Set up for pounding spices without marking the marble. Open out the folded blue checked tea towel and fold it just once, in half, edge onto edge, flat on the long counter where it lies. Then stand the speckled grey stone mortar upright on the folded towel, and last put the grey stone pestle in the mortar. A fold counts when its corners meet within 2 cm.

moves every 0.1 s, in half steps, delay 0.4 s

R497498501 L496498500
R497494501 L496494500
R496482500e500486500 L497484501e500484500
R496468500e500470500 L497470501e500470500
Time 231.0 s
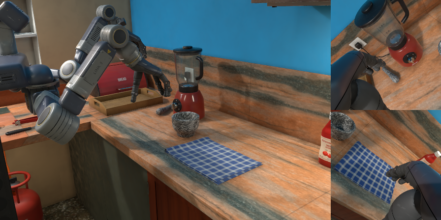C518 R486580518500600500582500557096t515488623i521606624m504606625r487607622l472604602e426582464 L461566639500600500418500443096t515512623i521394624m504394625r487393622l472396602e402573593

R496456500e502460501 L496456500e500458500
R496446500e504452501 L496446500e500450504
R497444501e504450501 L496444500e500448504
R497452501e502454501 L496452500e499454502
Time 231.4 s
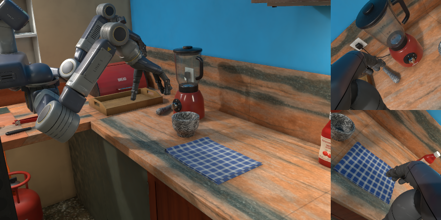C518 R486577518500600500582500557096t515488623i521606624m504606625r487607622l472604602e426580464 L462563639500600500418500443096t515512623i521394624m504394625r487393622l472396602e402571593

R497464501e500464500 L497464501e500464500
R496464500e500466500 L498464499e500464500
R496460500e502464501 L497462501e500464500
R496458500e502462501 L496460500e500462500
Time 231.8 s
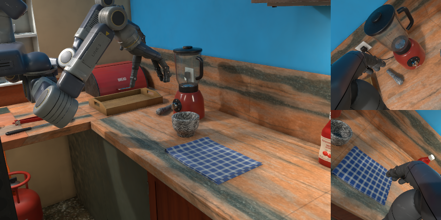C518 R486566518500600500582500557096t515488623i521606624m504606625r487607622l472604602e426570464 L461552639500600500418500443096t515512623i521394624m504394625r487393622l472396602e402561594

R497460501e502462501 L496460500e500462500
R497462501e500464500 L496462500e500464500
R497470501e498470499 L496472500e501470498
R496484500e498484499 L497486501e500484496
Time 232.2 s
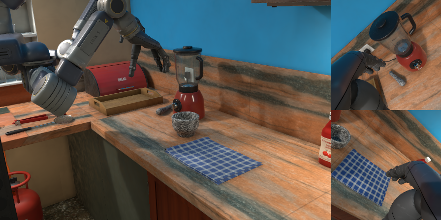C518 R486558518500600500582500557096t515488623i521606624m504606625r487607622l472604602e426561464 L461544639500600500418500443096t515512623i521394624m504394625r487393622l472396602e402552594

hold
L496498500
hold
hold
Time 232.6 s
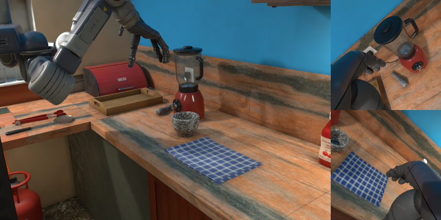C518 R486551519500600500582500557096t515488623i521606624m504606625r487607622l472604602e426553464 L461537639500600500418500443096t515512623i521394624m504394625r487393622l472396602e402544593

R503518537501498498500t500501501i500499501m500498500r500498500l500499501 L480520524501500496500
R510542575503494497500t500510501i500490501m500490500r500490500l500493504 L463542546504500495500
R513554589504492495500t500511501i500487501m500488500r500488500l500492504 L460552555504500495500
R514554587502494494500t500515501i500487500m500488500r500488500l501492504e529530520 L461550556504500495500
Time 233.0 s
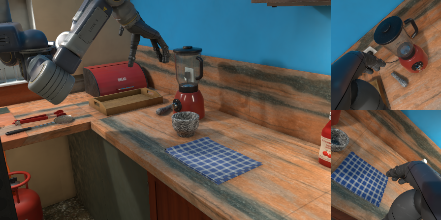C518 R486551518500600500582500557096t515488623i521606624m504606625r487607622l472604602e426553464 L461537639500600500418500443096t515512623i521394624m504394625r487393622l472396602e402544593

R511554582504494495500t500513500i500488500m500488500r500488500l501491504e526524521 L458550553504500495500
R510554579504492495500t500512500i500489500m500488500r500488500l500492503 L457550550504500495500
R512556580504492495500t500505500i500494500m500495500r500495500l500490502 L459550551505500493500
R514558580504494495500t500504500i500496500m500495500r500495500l500494501 L460550553505500493500
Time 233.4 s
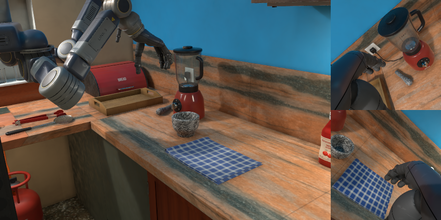C518 R489560534502600502580497560083t515498624i521594625m504596625r488596622l472597606e431558467 L455546648503600503418504443096t515512623i521394624m504394625r487393622l472396602e402552593

R515560579504494495500t500504500m500499500 L460550553502500494500e496536509
R516562577504494495500t500513499i500494500m500497500l500499500 L458550553502500494500
R516562575504494495500t500502500i500498500m500499500 L458550553504500495500
R516562575504494495500t500498500i500501500m500498500e525532540 L458550553504500495500
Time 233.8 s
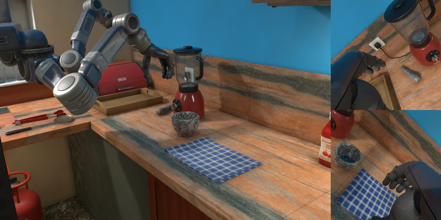C518 R492573552505600505576493565059t515510624i521583625m504585625r488585622l472586610e438564473 L447557659508599506418510443096t515512623i521394624m504394625r487393622l472396602e402563595

R516564575504492495500m500499500e523530541 L459550551504500495500
R517564573504492495500e520534542 L460550553504498495500
R518566569504494495500e519534546 L461550551505500493500
R518568569502494494500t500499500 L458550553505500493500
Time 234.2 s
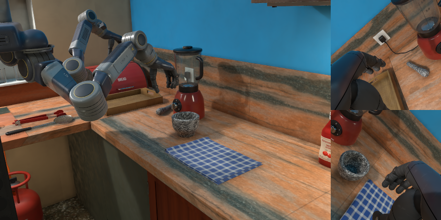C518 R497587569507599508573489568049t515517624i521579625m504583625r488582622l473584610e444571481 L439569671512599508419515444096t515512623i521394624m504394625r487393622l472396602e401572599

R519570567501494496500 L458552553504500495500
R520570565503494497500 L460552553504500495500
R521572564503494497500 L459550551502500494500e491524529
R518568558503494497500 L462546548502500494500e492520527
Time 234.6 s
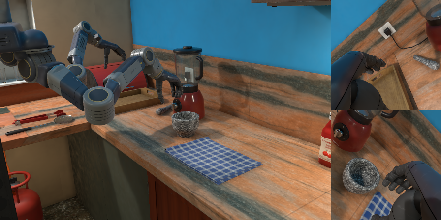C518 R501602585510599511568486571054t515512624i521582625m504582625r488582622l473584610e449578490 L431580683517598511419520444096t515512623i521394624m504394625r487393622l472396602e400580604

R510540534 L476528529e495514518
R503512510 L490510509e499506504
hold
hold
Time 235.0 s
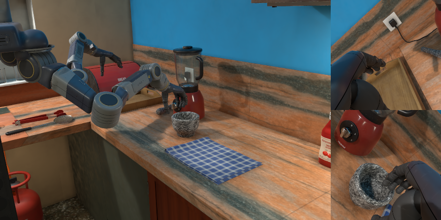C518 R506619600511599512564484575055t515512624i521582625m504582625r488582622l473584610e452585502 L422592695521597514420525445096t515512623i521394624m504394625r487393622l472396602e398586610

hold
hold
R497496501
L495498502
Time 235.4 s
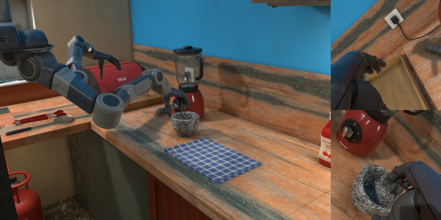C518 R507622603511598513564483575055t515512624i521582625m504582625r488582622l473584610e452587505 L420594697521597514421526445096t515512623i521394624m504394625r487393622l472396602e397588612

R496496500
L497498501501500498500
hold
hold
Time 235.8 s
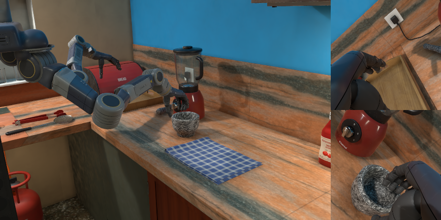C518 R507622603511598513564482575055t515512624i521582625m504582625r488582622l473584610e452588505 L421594697521597514420525445096t515512623i521394624m504394625r487393622l472396602e397588612

R501522503 L496500499
R504544506
R504548506e496514509
R503542503
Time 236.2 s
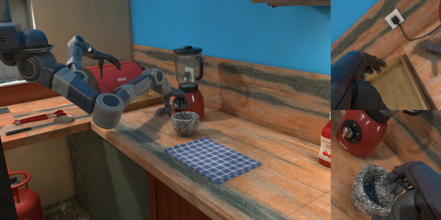C518 R507622603511598514564482575055t515512624i521582625m504582625r488582622l473584610e452587505 L420594697522597515421526445096t515512623i521394624m504394625r487393622l472396602e397588613

R503538503
R502536505
R500534506
R500532506
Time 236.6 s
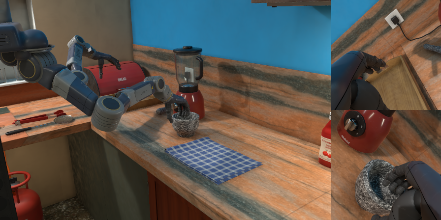C518 R508631604511598513564483575055t515512624i521582625m504582625r488582622l473584610e451590507 L420594697522597514421526445096t515512623i521394624m504394625r487393622l472396602e397588613

R499520502
hold
hold
hold
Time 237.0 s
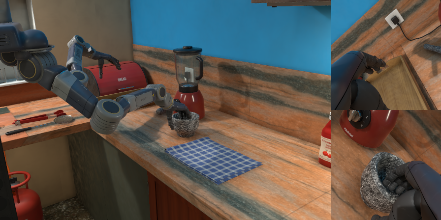C518 R509639605511598513564483575055t515512624i521582625m504582625r488582622l473584610e450594509 L420594697522597514421526445096t515512623i521394624m504394625r487393622l472396602e397588613

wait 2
Rt500505500i500495500m500495500r500495500l500496500
hold
Rt500505500i500495500m500495500r500495500
Rt500504500i500495500m500495500r500495500l500497500
Rt500504500i500495500m500495500r500495500l500497500
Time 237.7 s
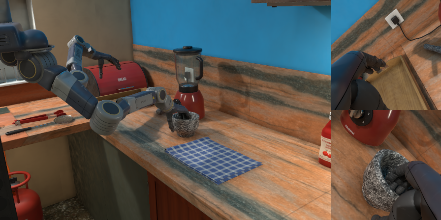C518 R509641605511598514564482575055t515512624i521582625m504582625r488582622l473584610e449595509 L420594697522597514421526445096t515512623i521394624m504394625r487393622l472396602e397588613

Rt500504500i500495500m500495500r500495500l500497500
Rt500504500i500495500m500495500r500495500l500497500
Rt500504500i500495500m500495500r500495500l500502500
Rt500504500i500495500m500495500r500495500
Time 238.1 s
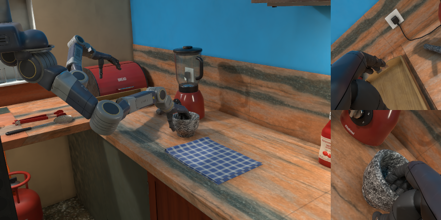C518 R509641605511598514564482575042t515518624i521575625m504575625r488575622l473579610e449595509 L420594697522597514421526445096t515512623i521394624m504394625r487393622l472396602e397588613

Rt500504500i500495500m500495500r500495500
Rt500504500i500495500m500495500r500495500
Rt500504500i500495500m500495500r500495500l500501500
Rt500504500i500495500m500495500r500495500
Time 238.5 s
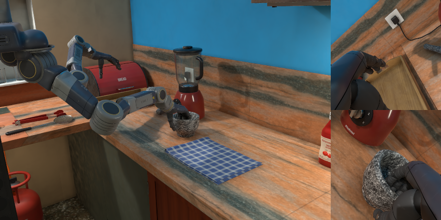C518 R509641605511598513564482575031t515522624i521569625m504569625r488569622l473578610e449595509 L420594697522597514421526445096t515512623i521394624m504394625r487393622l472396602e397588613

Rt500504500i500495500m500495500r500495500l500501500
Rt500502500i500495500m500495500r500494500l500501500
Rt500499500i500494500m500494500r500499500
Ri500494500m500494500l500501500
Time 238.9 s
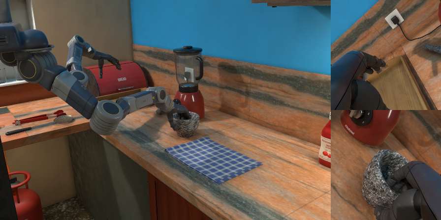C518 R509641605511598513564482575021t515527624i521563626m504563626r488563622l473580610e449595509 L420594697522597514421526445096t515512623i521394624m504394625r487393622l472396602e397588613

Rm500494500l500501500
Rt500509498i500495498m500498499r500498499
Rt502527491i499487494m500495496r500496498
Rt505541481i498479489m501491493r500494498l500499500
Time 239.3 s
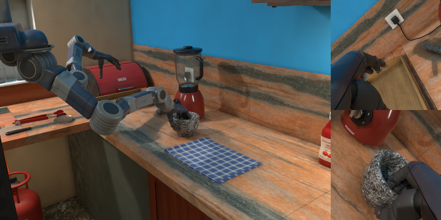C518 R509641605511598514564482575015t515527625i521557626m504556626r487560622l473581610e449595509 L420594697522597514421526445096t515512623i521394624m504394625r487393622l472396602e397588613

Rt504535485i498481491m501491495r500495498
Ri498480490
Rt503536483i496479489m500491495
Rt502541479i493478488m500490495r501494498l500499500
Rt503542478i496476487
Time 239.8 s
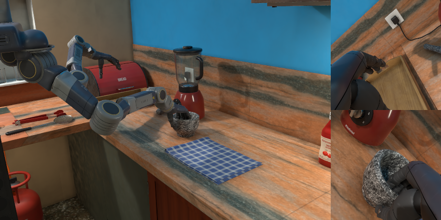C518 R509641605511598513564483575009t516530624i522555626m505554625r487559622l473581610e449595509 L420594697522597514421526445096t515512623i521394624m504394625r487393622l472396602e397588613

Rm500489494r501493497
R500490500504500495500l500499500
R500478500510500491500
R506466500516500487500
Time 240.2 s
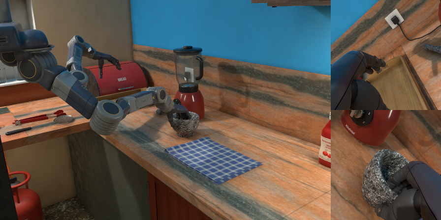C518 R509641605511598513564483575009t517531624i522555625m505554625r487560622l473580610e449595509 L420594697522597514421526445096t515512623i521394624m504394625r487393622l472396602e397588613

R512456502519500484500e489506485
R521450506519502484500e497500492
R535450516517500483500e508492507
R538462517514506486500e507500520
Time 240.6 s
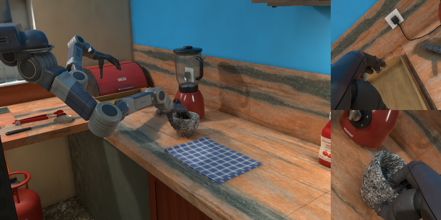C518 R510639605515597518563477575009t517531624i521555625m505554625r488560621l473580610e448596508 L421594697522597514421526445096t515512623i521394624m504394625r487393622l472396602e397588613

R533478515510518491500t502540479i498474487m500488493l500499500e497520535
R527488515507528492500e488534547
R525490514505532493500
R525494512502528494500
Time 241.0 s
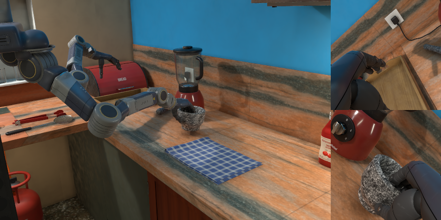C518 R517632607524593528561464571009t517531624i521556626m505554625r488560622l473579610e448596507 L421594697522597515421526445096t515512623i521394624m504394625r487393622l472396602e397588613

R527498513502516494500
R527500513502506494500
R529502513
R522498510t501540479l500499500 L496498500
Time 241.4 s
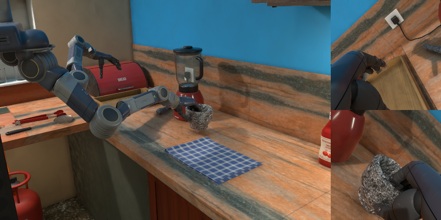C518 R524632611530592524573461556009t518531624i521556626m505554625r488560622l473579609e446601516 L421594697522597514421526445096t515512623i521394624m504394625r487393622l472396602e397588612

hold
R496486500
hold
R494488498505502493500
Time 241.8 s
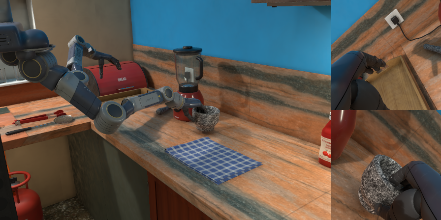C518 R532636613531592522576462553009t518531624i521556626m505554625r488560622l473579610e449600523 L421594697522597514421526445096t515512623i521394624m504394625r487393622l472396602e397588612

R496488499
R496488500503500493500t500540479l500499500
R496486500
hold
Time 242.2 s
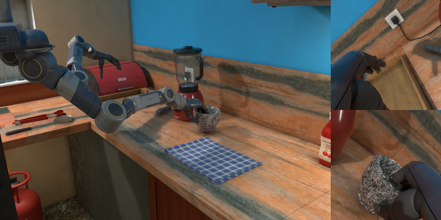C518 R532636614532592522576461553009t517531624i521556626m505554625r488560622l473578609e449599524 L421594697522597514421526445096t515512623i521394624m504394625r487393622l472396602e397588613

R494486498503500493500
R496488499
R496494500
R496498500
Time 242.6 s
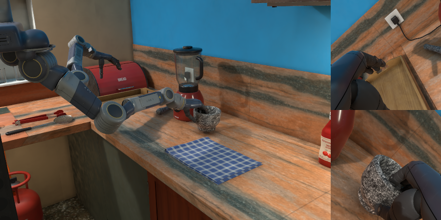C518 R532636614533592523575460552009t517531624i521556626m505554625r488560622l473578609e449600524 L421594697522597514421526445096t515512623i521394624m504394625r487393622l472396602e397588613

R494500500t499540479l500499500
R494498498
R494498498
R496498499
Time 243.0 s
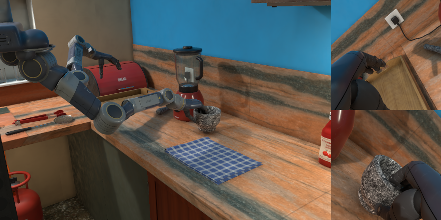C518 R533637614534591523575459552009t517531624i521556626m505554625r488560621l473578609e448600525 L421594697522597514421526445096t515512623i521394624m504394625r487393622l472396602e397588613

R496498500
R496498500
R496498500
R494502498
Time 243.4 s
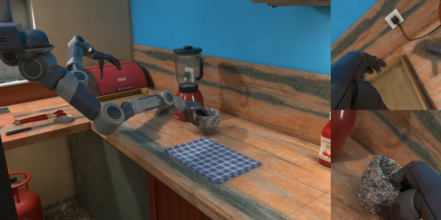C518 R532639614534591523575459552009t517531624i521556626m505554625r488560622l473577609e447601525 L421594697522597514421526445096t515512623i521394624m504394625r487393622l472396602e397588613

R495506496
R496490499501500496500
Rt498539480r501492497l500498500
hold
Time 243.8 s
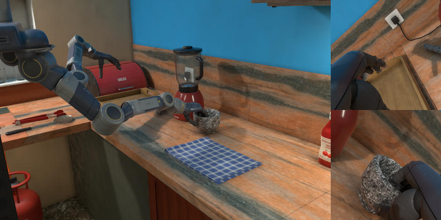C518 R532640614535591523575458552009t517531624i521556626m505554625r488560621l473577609e447602526 L420594697522597514421526445096t515512623i521394624m504394625r487393622l472396602e397588613

hold
hold
hold
R494488498
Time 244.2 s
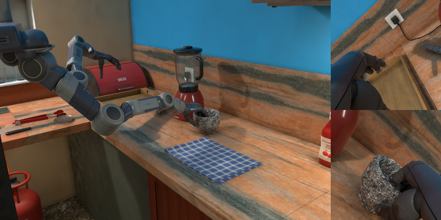C518 R532640614535591523574458552009t516531624i521556626m505554625r488560621l473577609e447602526 L421594697522597514421526445096t515512623i521394624m504394625r487393622l472396602e397588613

hold
R496490499502500494500
R496490500
R496496500500500500500t500535484i498477489m500489494r500493497
Rt498518495i499489496m500495498r500497499l500499500
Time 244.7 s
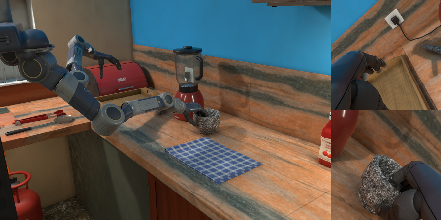C518 R532640614535591523574458552009t516531624i521556626m505554625r488560621l474577609e447602526 L421594697522597514421526445096t515512623i521394624m504394625r487393622l472396602e397588613

R496496499t500499500i499500500m500501500r500501500l500501500
Rt500498500i500502500m500502500r500502500l500502500
Rt500498500i500503500m500503500r500503500l500503500
Rt500498499i500504499m500504499r500504500l500503500
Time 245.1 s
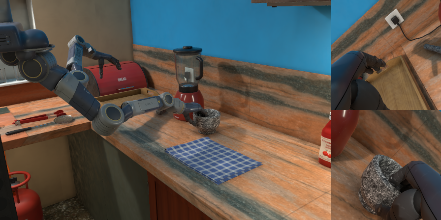C518 R532640614534591523575459553009t516531624i521556626m505554625r488560621l474577609e447602526 L421594697522597514421526445096t515512623i521394624m504394625r487393622l472396602e397588613

Rt499492500i500512500m500512500r500506500l500509500
Rt499485500i500519500m499518500r500511500l499515498
Ri500518500m499516500r500515500
Rt499494501m499512500l499506498
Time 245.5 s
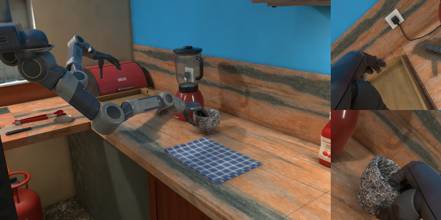C518 R532640614535591523574458552015t517527624i521558626m506556626r488562622l474579609e447602526 L420594697522597514421526445096t515512623i521394624m504394625r487393622l472396602e397588613

Rt500499500i500504500l500499500
Rt500501500l500496501
Rl500495502
Rl500495501
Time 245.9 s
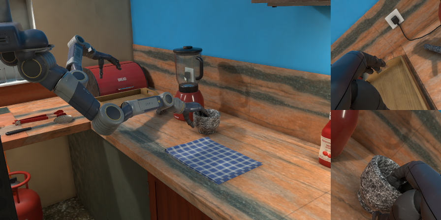C518 R532640614535591523574458552044t515515624i521576626m505573625r488573622l473593608e447602526 L420594697522597514421526445096t515512623i521394624m504394625r487393622l472396602e397588613

Rl500494501
Rl499496500
Rl500495500
hold
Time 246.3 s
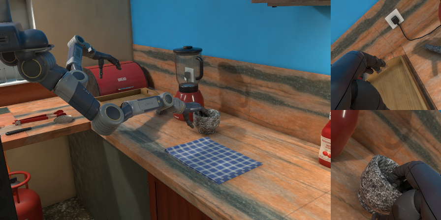C518 R532640614535591523574458552050t515514624i521580626m505579625r488580622l473591608e447602526 L420594697522597514421526445096t515512623i521394624m504394625r487393622l472396602e397588613

hold
Rl500499500
R496498499501500503500
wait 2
R495468496t500501500i500498500m499498500r499498500
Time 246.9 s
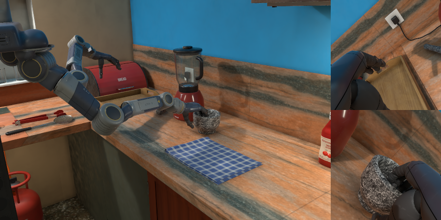C518 R532640614535591523574458552050t515514624i521580626m505579625r488580622l473582609e447602526 L420594697522597514421526445096t515512623i521394624m504394625r487393622l472396602e397588613

R492436493t500504500i500497500m499499500r499495500
R489424489t501519497i500490498m500495499l500498500
R485430488499502502500t503535491i500482496m500490498r500497500
R484454479497510507500t500502500i500497500m500498500l500495500
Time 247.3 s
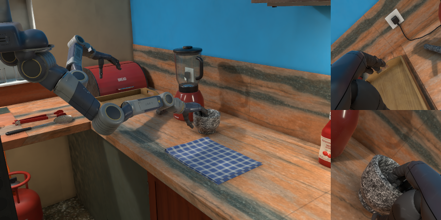C518 R532640614534591523575459552050t515514624i521580626m505579625r488580622l473582609e447602526 L420594697522597514421526445096t515512623i521394624m504394625r487393622l472396602e397588613

R485478466496520511500t499488503i500505502m500501501e502496494
R494492444493528512500i500509502e500498489
R503496424492530514500
R508498411494530517500
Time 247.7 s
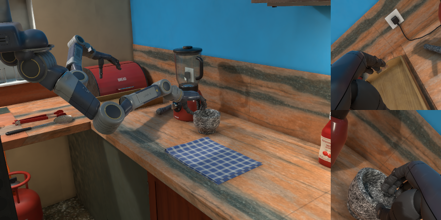C518 R530625611533592523576460551016t517538620i521566623m504571624r487575622l473580609e449599522 L420594697522597514421526445096t515512623i521394624m504394625r487393622l472396602e397588613

R511498406494530517500
R513498406494530517500
R511498410494530515500e504488478
R507500410495530513500
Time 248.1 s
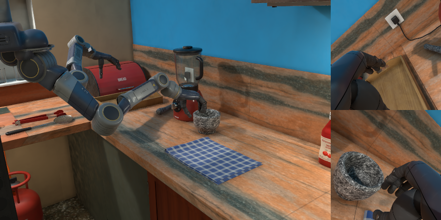C518 R529623597527596512589471535039t515520625i521574625m504574625r487575622l473577609e448599519 L420594697522597514421526445096t515512623i521394624m504394625r487393622l472396602e397588613

R505506408498532510500
R504512405501532509500
R505518403501532509500
R506524406501532509500e489504479
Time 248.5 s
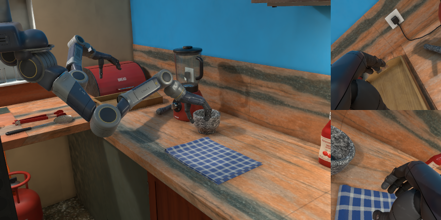C518 R532624576517599503597483514040t515520625i521574625m504574625r487575622l473577609e447599513 L420594697522597514421526445096t515512623i521394624m504394625r487393622l472396602e397588613

R505530410501532509500e490502481
R505536420501532509500e493502491
R502540432500532511500
R500544455499530508500
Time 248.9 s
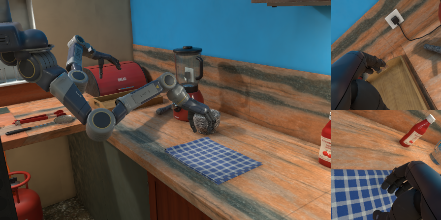C518 R533627555510600501599490490040t515520625i521574625m504574625r487575622l473577609e444601508 L420594697522597514421526445096t515512623i521394624m504394625r487393622l472396602e397588613

R500548477500526506500
R499554491500514504500
R499552497
R497532501
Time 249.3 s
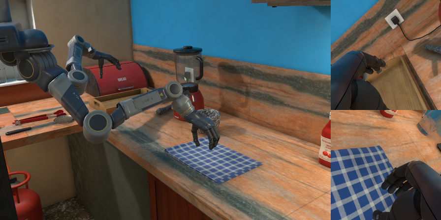C518 R534636538502600500594498466040t515520625i521574625m504574625r487575622l473577609e442601505 L420594697522597515421526445096t515512623i521394624m504394625r487393622l472396602e397588613

R497510501
hold
hold
hold
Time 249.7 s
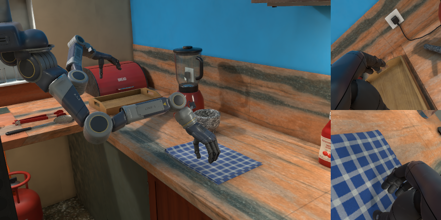C518 R534648536499600500591501458040t515520625i521574625m504574625r487575622l473577609e441603508 L420594697522597514421526445096t515512623i521394624m504394625r487393622l472396602e397588613

R497502501
R497506501
R496508500
R496508499
R498510499
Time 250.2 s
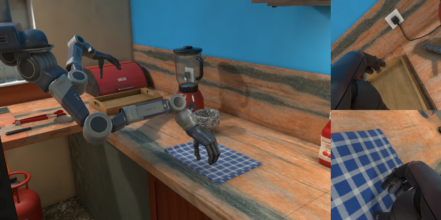C518 R535648536500600500591501458040t515520625i521574625m504574625r487575622l473577609e441604509 L420594697522597514421526445096t515512623i521394624m504394625r487393622l472396602e397588613

R497510501
R497510501
R496514500
R497498501
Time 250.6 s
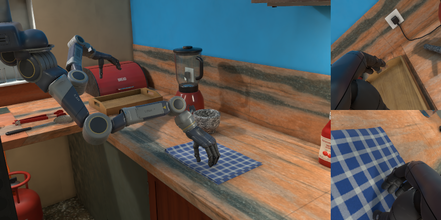C518 R535651536500600500591500458040t515520625i521574625m504574625r487575622l473577609e441604509 L420594697522597514421526445096t515512623i521394624m504394625r487393622l472396602e397588613

Rt500500499i501500500
hold
hold
hold
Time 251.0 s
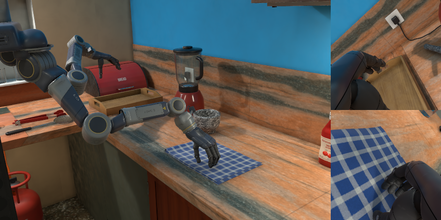C518 R535651536500600500591500458040t515519625i521574625m504574625r487575622l473577609e441604509 L420594697522596514421526445096t515512623i521394624m504394625r487393622l472396602e397588613

Ri500501500
R494500489
R486504469t500500501
R481506454500502500500
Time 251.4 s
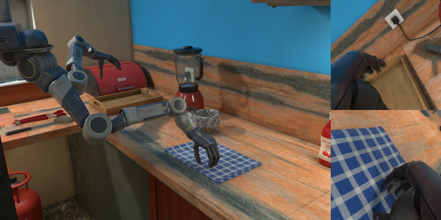C518 R535651536500600500591500458040t515519624i521574625m504574625r487575622l473577609e441604509 L420594697522597514421526445096t515512623i521394624m504394625r487393622l472396602e397588613

R479506449
R480508447
R480508447
R480508447i499500501
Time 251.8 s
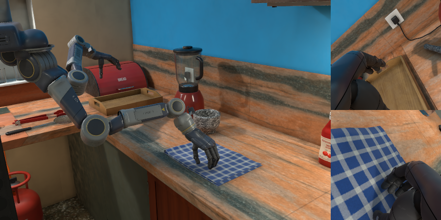C518 R533651532500600500591500458040t515519624i521574625m504574625r487575622l473577609e439605508 L420594697522597514421526445096t515512623i521394624m504394625r487393622l472396602e397588613

R480510447
R484510459t498500500
R489510479i500501500m500501500
Rt497499500
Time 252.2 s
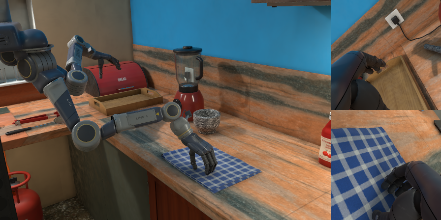C518 R530651521500600500590500457040t516520625i521574625m504574625r487575622l473577609e433608503 L420594697522597514421526445096t515512623i521394624m504394625r487393622l472396602e397588613

hold
hold
R499476491
R498456482499504502500t497499500i500501500m499501501
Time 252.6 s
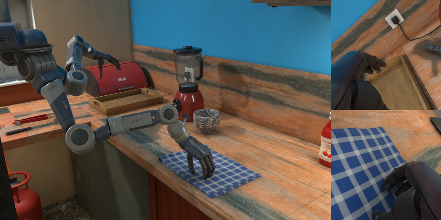C518 R528651515500600500590500457040t516520625i521574626m504574625r487575622l473577609e429610501 L420594697522597514421526445096t515512623i521394624m504394625r487393622l472396602e397588613

R503460471501518498500t499500500m500500501
R505476464503530499500t501500500i500499500
R509484454504536500500m500499500
R510488446504538500500
R511492442503538499500
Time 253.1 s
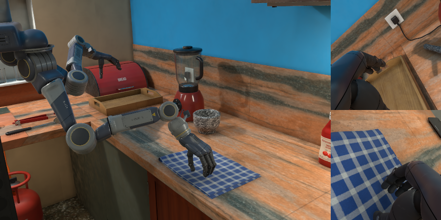C518 R528647513499600500590501456041t514519625i521575626m504575625r487575622l473577609e430609500 L421594697522597514421526445096t515512623i521394624m504394625r487393622l472396602e397588613

R511498442504536500500e523476496
R511514442504534500500e523478496
R509530443503530499500e519484501
R505522465501518498500
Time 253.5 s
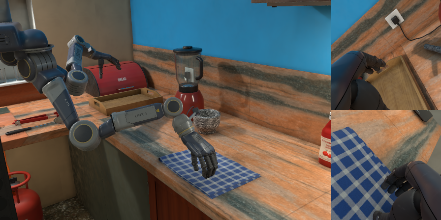C518 R530643503500600503576502435041t514519625i521574626m504574626r487575622l473577609e434606500 L420594697522597514421526445096t515512623i521394624m504394625r487393622l472396602e397588613

R500504489
hold
hold
hold
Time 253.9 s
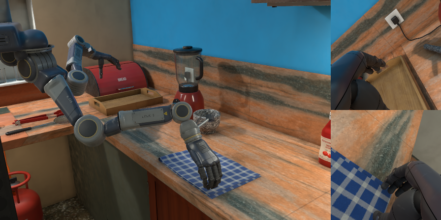C518 R533647491502600506556504417041t514519625i521574626m504574626r487575622l473577609e438602499 L420594697522597514421526445096t515512623i521394624m504394625r487393622l472396602e397588613

hold
Rt502516500i500512500m500509500r500503500l500503500
Rt502520500
hold
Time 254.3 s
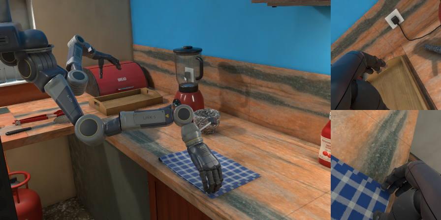C518 R533648489502600506554504416041t514519625i521574626m504574626r487575622l473577609e439602500 L420594697522597514421526445096t515512623i521394624m504394625r487393622l472396602e397588613

hold
hold
hold
hold
hold
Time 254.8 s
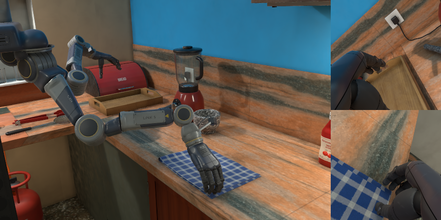C518 R533648489502600506554504416033t516536625i521585626m504583626r487578622l473580609e438602500 L420594697522597514421526445096t515512623i521394624m504394625r487393622l472396602e397588613

hold
R497500501
R499504502
R501506503
R499506502
R497506501
R497508501
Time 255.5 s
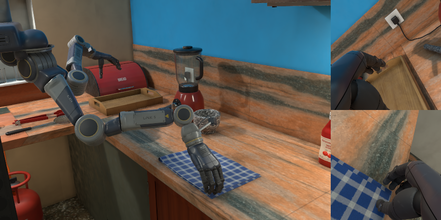C518 R533648489502600506554504416031t517539625i521586626m504583626r487578622l473580609e438602500 L420594697522597514421526445096t515512623i521394624m504394625r487393622l472396602e397588613

R497506501
R496506500
R496508500
R496512499
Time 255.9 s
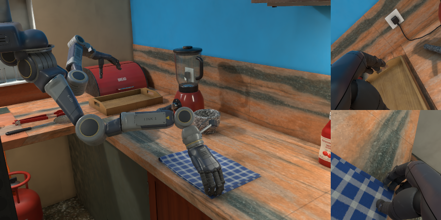C518 R534650490502600506554504416031t517539625i521586626m504583626r487578622l473580609e439602500 L420594697522597514421526445096t515512623i521394624m504394625r487393622l472396602e397588613

R497498501
hold
hold
hold
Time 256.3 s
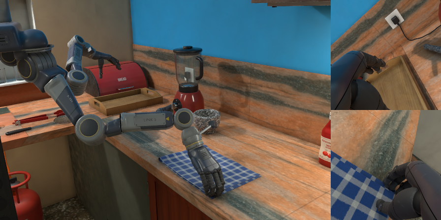C518 R534651490503600505554503416031t516539625i521586626m504583625r487578622l473580609e439602501 L420594697522596514421526445096t515512623i521394624m504394625r487393622l472396602e397588613

hold
hold
R496500499i500487500
Ri502491502
Ri502486500
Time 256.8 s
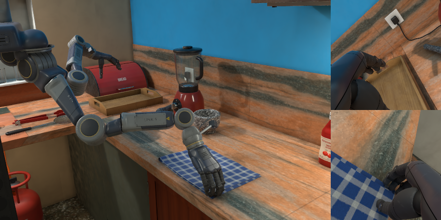C518 R534651490502600506554503416031t516539625i521586626m504583625r487578622l473580609e439602501 L421594697522597514421526445096t515512623i521394624m504394625r487393622l472396602e397588613

Ri501486499
Ri499484498
Ri499486498
Ri499486497
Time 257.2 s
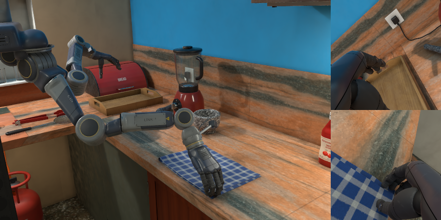C518 R534651490502600506554504416026t516539625i522577627m504583626r487578622l473580609e439602501 L420594697522597514421526445096t515512623i521394624m504394625r487393622l472396602e397588613

Ri499486496
Ri499487496
hold
hold
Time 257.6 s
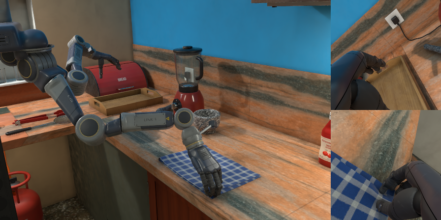C518 R534651490503600506554504416020t516538625i522562625m504583626r487578622l473580609e439602501 L420594697522597514421526445096t515512623i521394624m504394625r487393622l472396602e397588613

hold
hold
Le493514508
L497498501e476542523
Le463558535
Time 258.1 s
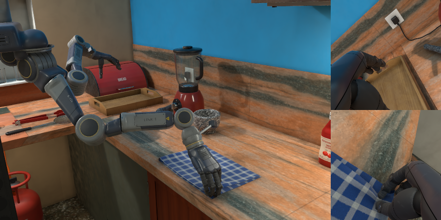C518 R534651490503600506554504416017t516536625i521552623m504583626r487578622l473580609e439602500 L420594697522597514421526445096t515512623i521394624m504394625r487393622l472396602e397588613

Le457560539
Le454556540
Le454548540
Le454542540
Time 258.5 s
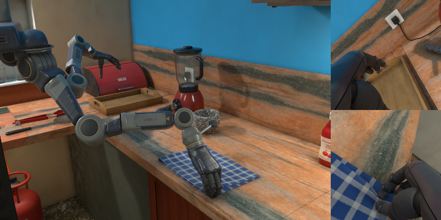C518 R534651489503600506554504416017t516536625i521552623m504583626r487578622l473580609e439602500 L420594697522597515421526445096t515512623i521394624m504394625r487393622l472396602e395592615

Le452538541
Le452532541
Le454526540
Le455522538
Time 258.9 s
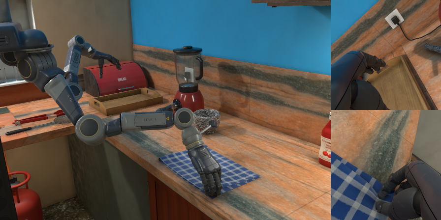C518 R534651490503600506554504416017t516536625i521552623m504583626r487578622l473580609e439602500 L420594697522597515421526445096t515512623i521394624m504394625r487393622l472396602e385604624

Le455518538
Le458514535
hold
L498500499
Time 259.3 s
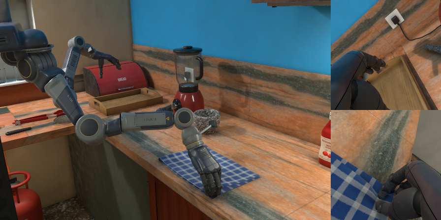C518 R534651490503600506554504416017t516536625i521552623m504583626r487578622l473580609e439602500 L420594697522597515421526445096t515512623i521394624m504394625r487393622l472396602e374611633

L498500499
hold
hold
R493484508
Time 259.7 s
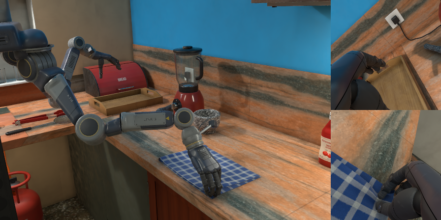C518 R534650490503600506554504416017t516536625i521552623m504583626r487578622l473580609e439602501 L420594697522597515421526445096t515512623i521394624m504394625r487393622l472396602e366614640

R488468515
R486460518
R487462517
R492476510
R495490502
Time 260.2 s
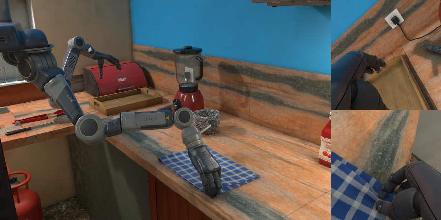C518 R533649490502600506554504416017t516536625i521551623m504583626r487578622l473580609e439602500 L420594697522597514421526445096t515512623i521394624m504394625r487393622l472396602e366614639

R497496501
hold
hold
hold
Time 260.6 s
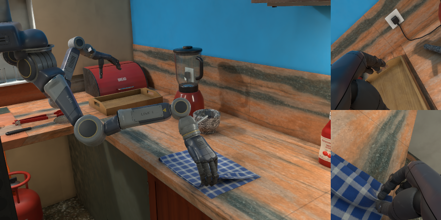C518 R531643493502600506554504416016t516536625i521551623m504583626r487578622l473580609e438602500 L420594697522596515421526445096t515512623i521394624m504394625r487393622l472396602e366614639

R480466529494492498500
R463436558487482495500
R451432571483476494500e476520495
R450440575483474494500
R448452581486474492500
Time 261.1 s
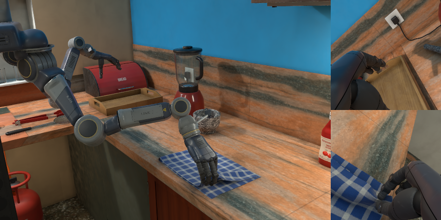C518 R531643493502600506554504416016t516536625i521551623m504583626r487578622l473580609e438602500 L420594697522596515421526445096t515512623i521394624m504394625r487393622l472396602e366614639

R444464585488474491500
R441472587489474489500e472524511
R441476587492474488500e474522511
R441480587494474489500e475520514
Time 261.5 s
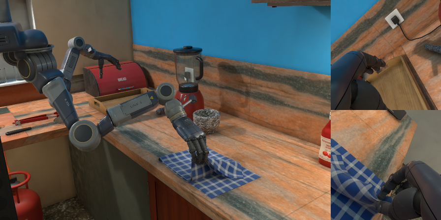C518 R523629507507600495567492426016t516536625i521551623m504583626r487578622l473580609e432607500 L420594697522597514421526445096t515512623i521394624m504394625r487393622l472396602e367614640

R442484589492474488500e478518517
R442488589492476488500e482518519
R441490587494476489500e484516520
R443494587495476492500e490512522
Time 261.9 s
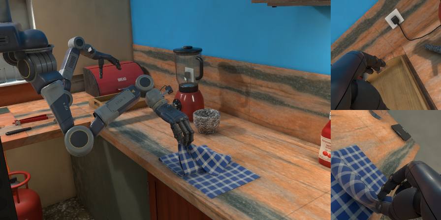C518 R511623526517598489579480442016t516536625i521551623m504583626r487578622l473580609e426613502 L420594697522597515421526445096t515512623i521394624m504394625r487393622l472396602e367614640

R444500585497478497500e498508523
R444506585499478502500e505506526
R445512586500478504500e511504528
R445516586500480504500e512504530
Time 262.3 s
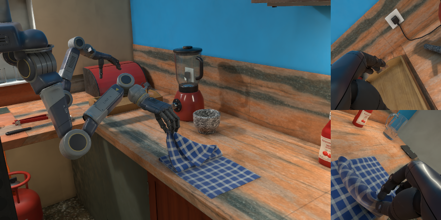C518 R499620545528595488586469459016t516536625i521551623m504583626r487578622l473580609e421617506 L420594697522597514421526445096t515512623i521394624m504394625r487393622l472396602e367614640

R446520584502480505500e511502532
R445524582502480505500e511502532
R445528582502480507500e510502534
R448530581502482507500e511500538
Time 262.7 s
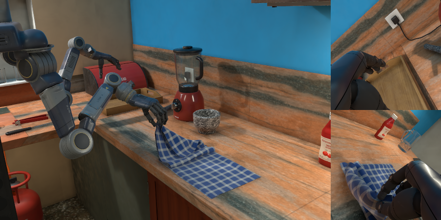C518 R487621565530595491591468475016t516536625i521551623m504583626r487578622l473580609e421618512 L420594697522597514421526445096t515512623i521394624m504394625r487393622l472396602e367614639

R449530581501482509500e514498542
R450536579501484513500e515496544
R453544576502486516500e515494544
R457548572502486516500
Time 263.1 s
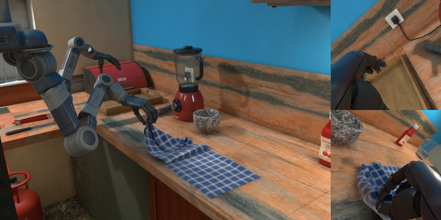C518 R475626584527596496595472489016t516536625i521551623m504583626r487578622l473580609e424619519 L420594698522597514421526445096t515512623i521394624m504394625r487393622l472396602e367614640

R461546562501488515500
R468540550499492513500
R474536539500496511500
R479534533501498509500
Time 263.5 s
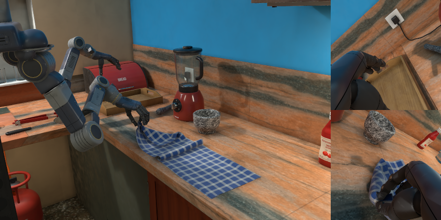C518 R464635602519598500598481500016t516536625i521550623m504583626r487578622l473580609e427618528 L420594698522596514421526445096t515512623i521394624m504394625r487393622l472396602e367614639

R481532527502498507500
R487520517500498504500
hold
hold
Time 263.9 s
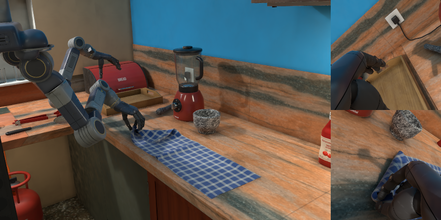C518 R456645614509600500599491507016t516536625i521550623m504583626r487578622l473580609e427618536 L420594698522596514421526445096t515512623i521394624m504394625r487393622l472396602e367614639

hold
hold
hold
R501500498
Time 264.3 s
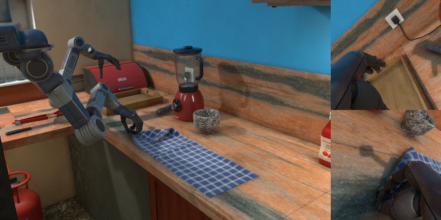C518 R454649618505600500600495508016t516536625i521550623m504583626r487578622l473580609e427617539 L420594698522596514421526445096t515512623i521394624m504394625r487393622l472396602e367614639

hold
hold
hold
hold
R499500497t499484499i499525503m500488500r500494500l500494500
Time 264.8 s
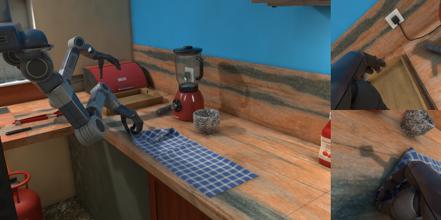C518 R454649618505600500600495508016t516536625i521550623m504583626r487578622l473580609e427618539 L420594698522597514421526445096t515512623i521394624m504394625r487393622l472396602e367614639

R499502497t498479498i499532502m500491500r500497500l500497500
Rt499480498
R497500501t500493499i500508500
R483500506t500501500i501498500m500500499
R467498513t500503501i501494501e504496519
R459494518t500508500i500498500m500497499r500496500l500496500e505492526
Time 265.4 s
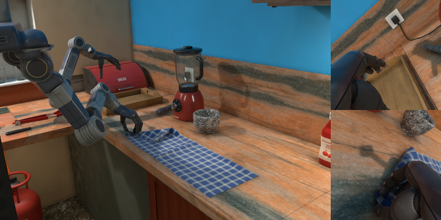C518 R454650618505600500600495508032t515525625i521569625m504575626r487574622l473576609e427618539 L420594698522597514421526445096t515512623i521394624m504394625r487393622l472396602e367614640

R458486520t501515497i500495499m500494499
R463464518t500499500i500499500m500500501r500501500l500501500
R474440511500498500500t500495501m500503501
R497422501501492496500
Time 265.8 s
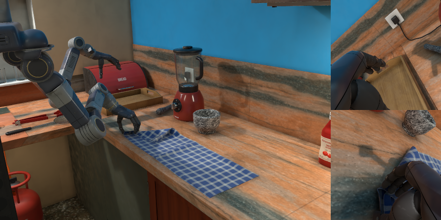C518 R451650620505600500600495508042t515518624i521577625m504574625r487575622l473577609e427617540 L420594698522597514421526445096t515512623i521394624m504394625r487393622l472396602e367614639

R521416491502486494500e533478502
R546420481502486494500
R565428476500484494500
R576438476500484494500
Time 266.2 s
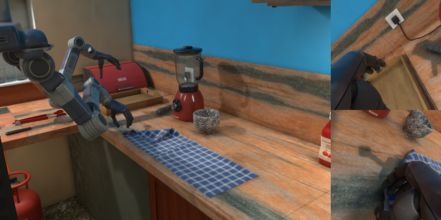C518 R443642624505600500600495508036t515523624i521574625m504573626r487574622l473576609e428615547 L420594698522596514421526445096t515512623i521394624m504394625r487393622l472396602e367614639

R583450474502484494500
R588470476502484494500e527486452
R595486476502482494500e522486448
R600496480501482496500
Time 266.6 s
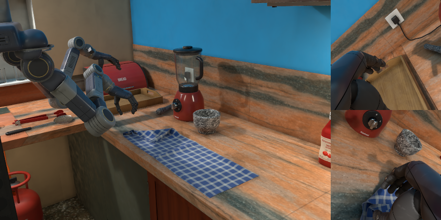C518 R452625621510599502598490519040t515520625i521575625m504575626r487575622l473577609e436610545 L420594698522597514421526445096t515512623i521394624m504394625r487393622l472396602e367614640

R600500485501484498500
R599502487501486498500
R599502489503486497500
R599506493503486497500e524476483
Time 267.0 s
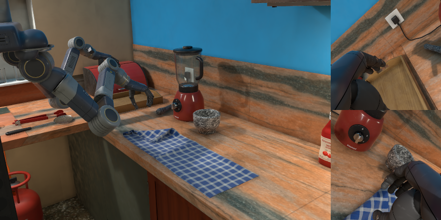C518 R472618616513599505594486532040t515520625i521575625m504575626r487575622l473577609e442607535 L420594698522596514421526445096t515512623i521394624m504394625r487393622l472396602e367614640

R600508496501486498500e527470491
R600510496501486498500e525468501
R597512499503486497500e525468507
R596516501503488497500
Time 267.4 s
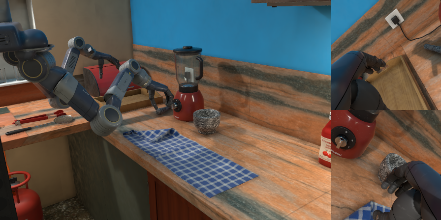C518 R495618613514599507589485542040t515520625i521575625m504575626r487575622l473577609e445604529 L420594698522596514421526445096t515512623i521394624m504394625r487393622l472396602e367614639

R589516502501490498500
R555508502501494498500
R516502502
hold
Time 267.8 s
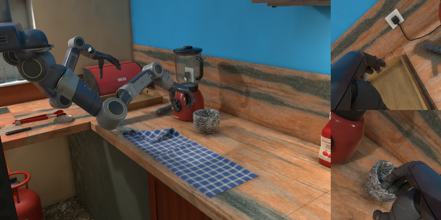C518 R517620612514599509584484552040t515520625i521575625m504575626r487575622l473577609e451597528 L420594698522596515421526445096t515512623i521394624m504394625r487393622l472396602e367614639

hold
hold
hold
R497502501
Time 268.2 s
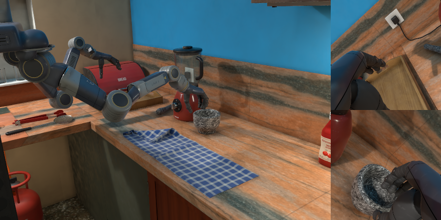C518 R531623613514598510581483556040t515520625i521575625m504575626r487575622l473577609e455592531 L421594698522597514421526445096t515512623i521394624m504394625r487393622l472396602e367614640

R495502502
hold
hold
hold
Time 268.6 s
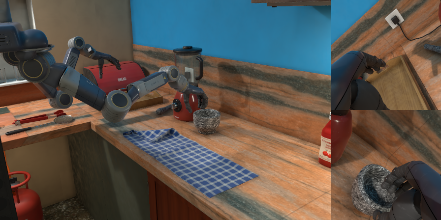C518 R530623613514598510581482556040t515520625i521575625m504575626r487575622l473577609e454592531 L420594697522596514421526445096t515512623i521394624m504394625r487393622l472396602e367614640

R499498497500496500500t500492500i500507500m500507500r500507500l500506500 L517510462499514502500t500492501i500508501m500508500r500508500l500506503
R501496496500492500500 L535522426500528506500t500489501i500512501m500512500r500512500l500509505
R503496493500490500500l500505500 L542528413501534509500t500489501i500513501m500512500r500512500
R502496494500490500500l499503500 L543528416499536508500t500488500i500511500m500512500r500512500l501506503
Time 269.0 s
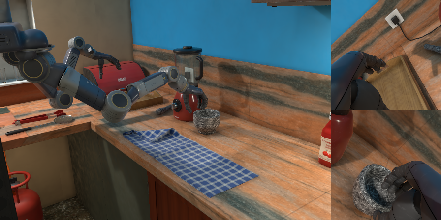C518 R530623613514598510581482556040t515520625i521575625m504575626r487575622l473577609e454592532 L420594698522597514421526445096t515512623i521394624m504394625r487393622l472396602e367614640

R501498496500492500500 L542530418500534506500t500488500i500512500m500512500r500512500l501508503
R501498496500492500500 L544532418500534506500t500488500i500511500m500512500r500512500l501510502
R500498496500492500500 L544534420499534508500t500488500i500511500m500512500r500512500l500511501
R500498496501492498500 L544534420499534508500t500499500i500500499m500503500r500506500l500508500
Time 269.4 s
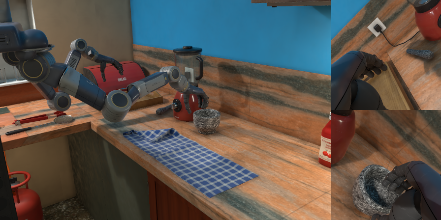C518 R531623612514598511578483560054t515513625i521581625m504581626r487581622l473582609e455592531 L427598685520597511411523459082t515502624i521406625m504405625r488404622l472403606e365616636

R501498496500490500500 L545534421500534506500t500489499i500506499m500502499r500505500l499507500
R501498496500490500500 L545536423498534506500t500499500i500504500m500503500r500503500l500503500
R501496496500492500500 L544536425498534506500t500496500i500504500m500505500r500503500l500504500
R500496496500492500500 L546538425500534506500t500499500i500502500r500502500
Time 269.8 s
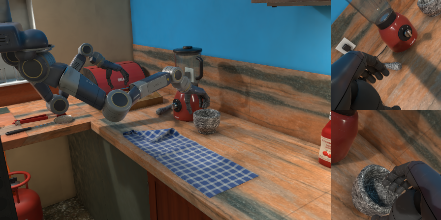C518 R531623612513598512574483565055t515512625i521581625m504582626r487582622l472584609e455591530 L437606667516599506403517484054t515488624i521420626m504419625r488419622l473415609e364618631

R500496496500492500500 L546538425500534506500t501487498i500506499m500502499
R501498496500492500500 L546538425499534508500t502472493i500514497m500505498
R501498496500492500500 L547540428500532506500t500496500i500502500m500502500
R499498497500490500500 L546540430500532506500t499510502i500495501m500500501
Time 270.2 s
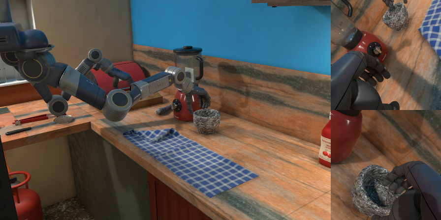C518 R532623611512598512570483570055t515512625i521581625m504582626r487582622l472584609e455591530 L447614649511599501401511510044t515483624i521425625m504423625r488424622l473421609e365618629

R500498496500490500500 L542536435498528506500
R500496496501492498500 L540534440499524504500
R500496496500492500500 L536534445499522504500m500499500
R500498496500492500500 L535532449499520504500
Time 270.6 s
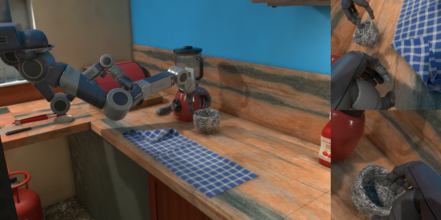C518 R533623610511598513565483574055t515512625i521581625m504582626r487582622l472584609e456590530 L458623632505600499407505535018t516464621i521434623m504428624r488425622l473423609e370615627

R501498498500492500500 L536534452501518503500
R501496498500490500500 L536536452501518503500
R501494498500490500500 L534536451499518504500
R499498497500492500500 L535536453499518504500
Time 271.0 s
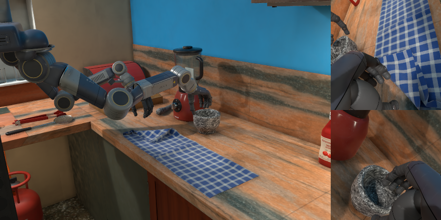C518 R534622609510598514560483578055t515512625i521581625m504582626r487582622l472584609e456589530 L467632619500600498415501553040t515481624i521426625m504426625r488425622l473423609e377611626

R499498497498492499500 L538536452499518504500
R500498496500492500500 L534534455499516502500
R499496497 L516520474500510500500
R496496499501498498500 L501506492
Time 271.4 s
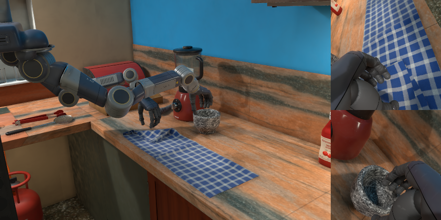C518 R534622608509598515554483582055t515512625i521581625m504582626r487582622l472584609e457588531 L476640608496600498424498565040t515481624i521426625m504425625r488425622l473423609e385604623

hold
hold
hold
hold
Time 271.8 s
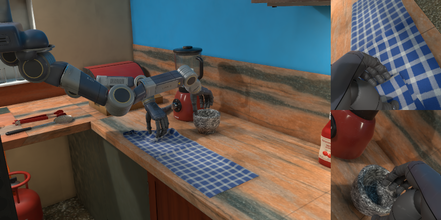C518 R535622608508598515550483585055t515512625i521581625m504582626r487582622l472584609e457587532 L483647599493600499432496573040t515481624i521426625m504425625r488425622l473423609e394593620

hold
L496496500
L494496500
hold
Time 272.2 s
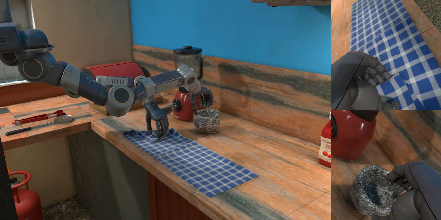C518 R535622608509598515549482585055t515512625i521581625m504582626r487582622l472584609e457587531 L483647599494600499432497573040t515481624i521426625m504425625r488425622l473423609e394593620

hold
R498498499 L497498501500500500500
Lt502484500i500489500m500492500r500497500l500497500
Lt502480500
Lm500493500
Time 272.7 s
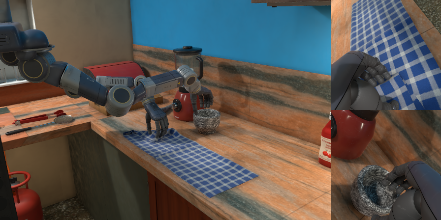C518 R535622608509598515549482585055t515512625i521581625m504582626r487582622l472584609e457587531 L483647599493600498432497573040t515481624i521426625m504425625r488425622l473423609e393594620

hold
hold
hold
hold
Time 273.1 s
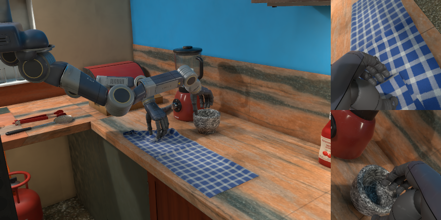C518 R535622608509598515549482585055t515512625i521581625m504582626r487582622l472584609e457587531 L483647599493600499432497573036t516470625i521418625m504420625r488423622l472421609e394594620

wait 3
L496500499
L498502495
L498504493
L500506494
L500508496
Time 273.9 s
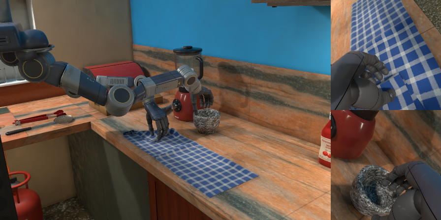C518 R535622608509598515549482585055t515512625i521581625m504582626r487582622l472584609e457587531 L483647599493600499432497573030t517461625i521415625m504417625r488422622l472420609e394594620

L497508497
L496506499
L496506500
L496506500
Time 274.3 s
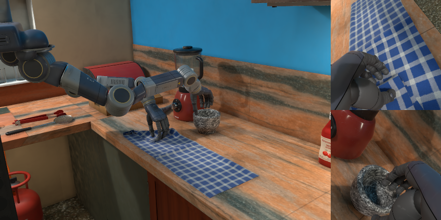C518 R535622608509598515549482585055t515512625i521581625m504582626r487582622l472584609e457587531 L483648598493600499432496573030t517461625i521415625m504417625r488422622l472420609e394593620

L496506500
L496508500
L495510502
L496498500500500500500
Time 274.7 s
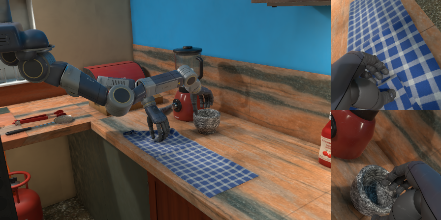C518 R535622608509598515549482585055t515512625i521581625m504582626r487582622l472584609e457587531 L483650597493600498432496573030t517461625i521415625m504417625r488422622l472420609e395592619

hold
hold
hold
hold
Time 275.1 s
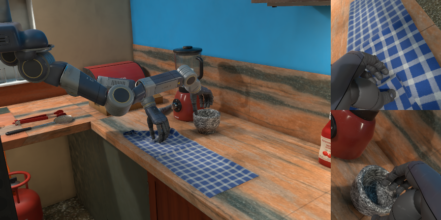C518 R535622608509598515549482585055t515512625i521581625m504582626r487582622l472584609e457587531 L484651597494600498432497573030t517461625i521415625m504418625r488422622l472420609e395592619

hold
L495500502i500505500
Li501512501
Li502511501
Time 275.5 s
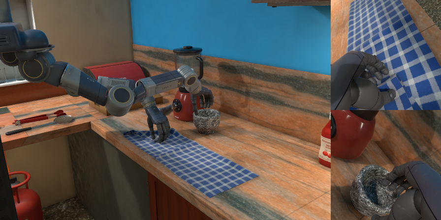C518 R535622608509598515549482585055t515512625i521581625m504582626r487582622l472584609e457587531 L484651597494600498432497573030t517461625i521415625m504417625r488422622l472420609e395592619

Li501511501
Li500512499
Li499513499
Li499514498
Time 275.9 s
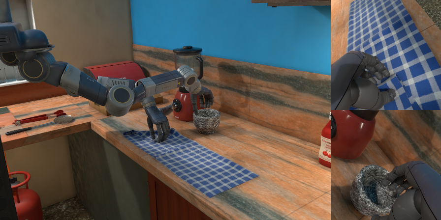C518 R535622608509598515549482585055t515512625i521581625m504582626r487582622l472584609e457587531 L484651597494600498432497573026t517460624i522423626m504417625r488422622l472420609e395592619

Li499513497
Li499514496
Li499511497
hold
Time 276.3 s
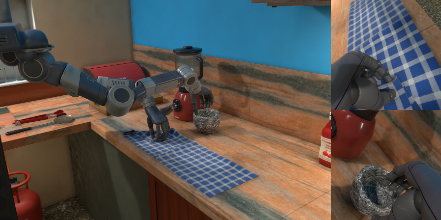C518 R535622608509598515549482585055t515512625i521581625m504582626r487582622l472584609e457587531 L484651597494600498432497573020t517461625i522436626m504417625r488422622l472420609e395592619

hold
L495478507503500499500
L494456515504502495500
L497446525504504491500
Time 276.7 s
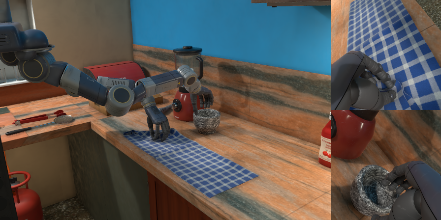C518 R535622608509598515549482585055t515512625i521581625m504582626r487582622l472584609e457587531 L484651597494600498432497573015t517463625i521448623m504417625r488422622l472420609e395592619

L498450533504504489500
L501456558508508484500
L503462582510512480500
L502472595509514478500
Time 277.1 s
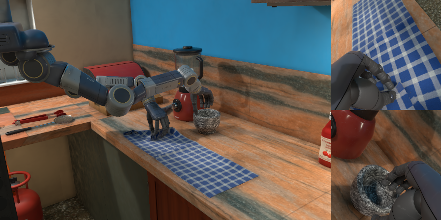C518 R535622608509598515549482585055t515512625i521581625m504582626r487582622l472584609e457587531 L484645600496600500433497574016t517464625i521449623m504417625r488422622l472420609e393594620

L503486593509514478500
L502504584509512482500
L502520572508510486500
L502534563507508488500
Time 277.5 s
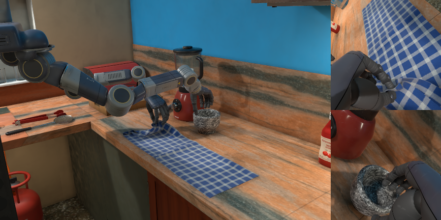C518 R535622608509598515549482585055t515512625i521581625m504582626r487582622l472584609e457587531 L485636614510599506438501578016t517464625i521449623m504417625r488422622l472420609e391596625

L502544556507508488500
L500552551507508488500
L498550544504506489500
L498530527
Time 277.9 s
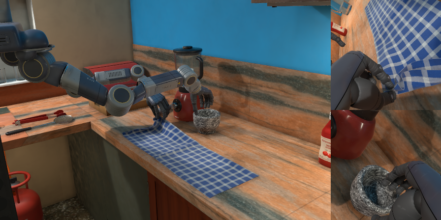C518 R535622608509598515549482585055t515512625i521581625m504582626r487582622l472584609e457587531 L487638632523597511445504584016t516464625i521449623m504417625r488422622l472420609e389597633

L497508507
hold
hold
hold
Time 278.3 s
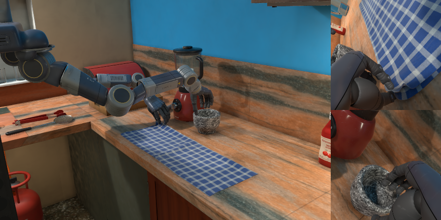C518 R535622608509598515549482585055t515512625i521581625m504582626r487582622l472584609e457587531 L488649643531594513450505586016t516464625i521449623m504417625r488422622l472420609e389596637

hold
L497500501t498516499i500476502m500511500r500506500l500506500
L497502501t498525498i500470501m500506500r500501500l500501500
Li500469501
L495498502t500510499i500489500l500497500
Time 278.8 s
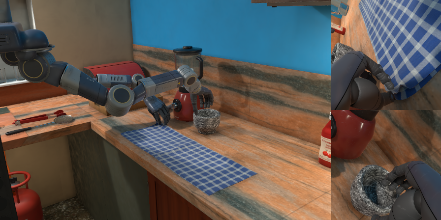C518 R535622608509598515549482585055t515512625i521581625m504582626r487582622l472584609e457587531 L488650643532594513450505587016t516464625i521449623m504417625r488422622l472420609e389595637

L495498518t501500500i500500501
L493496536i500505501
L487488544
L481480544t500499501
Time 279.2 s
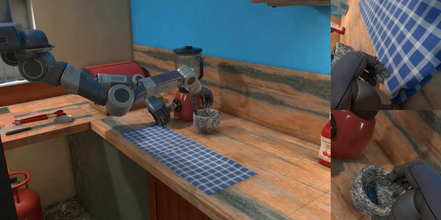C518 R535622608509598515549482585055t515512625i521581625m504582626r487582622l472584609e457587531 L488650643532594513450505586050t514486624i521419625m504423625r488424622l472422609e389595637

L477458538
L475438531500498500500
L473430537496486500500
L471430549489474500500
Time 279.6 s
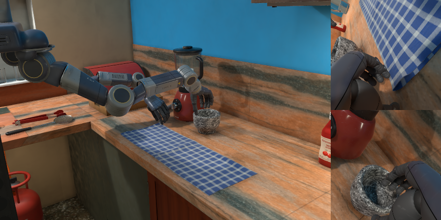C518 R535622608509598515549482585055t515512625i521581625m504582626r487582622l472584609e457587531 L487649651532594513450505586046t515484624i521423626m504423625r488423622l472421609e390592641

L468432556487466499500
L468434561485464499500
L473436558485466499500
L479436554487466499500
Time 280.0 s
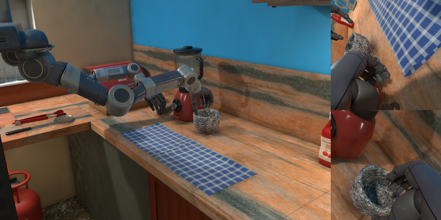C518 R535622608509598515549482585055t515512625i521581625m504582626r487582622l472584609e457587531 L482636660531594513444507583045t515484625i521423626m504423625r488423622l472421609e386595644

L491432552488466498500
L501430552490466494500
L515428555490464492500
L526430559490464494500
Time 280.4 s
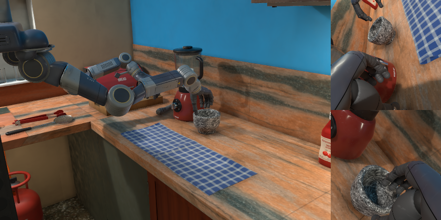C518 R535622608509598515549482585055t515512625i521581625m504582626r487582622l472584609e457587531 L476622672529595511425516564045t515484625i521423626m504423625r488423622l472421609e382598647

L541430561490466492500
L545436556492470493500
L528460534495480496500
hold
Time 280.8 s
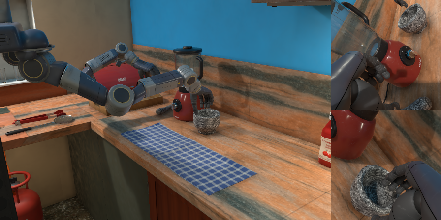C518 R535622608509598515549482585055t515512625i521581625m504582626r487582622l472584609e457587531 L478606685530595510411524539045t515484625i521423626m504423625r488423622l472421609e383594650

L498498499501500498500
hold
hold
L496500499
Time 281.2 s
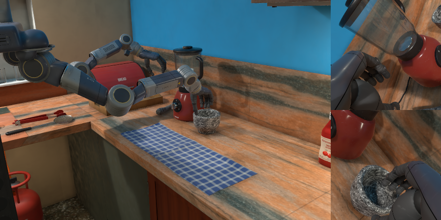C518 R535622608509598515549482585055t515512625i521581625m504582626r487582622l472584609e457587531 L486596694531594510406529521045t515484625i521423626m504423625r488423622l472421609e388582655

hold
R497510501
R499532504
R499546504
R500546504
R500540504500502500500
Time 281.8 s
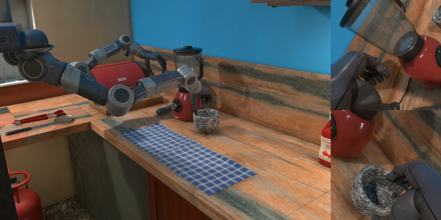C518 R535622608509598515549482585055t515512625i521581625m504582626r487582622l472584609e457587531 L486596694532594510407529521045t515484625i521423626m504423625r488423622l472421609e388582655

R500534504
R499534504
R498534506
R499526504
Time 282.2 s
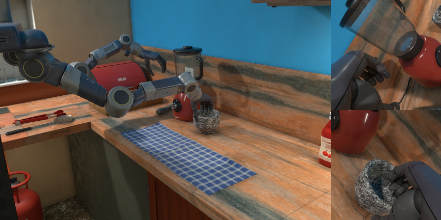C518 R536631609509598515549482585055t515512625i521581625m504582626r487582622l472584609e456589534 L486596694532594510407529522045t515484625i521423626m504423625r488423622l472421609e388582655

hold
hold
R496496499
R496498499
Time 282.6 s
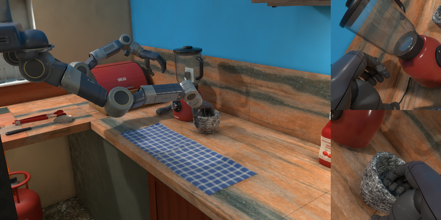C518 R536639610509598515550483585055t515512625i521581625m504582626r487582622l472584609e455590537 L486596694532594510407529522045t515484625i521423626m504423625r488423622l472421609e388582655

hold
Rt500506500i500495500m500494500r500495500l500495500
hold
Ri500495500m500494500r500495500l500495500
Rt500504500i500495500m500494500r500495500l500495500
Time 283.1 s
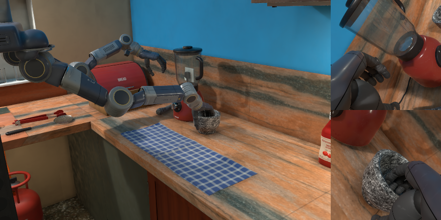C518 R537641610509598515550482585055t515512625i521581625m504582626r487582622l472584609e455590538 L486596694532594510407529522045t515484625i521423626m504423625r488423622l472421609e388582655

Rt500504500i500495500m500494500r500495500l500495500
Rt500504500i500495500m500494500r500495500l500495500
Rt500504500i500495500m500494500r500494500l500501500
Rt500505500i500495500m500494500r500494500
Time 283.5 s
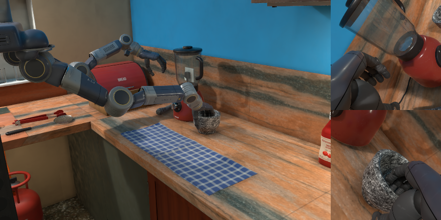C518 R537641610509598515550482585044t515517625i521576625m504575626r487577622l472579609e455590538 L486596694532594510407529522045t515484625i521423626m504423625r488423622l472421609e388582655

Rt500505500i500495500m500494500r500494500
Rt500505500i500495500m500494500r500494500
Rt500505500i500495500m500494500r500494500
Rt500505500i500494500m500494500r500494500
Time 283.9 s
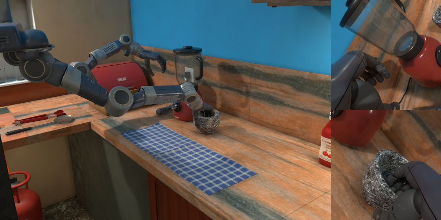C518 R537641610509598515550482585032t515522625i521570626m504568626r487570622l473576609e455590539 L486596694532594510407529522045t515484625i521423626m504423625r488423622l472421609e388582655

Rt500503500i500494500m500494500r500494500
Rt500500499i500494500m500494500r500494500
Ri500494499m500494499r500499499
Ri500494499m500494499
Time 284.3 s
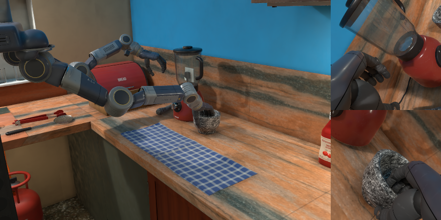C518 R537641610509598515550482585020t515527625i521564626m504560626r487563622l473577609e455590538 L486596694532594510407529522045t515484625i521423626m504423625r488423622l472421609e388582655

Rt500501500i500495500m500498499
Ri500498500
Rt501517495i499494497m501495497r501498500l500499500
Rt503533487i499485492m501490495r501497499l500498500
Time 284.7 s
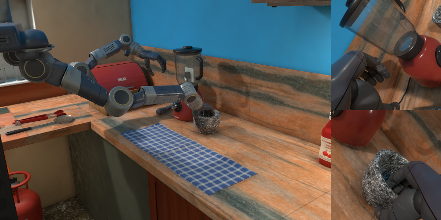C518 R537641610509598515550482585014t515527624i521556625m504554626r487560622l472578609e455590539 L486596694532594510407529522045t515484625i521423626m504423625r488423622l472421609e388582655

Rt506543478i498479488m501486493r501494498l500497500
Rt505541479i498479489l500497500
Rt505542479i497478489m502485492l500497500
Rl500497500
Rr500495498
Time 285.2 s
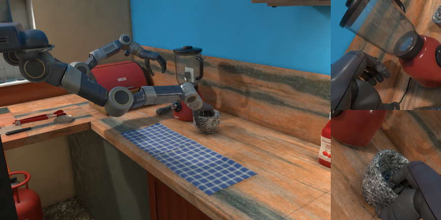C518 R537641610509598515550482585009t515530624i522554625m504553625r488559621l473577609e455590538 L486596694532594510407529522045t515484625i521423626m504423625r488423622l472421609e388582655

hold
hold
R495484496508500497500
R494470493516500491500
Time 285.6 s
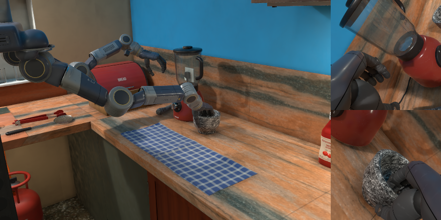C518 R536641610509598515549482585008t516530624i521554625m507553626r488558621l473574609e455590538 L486596694532594510407529522045t515484625i521423626m504423625r488423622l472421609e388582655

R489456485522500487500
R479448477522502487500i498477488m497484491r501494498l500498500
R466450466522502487500t503540479i498475487m497483490e464544443
R456452457520500486500
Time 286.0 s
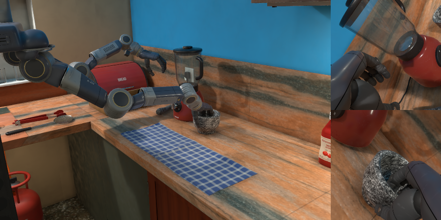C518 R536640610510598518549479585008t516530624i521554625m508553626r487558621l473574609e454591537 L486596695532594510407529521045t515484625i521423626m504423625r488423622l472421609e388582655

R444460444512498492500m500485491r501494498
R439472440506494496500m501486492l500498500
R438482440506494496500
R438488440505494498500t500541479r500495498l500498500
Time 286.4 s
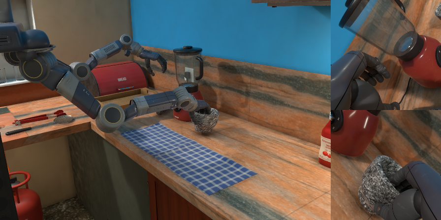C518 R532634604518593531547464580008t518530624i521555625m504552626r488558621l473572609e448601526 L486596694532594510407529522045t515484625i521423626m504423625r488423622l472421609e388583654

R438488440503494497500i499477488m498485491l500498500
R438486438503494497500
R436488437503494497500
R438490440503494497500t498542478m501487492l500498500e441524486
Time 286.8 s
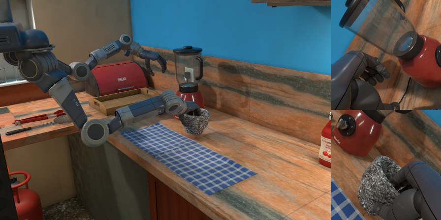C518 R519632591518592534545461581008t520530624i521554625m507552626r488557621l473571609e436611516 L486596694532594510407529522045t515484625i521423626m504423625r488423622l472421609e388583655

R447494449503494497500e448520491
R456498459m502488493l500498500e456518498
R464502467e460516504
R470506473e465512508
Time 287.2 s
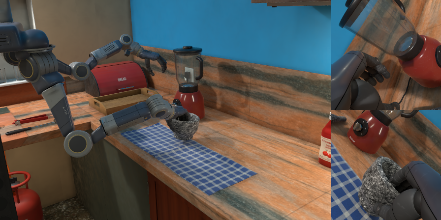C518 R506632577517592535542462582008t520530624i520554625m503551626r488556621l473569609e423618511 L486596694532594510407529522045t515484625i521423626m504423625r488423622l472421609e388582655

R482500486t497542479r501496498l500498500e479506505
R491492496e493502502
Re500502500
R496488500506500496500t496542478l500498500
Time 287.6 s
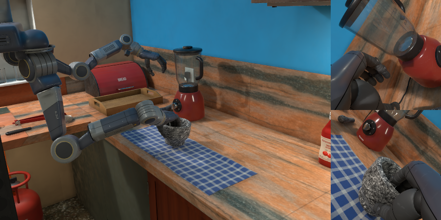C518 R498634568516592535540462583008t519530624i519554625m502551625r488556621l473568609e412622510 L486596694532594510407529522045t515484625i521423626m504423625r488423622l472421609e388582655

hold
R496488500506500496500
hold
R494490498504500495500t495542478l500498500
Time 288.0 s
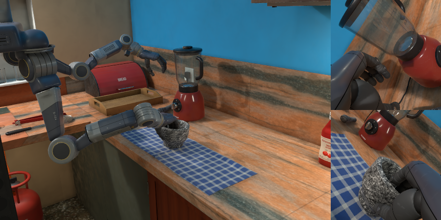C518 R497635567516592535540462583008t519530624i519554625m502551625r488556621l473568609e410623511 L486596694532594510407529522045t515484625i521423626m504423625r488423622l472421609e388582655

R494494498
R496498499
R496502500
R496500500t494542478i500477488r500496499l499497499
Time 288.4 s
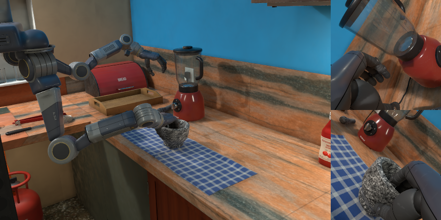C518 R497635567516592536540460583008t518530624i519554625m502551625r488556621l473567609e409623511 L486596694532594510407529522045t515484625i521423626m504423625r488423622l472421609e388582655

R494500500
R494500498
R496500499
R496500499
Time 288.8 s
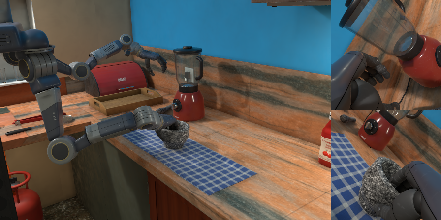C518 R497637567517592536540460583008t518530624i519554625m502551625r488556621l473567609e409623512 L486596694532594510407529522045t515484625i521423626m504423625r488423622l472421609e388582655

R496504500t493542478m504487492r501495498l499498500
R496506500503500497500
R496488499
hold
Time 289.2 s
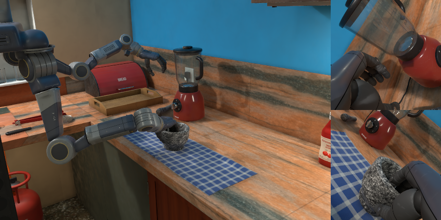C518 R497639567517592536539460583008t517530624i520554625m502551625r487556621l473567609e408624512 L486596694532594510407529522045t515484625i521423626m504423625r488423622l472421609e388582655

R500490500
hold
hold
hold
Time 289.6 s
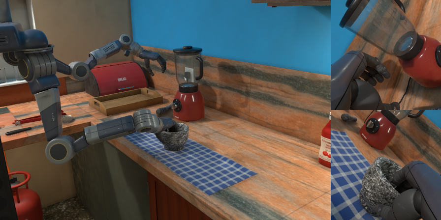C518 R497639567518591537539459583008t517529624i520554625m501551625r487556621l473567609e407624513 L486596694532594510407529522045t515484625i521423626m504423625r488423622l472421609e388582655

R496498500500500500500t497528489i500484493m503491495r501497499l498498500
Rt498507498i500496499m501498499r500499500l499500500
R496496500502500501500t500499500i500501500m500501500r500501500l500501500
Rt499498500i500502500m499502500r500503500l500503500
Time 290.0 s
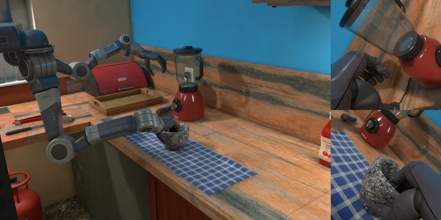C518 R497639567518591537539459583008t517529624i520554625m501551625r487556621l473567609e408624513 L486596694532594510407529522045t515484625i521423626m504423625r488423622l472421609e388582655

Rt500498500i500503500m499504500r500504500l500504500
Rt499497500i500506500m499507500r500505500l500505500
Rt499489500i500515500m498519501r500514500l500510500
Rt499484500i501521500m500521500r499517500l499516501
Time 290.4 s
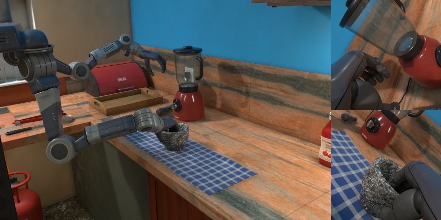C518 R497639567517592536539460583012t517527624i520556625m502552626r487557622l474568609e408624512 L486596694532594510407529522045t515484625i521423626m504423625r488423622l472421609e388582655

Rt499489500m502520500r500513500l500512500
Rt499497500m502511499r501507500l500505499
Rm503506500r501505500l501497499
Rm502502500l499499499
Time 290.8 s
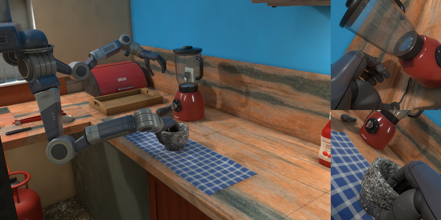C518 R497639567517591537539459582030t516520625i520566625m500563626r487567622l473577609e408624512 L486596694532594510407529522045t515484625i521423626m504423625r488423622l472421609e388582655

Rr500502500l499498499
hold
hold
R493468495 Lt500505500i500494500m500494500r500494500l500494500
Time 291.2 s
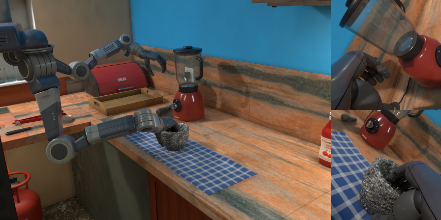C518 R497639567517591537539459582051t515513624i521579625m503579625r487579622l473583611e408624512 L486596694532594510407529522045t515484625i521423626m504423625r488423622l472421609e388582655

R489438489 Lt500507500i500492500m500493500r500492500l500493500
R491428486
R494428483 Lm500497500l500497500
R503424475497504501500
R514420465493510502500
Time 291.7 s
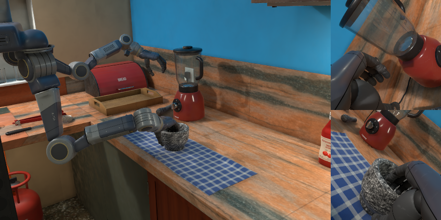C518 R496637567517591537540459582051t515514625i521579625m504579626r487580622l472582610e408623512 L486596694532594510407529522047t515484625i521422626m504422625r488422622l472419609e388582655

R522424453492512503500e551464457
R532430444492514505500e552456454 L496496499
R539436438493518506500e550456459
R543438437494522504500
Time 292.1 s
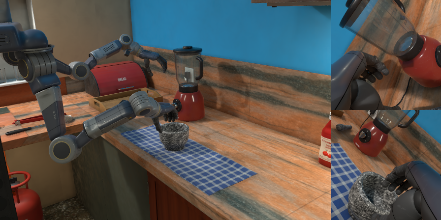C518 R496621563517592536541460582051t515514625i521579625m504579626r487580622l472582610e413621508 L486596694532594510407529522060t515490625i521416626m504416625r488415622l472413609e388582655

R547442439494524504500
R550446438494522504500
R552450437494522504500
R552454437494522504500 L498498499
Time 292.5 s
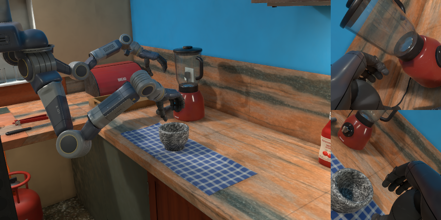C518 R503605550518594528551467579051t515514625i521579625m504579626r487580622l472582610e424612499 L486595694532594510407529522060t515490625i521416626m504416625r488415622l472413609e388582655

R557460436494522504500e536444478
R560464438494520504500e536442479
R561470436494520504500e535444488 L496498500
R559476441495520502500e531448493
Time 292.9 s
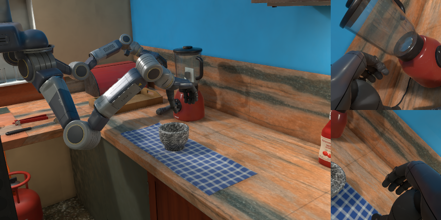C518 R515594536518596521565472570051t515514625i521579625m504579626r487580622l472582610e434602493 L486596694532594510407529522060t515490625i521416626m504416625r488415622l472413609e388582655

R536486462497512501500
R509494488
hold
hold
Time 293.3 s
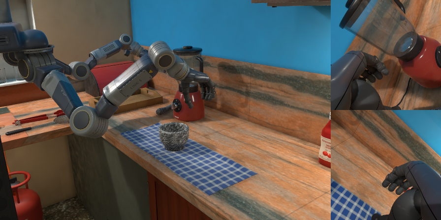C518 R529586521517598514577478560051t515514625i521579625m504579626r487580622l472582610e441589489 L486595694532594510407529522060t515490625i521416626m504416625r488415622l472413609e388582655

R496498500
hold
R496502500 L496502499
R496510500e501512503 L496510499e500510500
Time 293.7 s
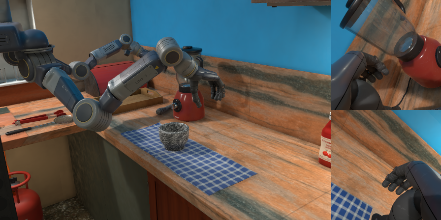C518 R534585517517598512580479556051t515514625i521579625m504579626r487580622l472582610e444585488 L486595694532594510407529522060t515490625i521416626m504416625r488415622l472413609e388582655

R497522501e503524503 L497522501e502524501
R497534501e504536501 L497534501e502534501
R497542501e501544503 L497544501e500542500
R497550501e499550504 L496552499e499548497
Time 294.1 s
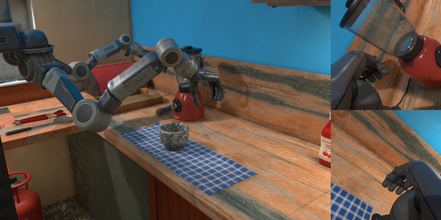C518 R533585517517598512580479556051t515514625i521579625m504579626r487580622l472582610e443585488 L486596694532594510407529522060t515490625i521416626m504416625r488415622l472413609e388582655

R497552501e499550504 L496554500e499548497
R496544500e499546502 L496544500e500542500
R496542499e501544503 L496542500e500540500
R498540499e501542503 L498540499e500540500
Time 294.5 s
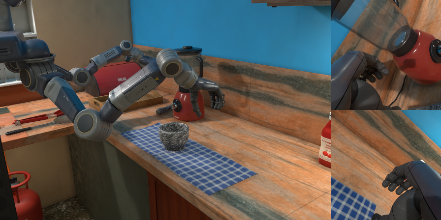C518 R534594517517598512580479556051t515514625i521579625m504579626r487580622l472582610e443593488 L486605694532594510407529521060t515490625i521416626m504416625r488415622l472413609e388590655

R497542501e502542501 L498542499e500542500
R497542501e502544501 L497542501e500542500
R496540500e501544503 L496542500e500542500
R496540500e501542503 L496542500e500542500
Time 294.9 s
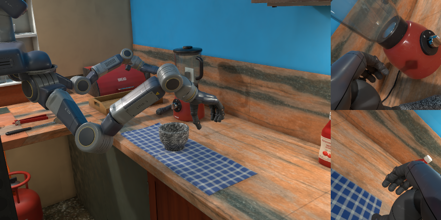C518 R533605516517598512580479556051t515514625i521579625m504579626r487580622l472582610e443604488 L486616694532594510407529521060t515490625i521416626m504416625r488415622l472413609e388601654

R497538501e502540501 L496540500e500540500
R497538501e502540501 L498538499e502538501
R497530501e504536500 L498530499e502536501
R497520501e504526500 L498520499e502526501
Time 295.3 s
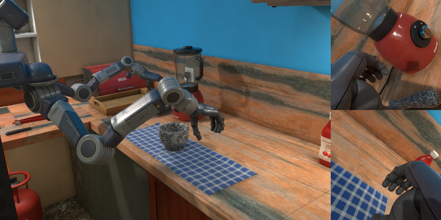C518 R533615517517598512580479556051t515514625i521579625m504579626r487580622l472582610e443614488 L486626694532594510407529521060t515490625i521416626m504416625r488415622l472413609e388610654

hold
L496500500
hold
hold
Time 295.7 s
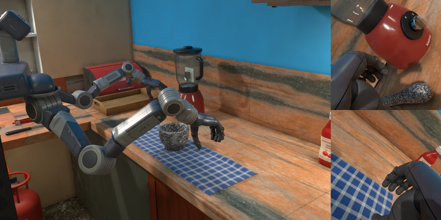C518 R534623517517598512580479556051t515514625i521579625m504579626r487580622l472582610e443623488 L486634694532594510407529521060t515490625i521416626m504416625r488415622l472413609e388620654

hold
L510522506499496502500t500498500i500503500m500503500r500503500l500503500
L522544510499494504500t500496500i500502500m500501500
L522550510500496504500t501484498i500508499m500504499
L516546508t500496500i500502500m500501500
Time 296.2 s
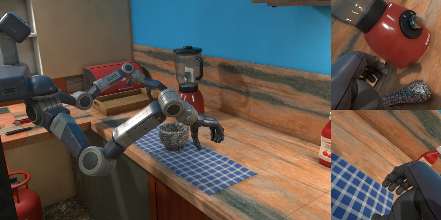C518 R533623517517598512580479556051t515514625i521579625m504579626r487580622l472582610e444624488 L486634694532594510407529522060t515490625i521416626m504416625r488415622l472413609e388621655

L511542504499500502500t500502500
R496498499 L507536503i500497500
L501520503
hold
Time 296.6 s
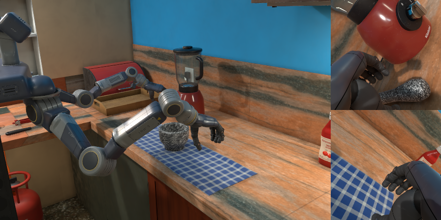C518 R534623517517598512580479556051t515514625i521579625m504579626r487580622l472582610e444624488 L490642696529595511405527519052t515485625i521419625m504418625r488418622l472416609e389618655

hold
Lt499502500
Lt499496500i500504500m500504500r500504500l500504500
Lt500495500i500505500m500505500r500505500l500505500
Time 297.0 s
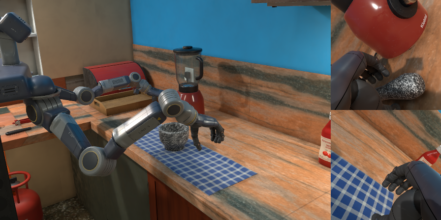C518 R533623516517598512580479556051t515514625i521579625m504579626r487580622l472582610e444624488 L492649697528595510405526519053t516486625i521419625m504418625r488418622l472416609e390615656

Li500505500m500505500r500505500l500505500
Lt500496500i500505500m500505500r500505500l500505500
R497498501 Lt500496500i500505500m500505500r500505500l500505500
Lt500496500i500505500m500505500r500505500l500505500
Lt500496500i500504500m500505500r500505500l500505500
Lt500495500i500504500m500505500r500505500l500505500
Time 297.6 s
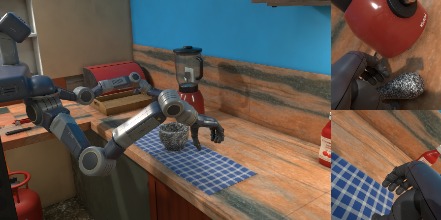C518 R533623516517598512580479556051t515514625i521579625m504579626r487580622l472582610e444624488 L492649697528595511405525519045t515483625i521423625m504423625r488422622l472421609e390615656

Lt500495500i500504500m500505500r500500499l500505500
Lt500500499i500504500m500505500r500499500l501505500
L496500499i500504500m500499500l501505500
Li500504500l500505500
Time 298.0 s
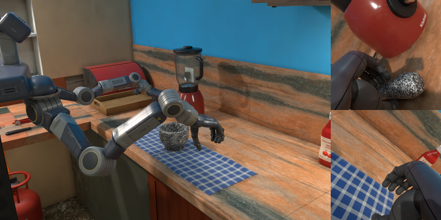C518 R533623517517598512580479556051t515514625i521579625m504579626r487580622l472582610e444624488 L492650697528595511405526519035t515479625i521429625m504429625r488428622l472427609e390615656

Li500504500l500505500
Li500504500l500505500
Lt500500501i500502500l500505500
Lt501491499i500504499m500503499r500502499l500499500
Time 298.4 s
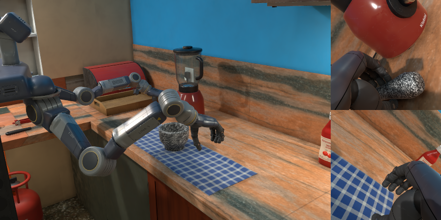C518 R533623517517598512580479556051t515514625i521579625m504579626r487580622l472582610e444624488 L492650697528595511405526519031t515478624i521433625m504432626r488428622l473433609e390615656

L496498500t502481496i500508497m500506498r500503499
Lt503474493i500512496m500507498r500504499
hold
Lt502476493i499515495m500508498l500501500
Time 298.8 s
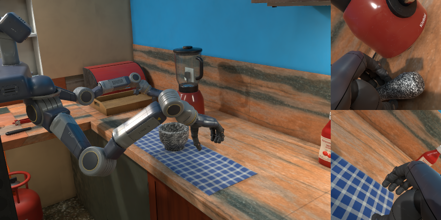C518 R533623517517598512580479556051t515514625i521579625m504579626r487580622l472582610e444624488 L492650696528595511405526519030t515479624i521437626m504430625r487428622l472439609e390615656

Ll500502500
Li499516495m500508498
Lr500502500
hold
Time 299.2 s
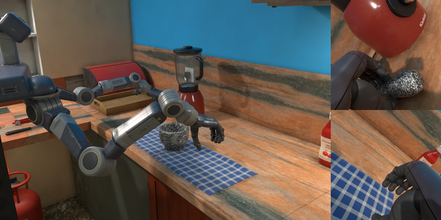C518 R533623517517598512580479556051t515514625i521579625m504579626r487580622l472582610e444624488 L492650697528595511405526519025t515474624i521437625m504432625r487430621l472437609e390615656

hold
R497494501 L496494499
R497484501e501486503 L496484499e500482500
R497468501e501470503 L496466499t501475492r500502500e500466500
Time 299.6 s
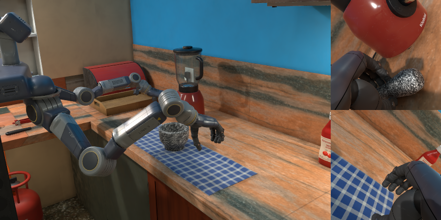C518 R533623517517598512580479556051t515514625i521579625m504579626r487580622l472582610e444624488 L492650697528595511405526519024t515475624i521437625m504433625r487431621l472439609e390615656

R496454499e501460503 L496450500e502456501
R494452498e504458501 L494448498e502456501
R496454500e504458501 L496450499e502456501
R497460501e503462503 L496458499e502458501
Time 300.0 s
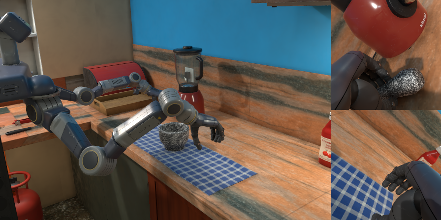C518 R534622517517598512580479556051t515514625i521579625m504579626r487580622l472582610e444623488 L492649697528596510405525519024t515475624i521437626m504434625r487432621l472439609e390614656

R497464501e501464503 L496460500e499460502
R497466501e501466503 L496462500e499460502
R496464500e501466503 L496462500e500460500
R496464500e501466503 L496462499e500460500
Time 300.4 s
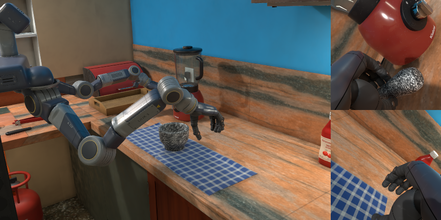C518 R533612516517598512580479556051t515514625i521579625m504579626r487580622l472582610e444614488 L492639697528595511405526519024t515474624i521437626m504434625r487432621l472439609e390606655

R496466499e501466503 L496464499e500462500
R498468499e501468503 L494466500e500464500
R497466501e501466503 L494466498e500462500
R496472500e499470504 L496472499e500460500
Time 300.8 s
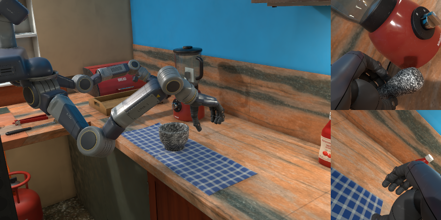C518 R534605517517598512580479556051t515514625i521579625m504579626r487580622l472582610e444606488 L492631697528595511405526519024t515474624i521437626m504434625r487432621l472439609e390598656

R496486500e497482503 L496484500e500472500
Lt500476492r501502500e500486500
hold
L496494499
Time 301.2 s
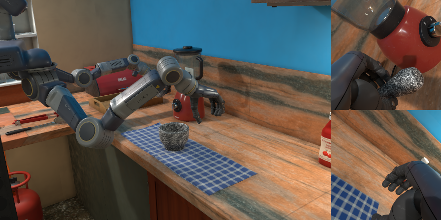C518 R534598517517598512580479556051t515514625i521579625m504579626r487580622l472582610e444599488 L492624697528595511405526519024t515474624i521437626m504434625r487432621l472439609e390591656

hold
L493494497
L480494484503502499500
L465494467505504498500
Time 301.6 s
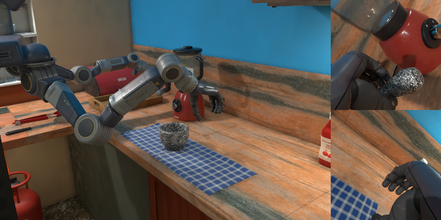C518 R534596517517598512580479556051t515514625i521579625m504579626r487580622l472582610e443597488 L492623697528595511405526519024t515474624i521437626m504434625r488432622l472439609e390588655

L456496457508504497500
L454494452508506497500
L446492434510508497500
L440490417514510497500
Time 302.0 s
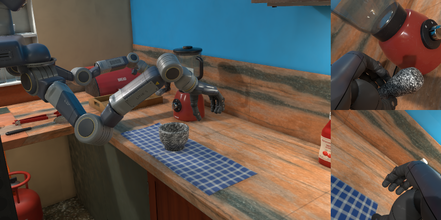C518 R534596517517598512580479556051t515514625i521579625m504579626r487580622l472582610e444597488 L491622695528595511405526519024t515474624i521437626m504434625r488432622l472439609e389592654

L447490403517514496500
L462486398519516495500
L481486394520516493500
L496484393520516493500
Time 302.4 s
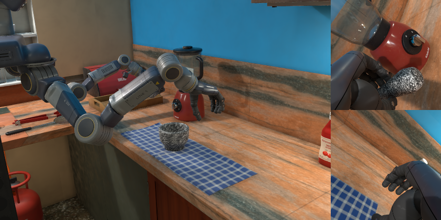C518 R534596517517598512580479556051t515514625i521579625m504579626r487580622l472582610e444597488 L481621684531594516407527525024t515474624i521437626m504434625r488433622l472439609e382610646

L509482394519516495500
L517482395519514495500
L521484395517514494500
L527486397517514494500
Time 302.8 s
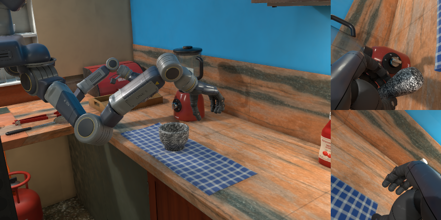C518 R533596517517598512580479556051t515514625i521579625m504579626r487580622l472582610e444597488 L473619663538589526412526539024t515474624i521437626m504434625r488433622l472439609e374622637

L532488401517514494500
L535492402517514494500
L540494402517514494500
L544496403515512495500
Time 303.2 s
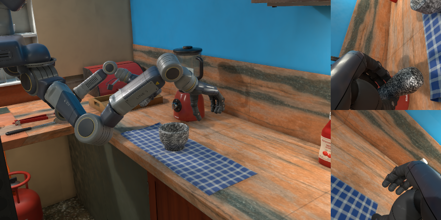C518 R534596517517598512580479556051t515514625i521579625m504579626r487580622l472582610e444597488 L477616639545583534418523552024t515474624i521437626m504434625r488433622l472439609e373624630

L547498407513510494500
L548498409513510494500
L548498409513510494500
L550496408513510494500
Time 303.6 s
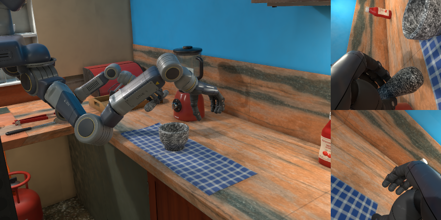C518 R534596517517598512580479556051t515514625i521579625m504579626r487580622l472582610e444597488 L486614618552576540425519563023t515474624i521437626m504434625r488433622l472439609e378622625

L549498407513512494500
L541502415516514493500
L522516444513512494500
L504530474510508497500i499517494m501507498r499502499
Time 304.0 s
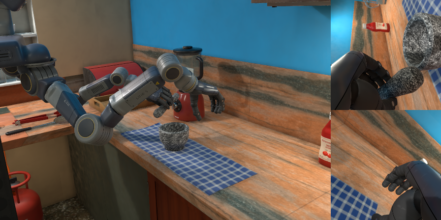C518 R534596517517598512580479556051t515514625i521579625m504579626r487580622l472582610e444597488 L498614597558569543430514570023t515474624i521437626m504434625r488433622l472439609e386615617

L494544493
L492550499
L491552501499500497500
L492546499
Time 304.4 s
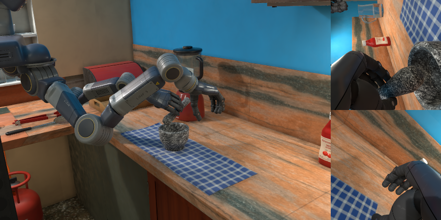C518 R534596516517598512580479556051t515514625i521579625m504579626r487580622l472582610e444597488 L508616579564562545437508578023t515474624i521437626m504434625r488433622l472439609e392606610

L494528500
hold
hold
R496496500
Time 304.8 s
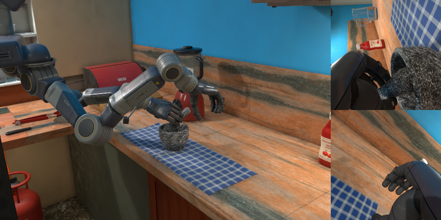C518 R534596517517598512580479556051t515514625i521579625m504579626r487580622l472582610e444597488 L507627578565561545439507579023t515474624i522437626m505434626r487434621l472439609e390610609

hold
L496500499
L496504499
L494504500
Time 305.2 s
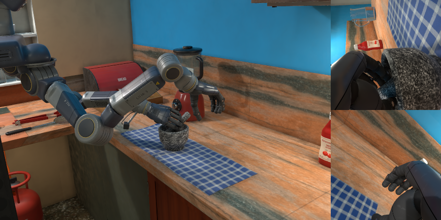C518 R534596517517598512580479556051t515514625i521579625m504579626r487580622l472582610e444597488 L507631578565561545439508579023t514474624i522437626m505434626r487434621l472439609e389611609

L494506500
L494508500
L494508498
L494508498t503477492m500507497r501500500
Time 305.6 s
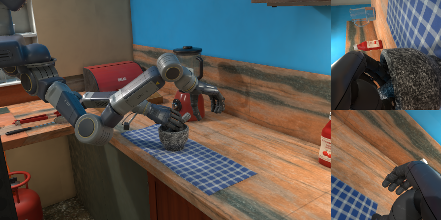C518 R534596517517598512580479556051t515514625i521579625m504579626r487580622l472582610e444597488 L507632578565561545439508579023t514474624i522437626m505434626r487434621l472439609e389611609

L494506500
L493506502
hold
L496496500500500500500
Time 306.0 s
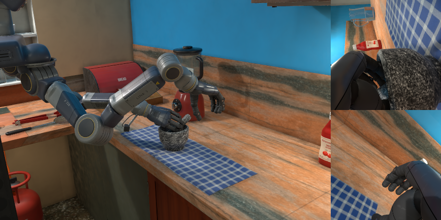C518 R534596517517598512580479556051t515514625i521579625m504579626r487580622l472582610e444597488 L507634578566560545439508579023t514474624i522437626m505434626r487434621l472439609e389611609

hold
L494498500
hold
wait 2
L494500500501500503500t503481495i498514495m500505498
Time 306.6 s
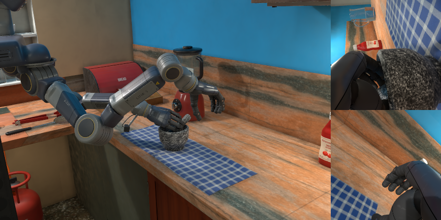C518 R534596517517598512580479556051t515514625i521579625m504579626r487580622l472582610e444597488 L507634578566560545439508579023t514474624i522437626m504434625r488433621l472439609e388612609

Lt501493498i499505498m500502499
Lt500501500i500499500m500499500r500499500l500499500
L494498500t500502500i501498500m500498500r500498500l500498500
Lt500503500i501497500m500497500r500496500l500496500
Lt500503500i501497500m500496500r500495500l500495500
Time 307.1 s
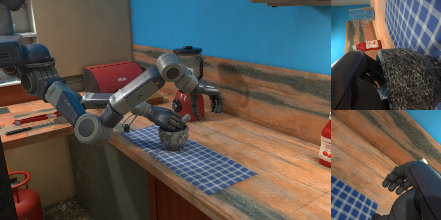C518 R534596517517598512580479556051t515514625i521579625m504579626r487580622l472582610e444597488 L507634578566560545439507579024t514474624i521437626m504434625r488433621l472439609e389612609

Lt501506500i500491500m500494500r500494500l500487500
Lt501503501r500497500
Li499495500r500498500
L497498501
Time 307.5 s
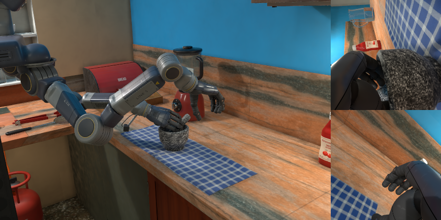C518 R533596517517598512580479556051t515514625i521579625m504579626r487580622l472582610e444597488 L507634578565560545439507579030t514477624i522434626m504431625r488430621l472436609e388612609

hold
hold
L491474496
L486448492
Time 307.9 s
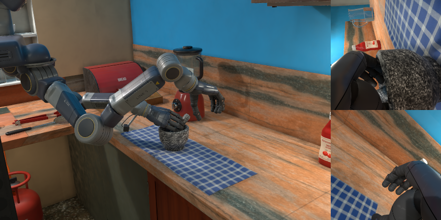C518 R534596517517598512580479556051t515514625i521579625m504579626r487580622l472582610e444596488 L507634578565561545439507579040t515481625i521426626m504426625r488426621l472424609e388612609

L484438492499498497500
L484438492
L479434498491494501500
L474428507481488504500
L460426525476482506500
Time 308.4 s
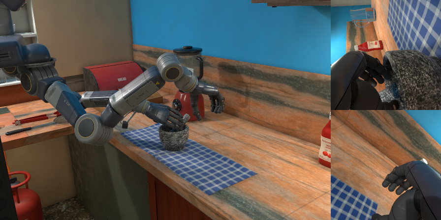C518 R534596517517598512580479556051t515514625i521579625m504579626r487580622l472582610e444596488 L506629577565561545439507579040t515481625i521426626m504426625r488426621l472424609e389611609

L449428545474480505500
L445444558472480506500
L444462566471480508500
L443478577471478508500
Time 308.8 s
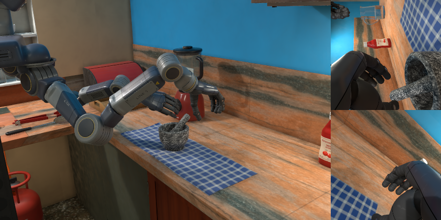C518 R534596517517598512580479556051t515514625i521579625m504579626r487580622l472582610e444596488 L501614577563564544435513575040t515481625i521426626m504426625r488426621l472424609e389611609

L442488585472478506500
L442492589474480507500
L441492591474482507500
L442494589474482505500
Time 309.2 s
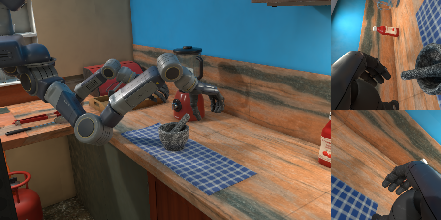C518 R533596517517598512580479556051t515514625i521579625m504579626r487580622l472582610e444596488 L490602588554576538424524561039t515481625i521426626m504426625r488426621l472424609e387614612

L442496589476482506500
L442496589476482508500
L442496589476482508500
L442496589478484507500
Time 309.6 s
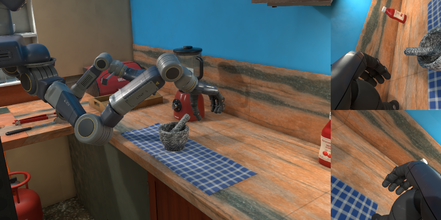C518 R534596517517598512580479556051t515514625i521579625m504579626r487580622l472582610e444596488 L477600607545585528415531543039t515481625i521426626m504426625r488426621l472424609e381620618

L444496590479484505500e493504519
L444498590479484505500e495500518
L444498590481486505500
L444498590481486505500
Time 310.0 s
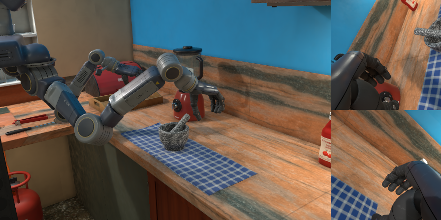C518 R534596517517598512580479556051t515514625i521579625m504579626r487580622l472582610e444596488 L465600626538591517409533525039t515481625i521426626m504426625r488426621l472424609e377623623

L449498583481486505500
L467498552
L487498517497498501500
hold
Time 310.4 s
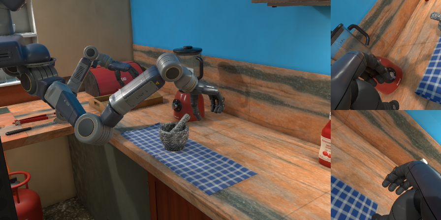C518 R534596517517598512580479556051t515514625i521579625m504579626r487580622l472582610e444596488 L452600645533594506406533509039t515481625i521426626m504426625r488426621l472424609e375624627

hold
hold
hold
hold
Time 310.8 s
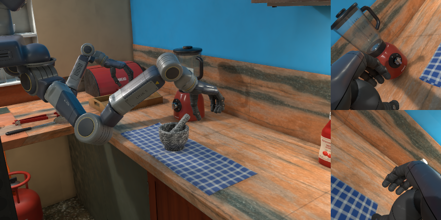C518 R533596517517598512580479556051t515514625i521579625m504579626r487580622l472582610e444596488 L445599657531595500405531500039t515481625i521426626m504426625r488426621l472424609e375623632

hold
hold
hold
hold
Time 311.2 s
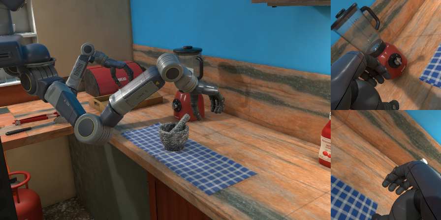C518 R534596517517598512580479556051t515514625i521579625m504579626r487580622l472582610e444596488 L445599656531595500405531500039t515481625i521426626m504426625r488426621l472424609e375623632

hold
hold
hold
hold
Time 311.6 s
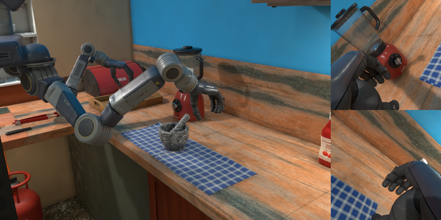C518 R534596517517598512580479556051t515514625i521579625m504579626r487580622l472582610e444596488 L445599656531595500405531500039t515481625i521426626m504426625r488426621l472424609e375623632

hold
hold
hold
hold
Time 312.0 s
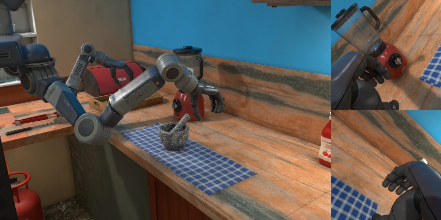C518 R534596517517598512580479556051t515514625i521579625m504579626r487580622l472582610e444596488 L445599657531595500405531500039t515481625i521426626m504426625r488426621l472424609e375623632

done
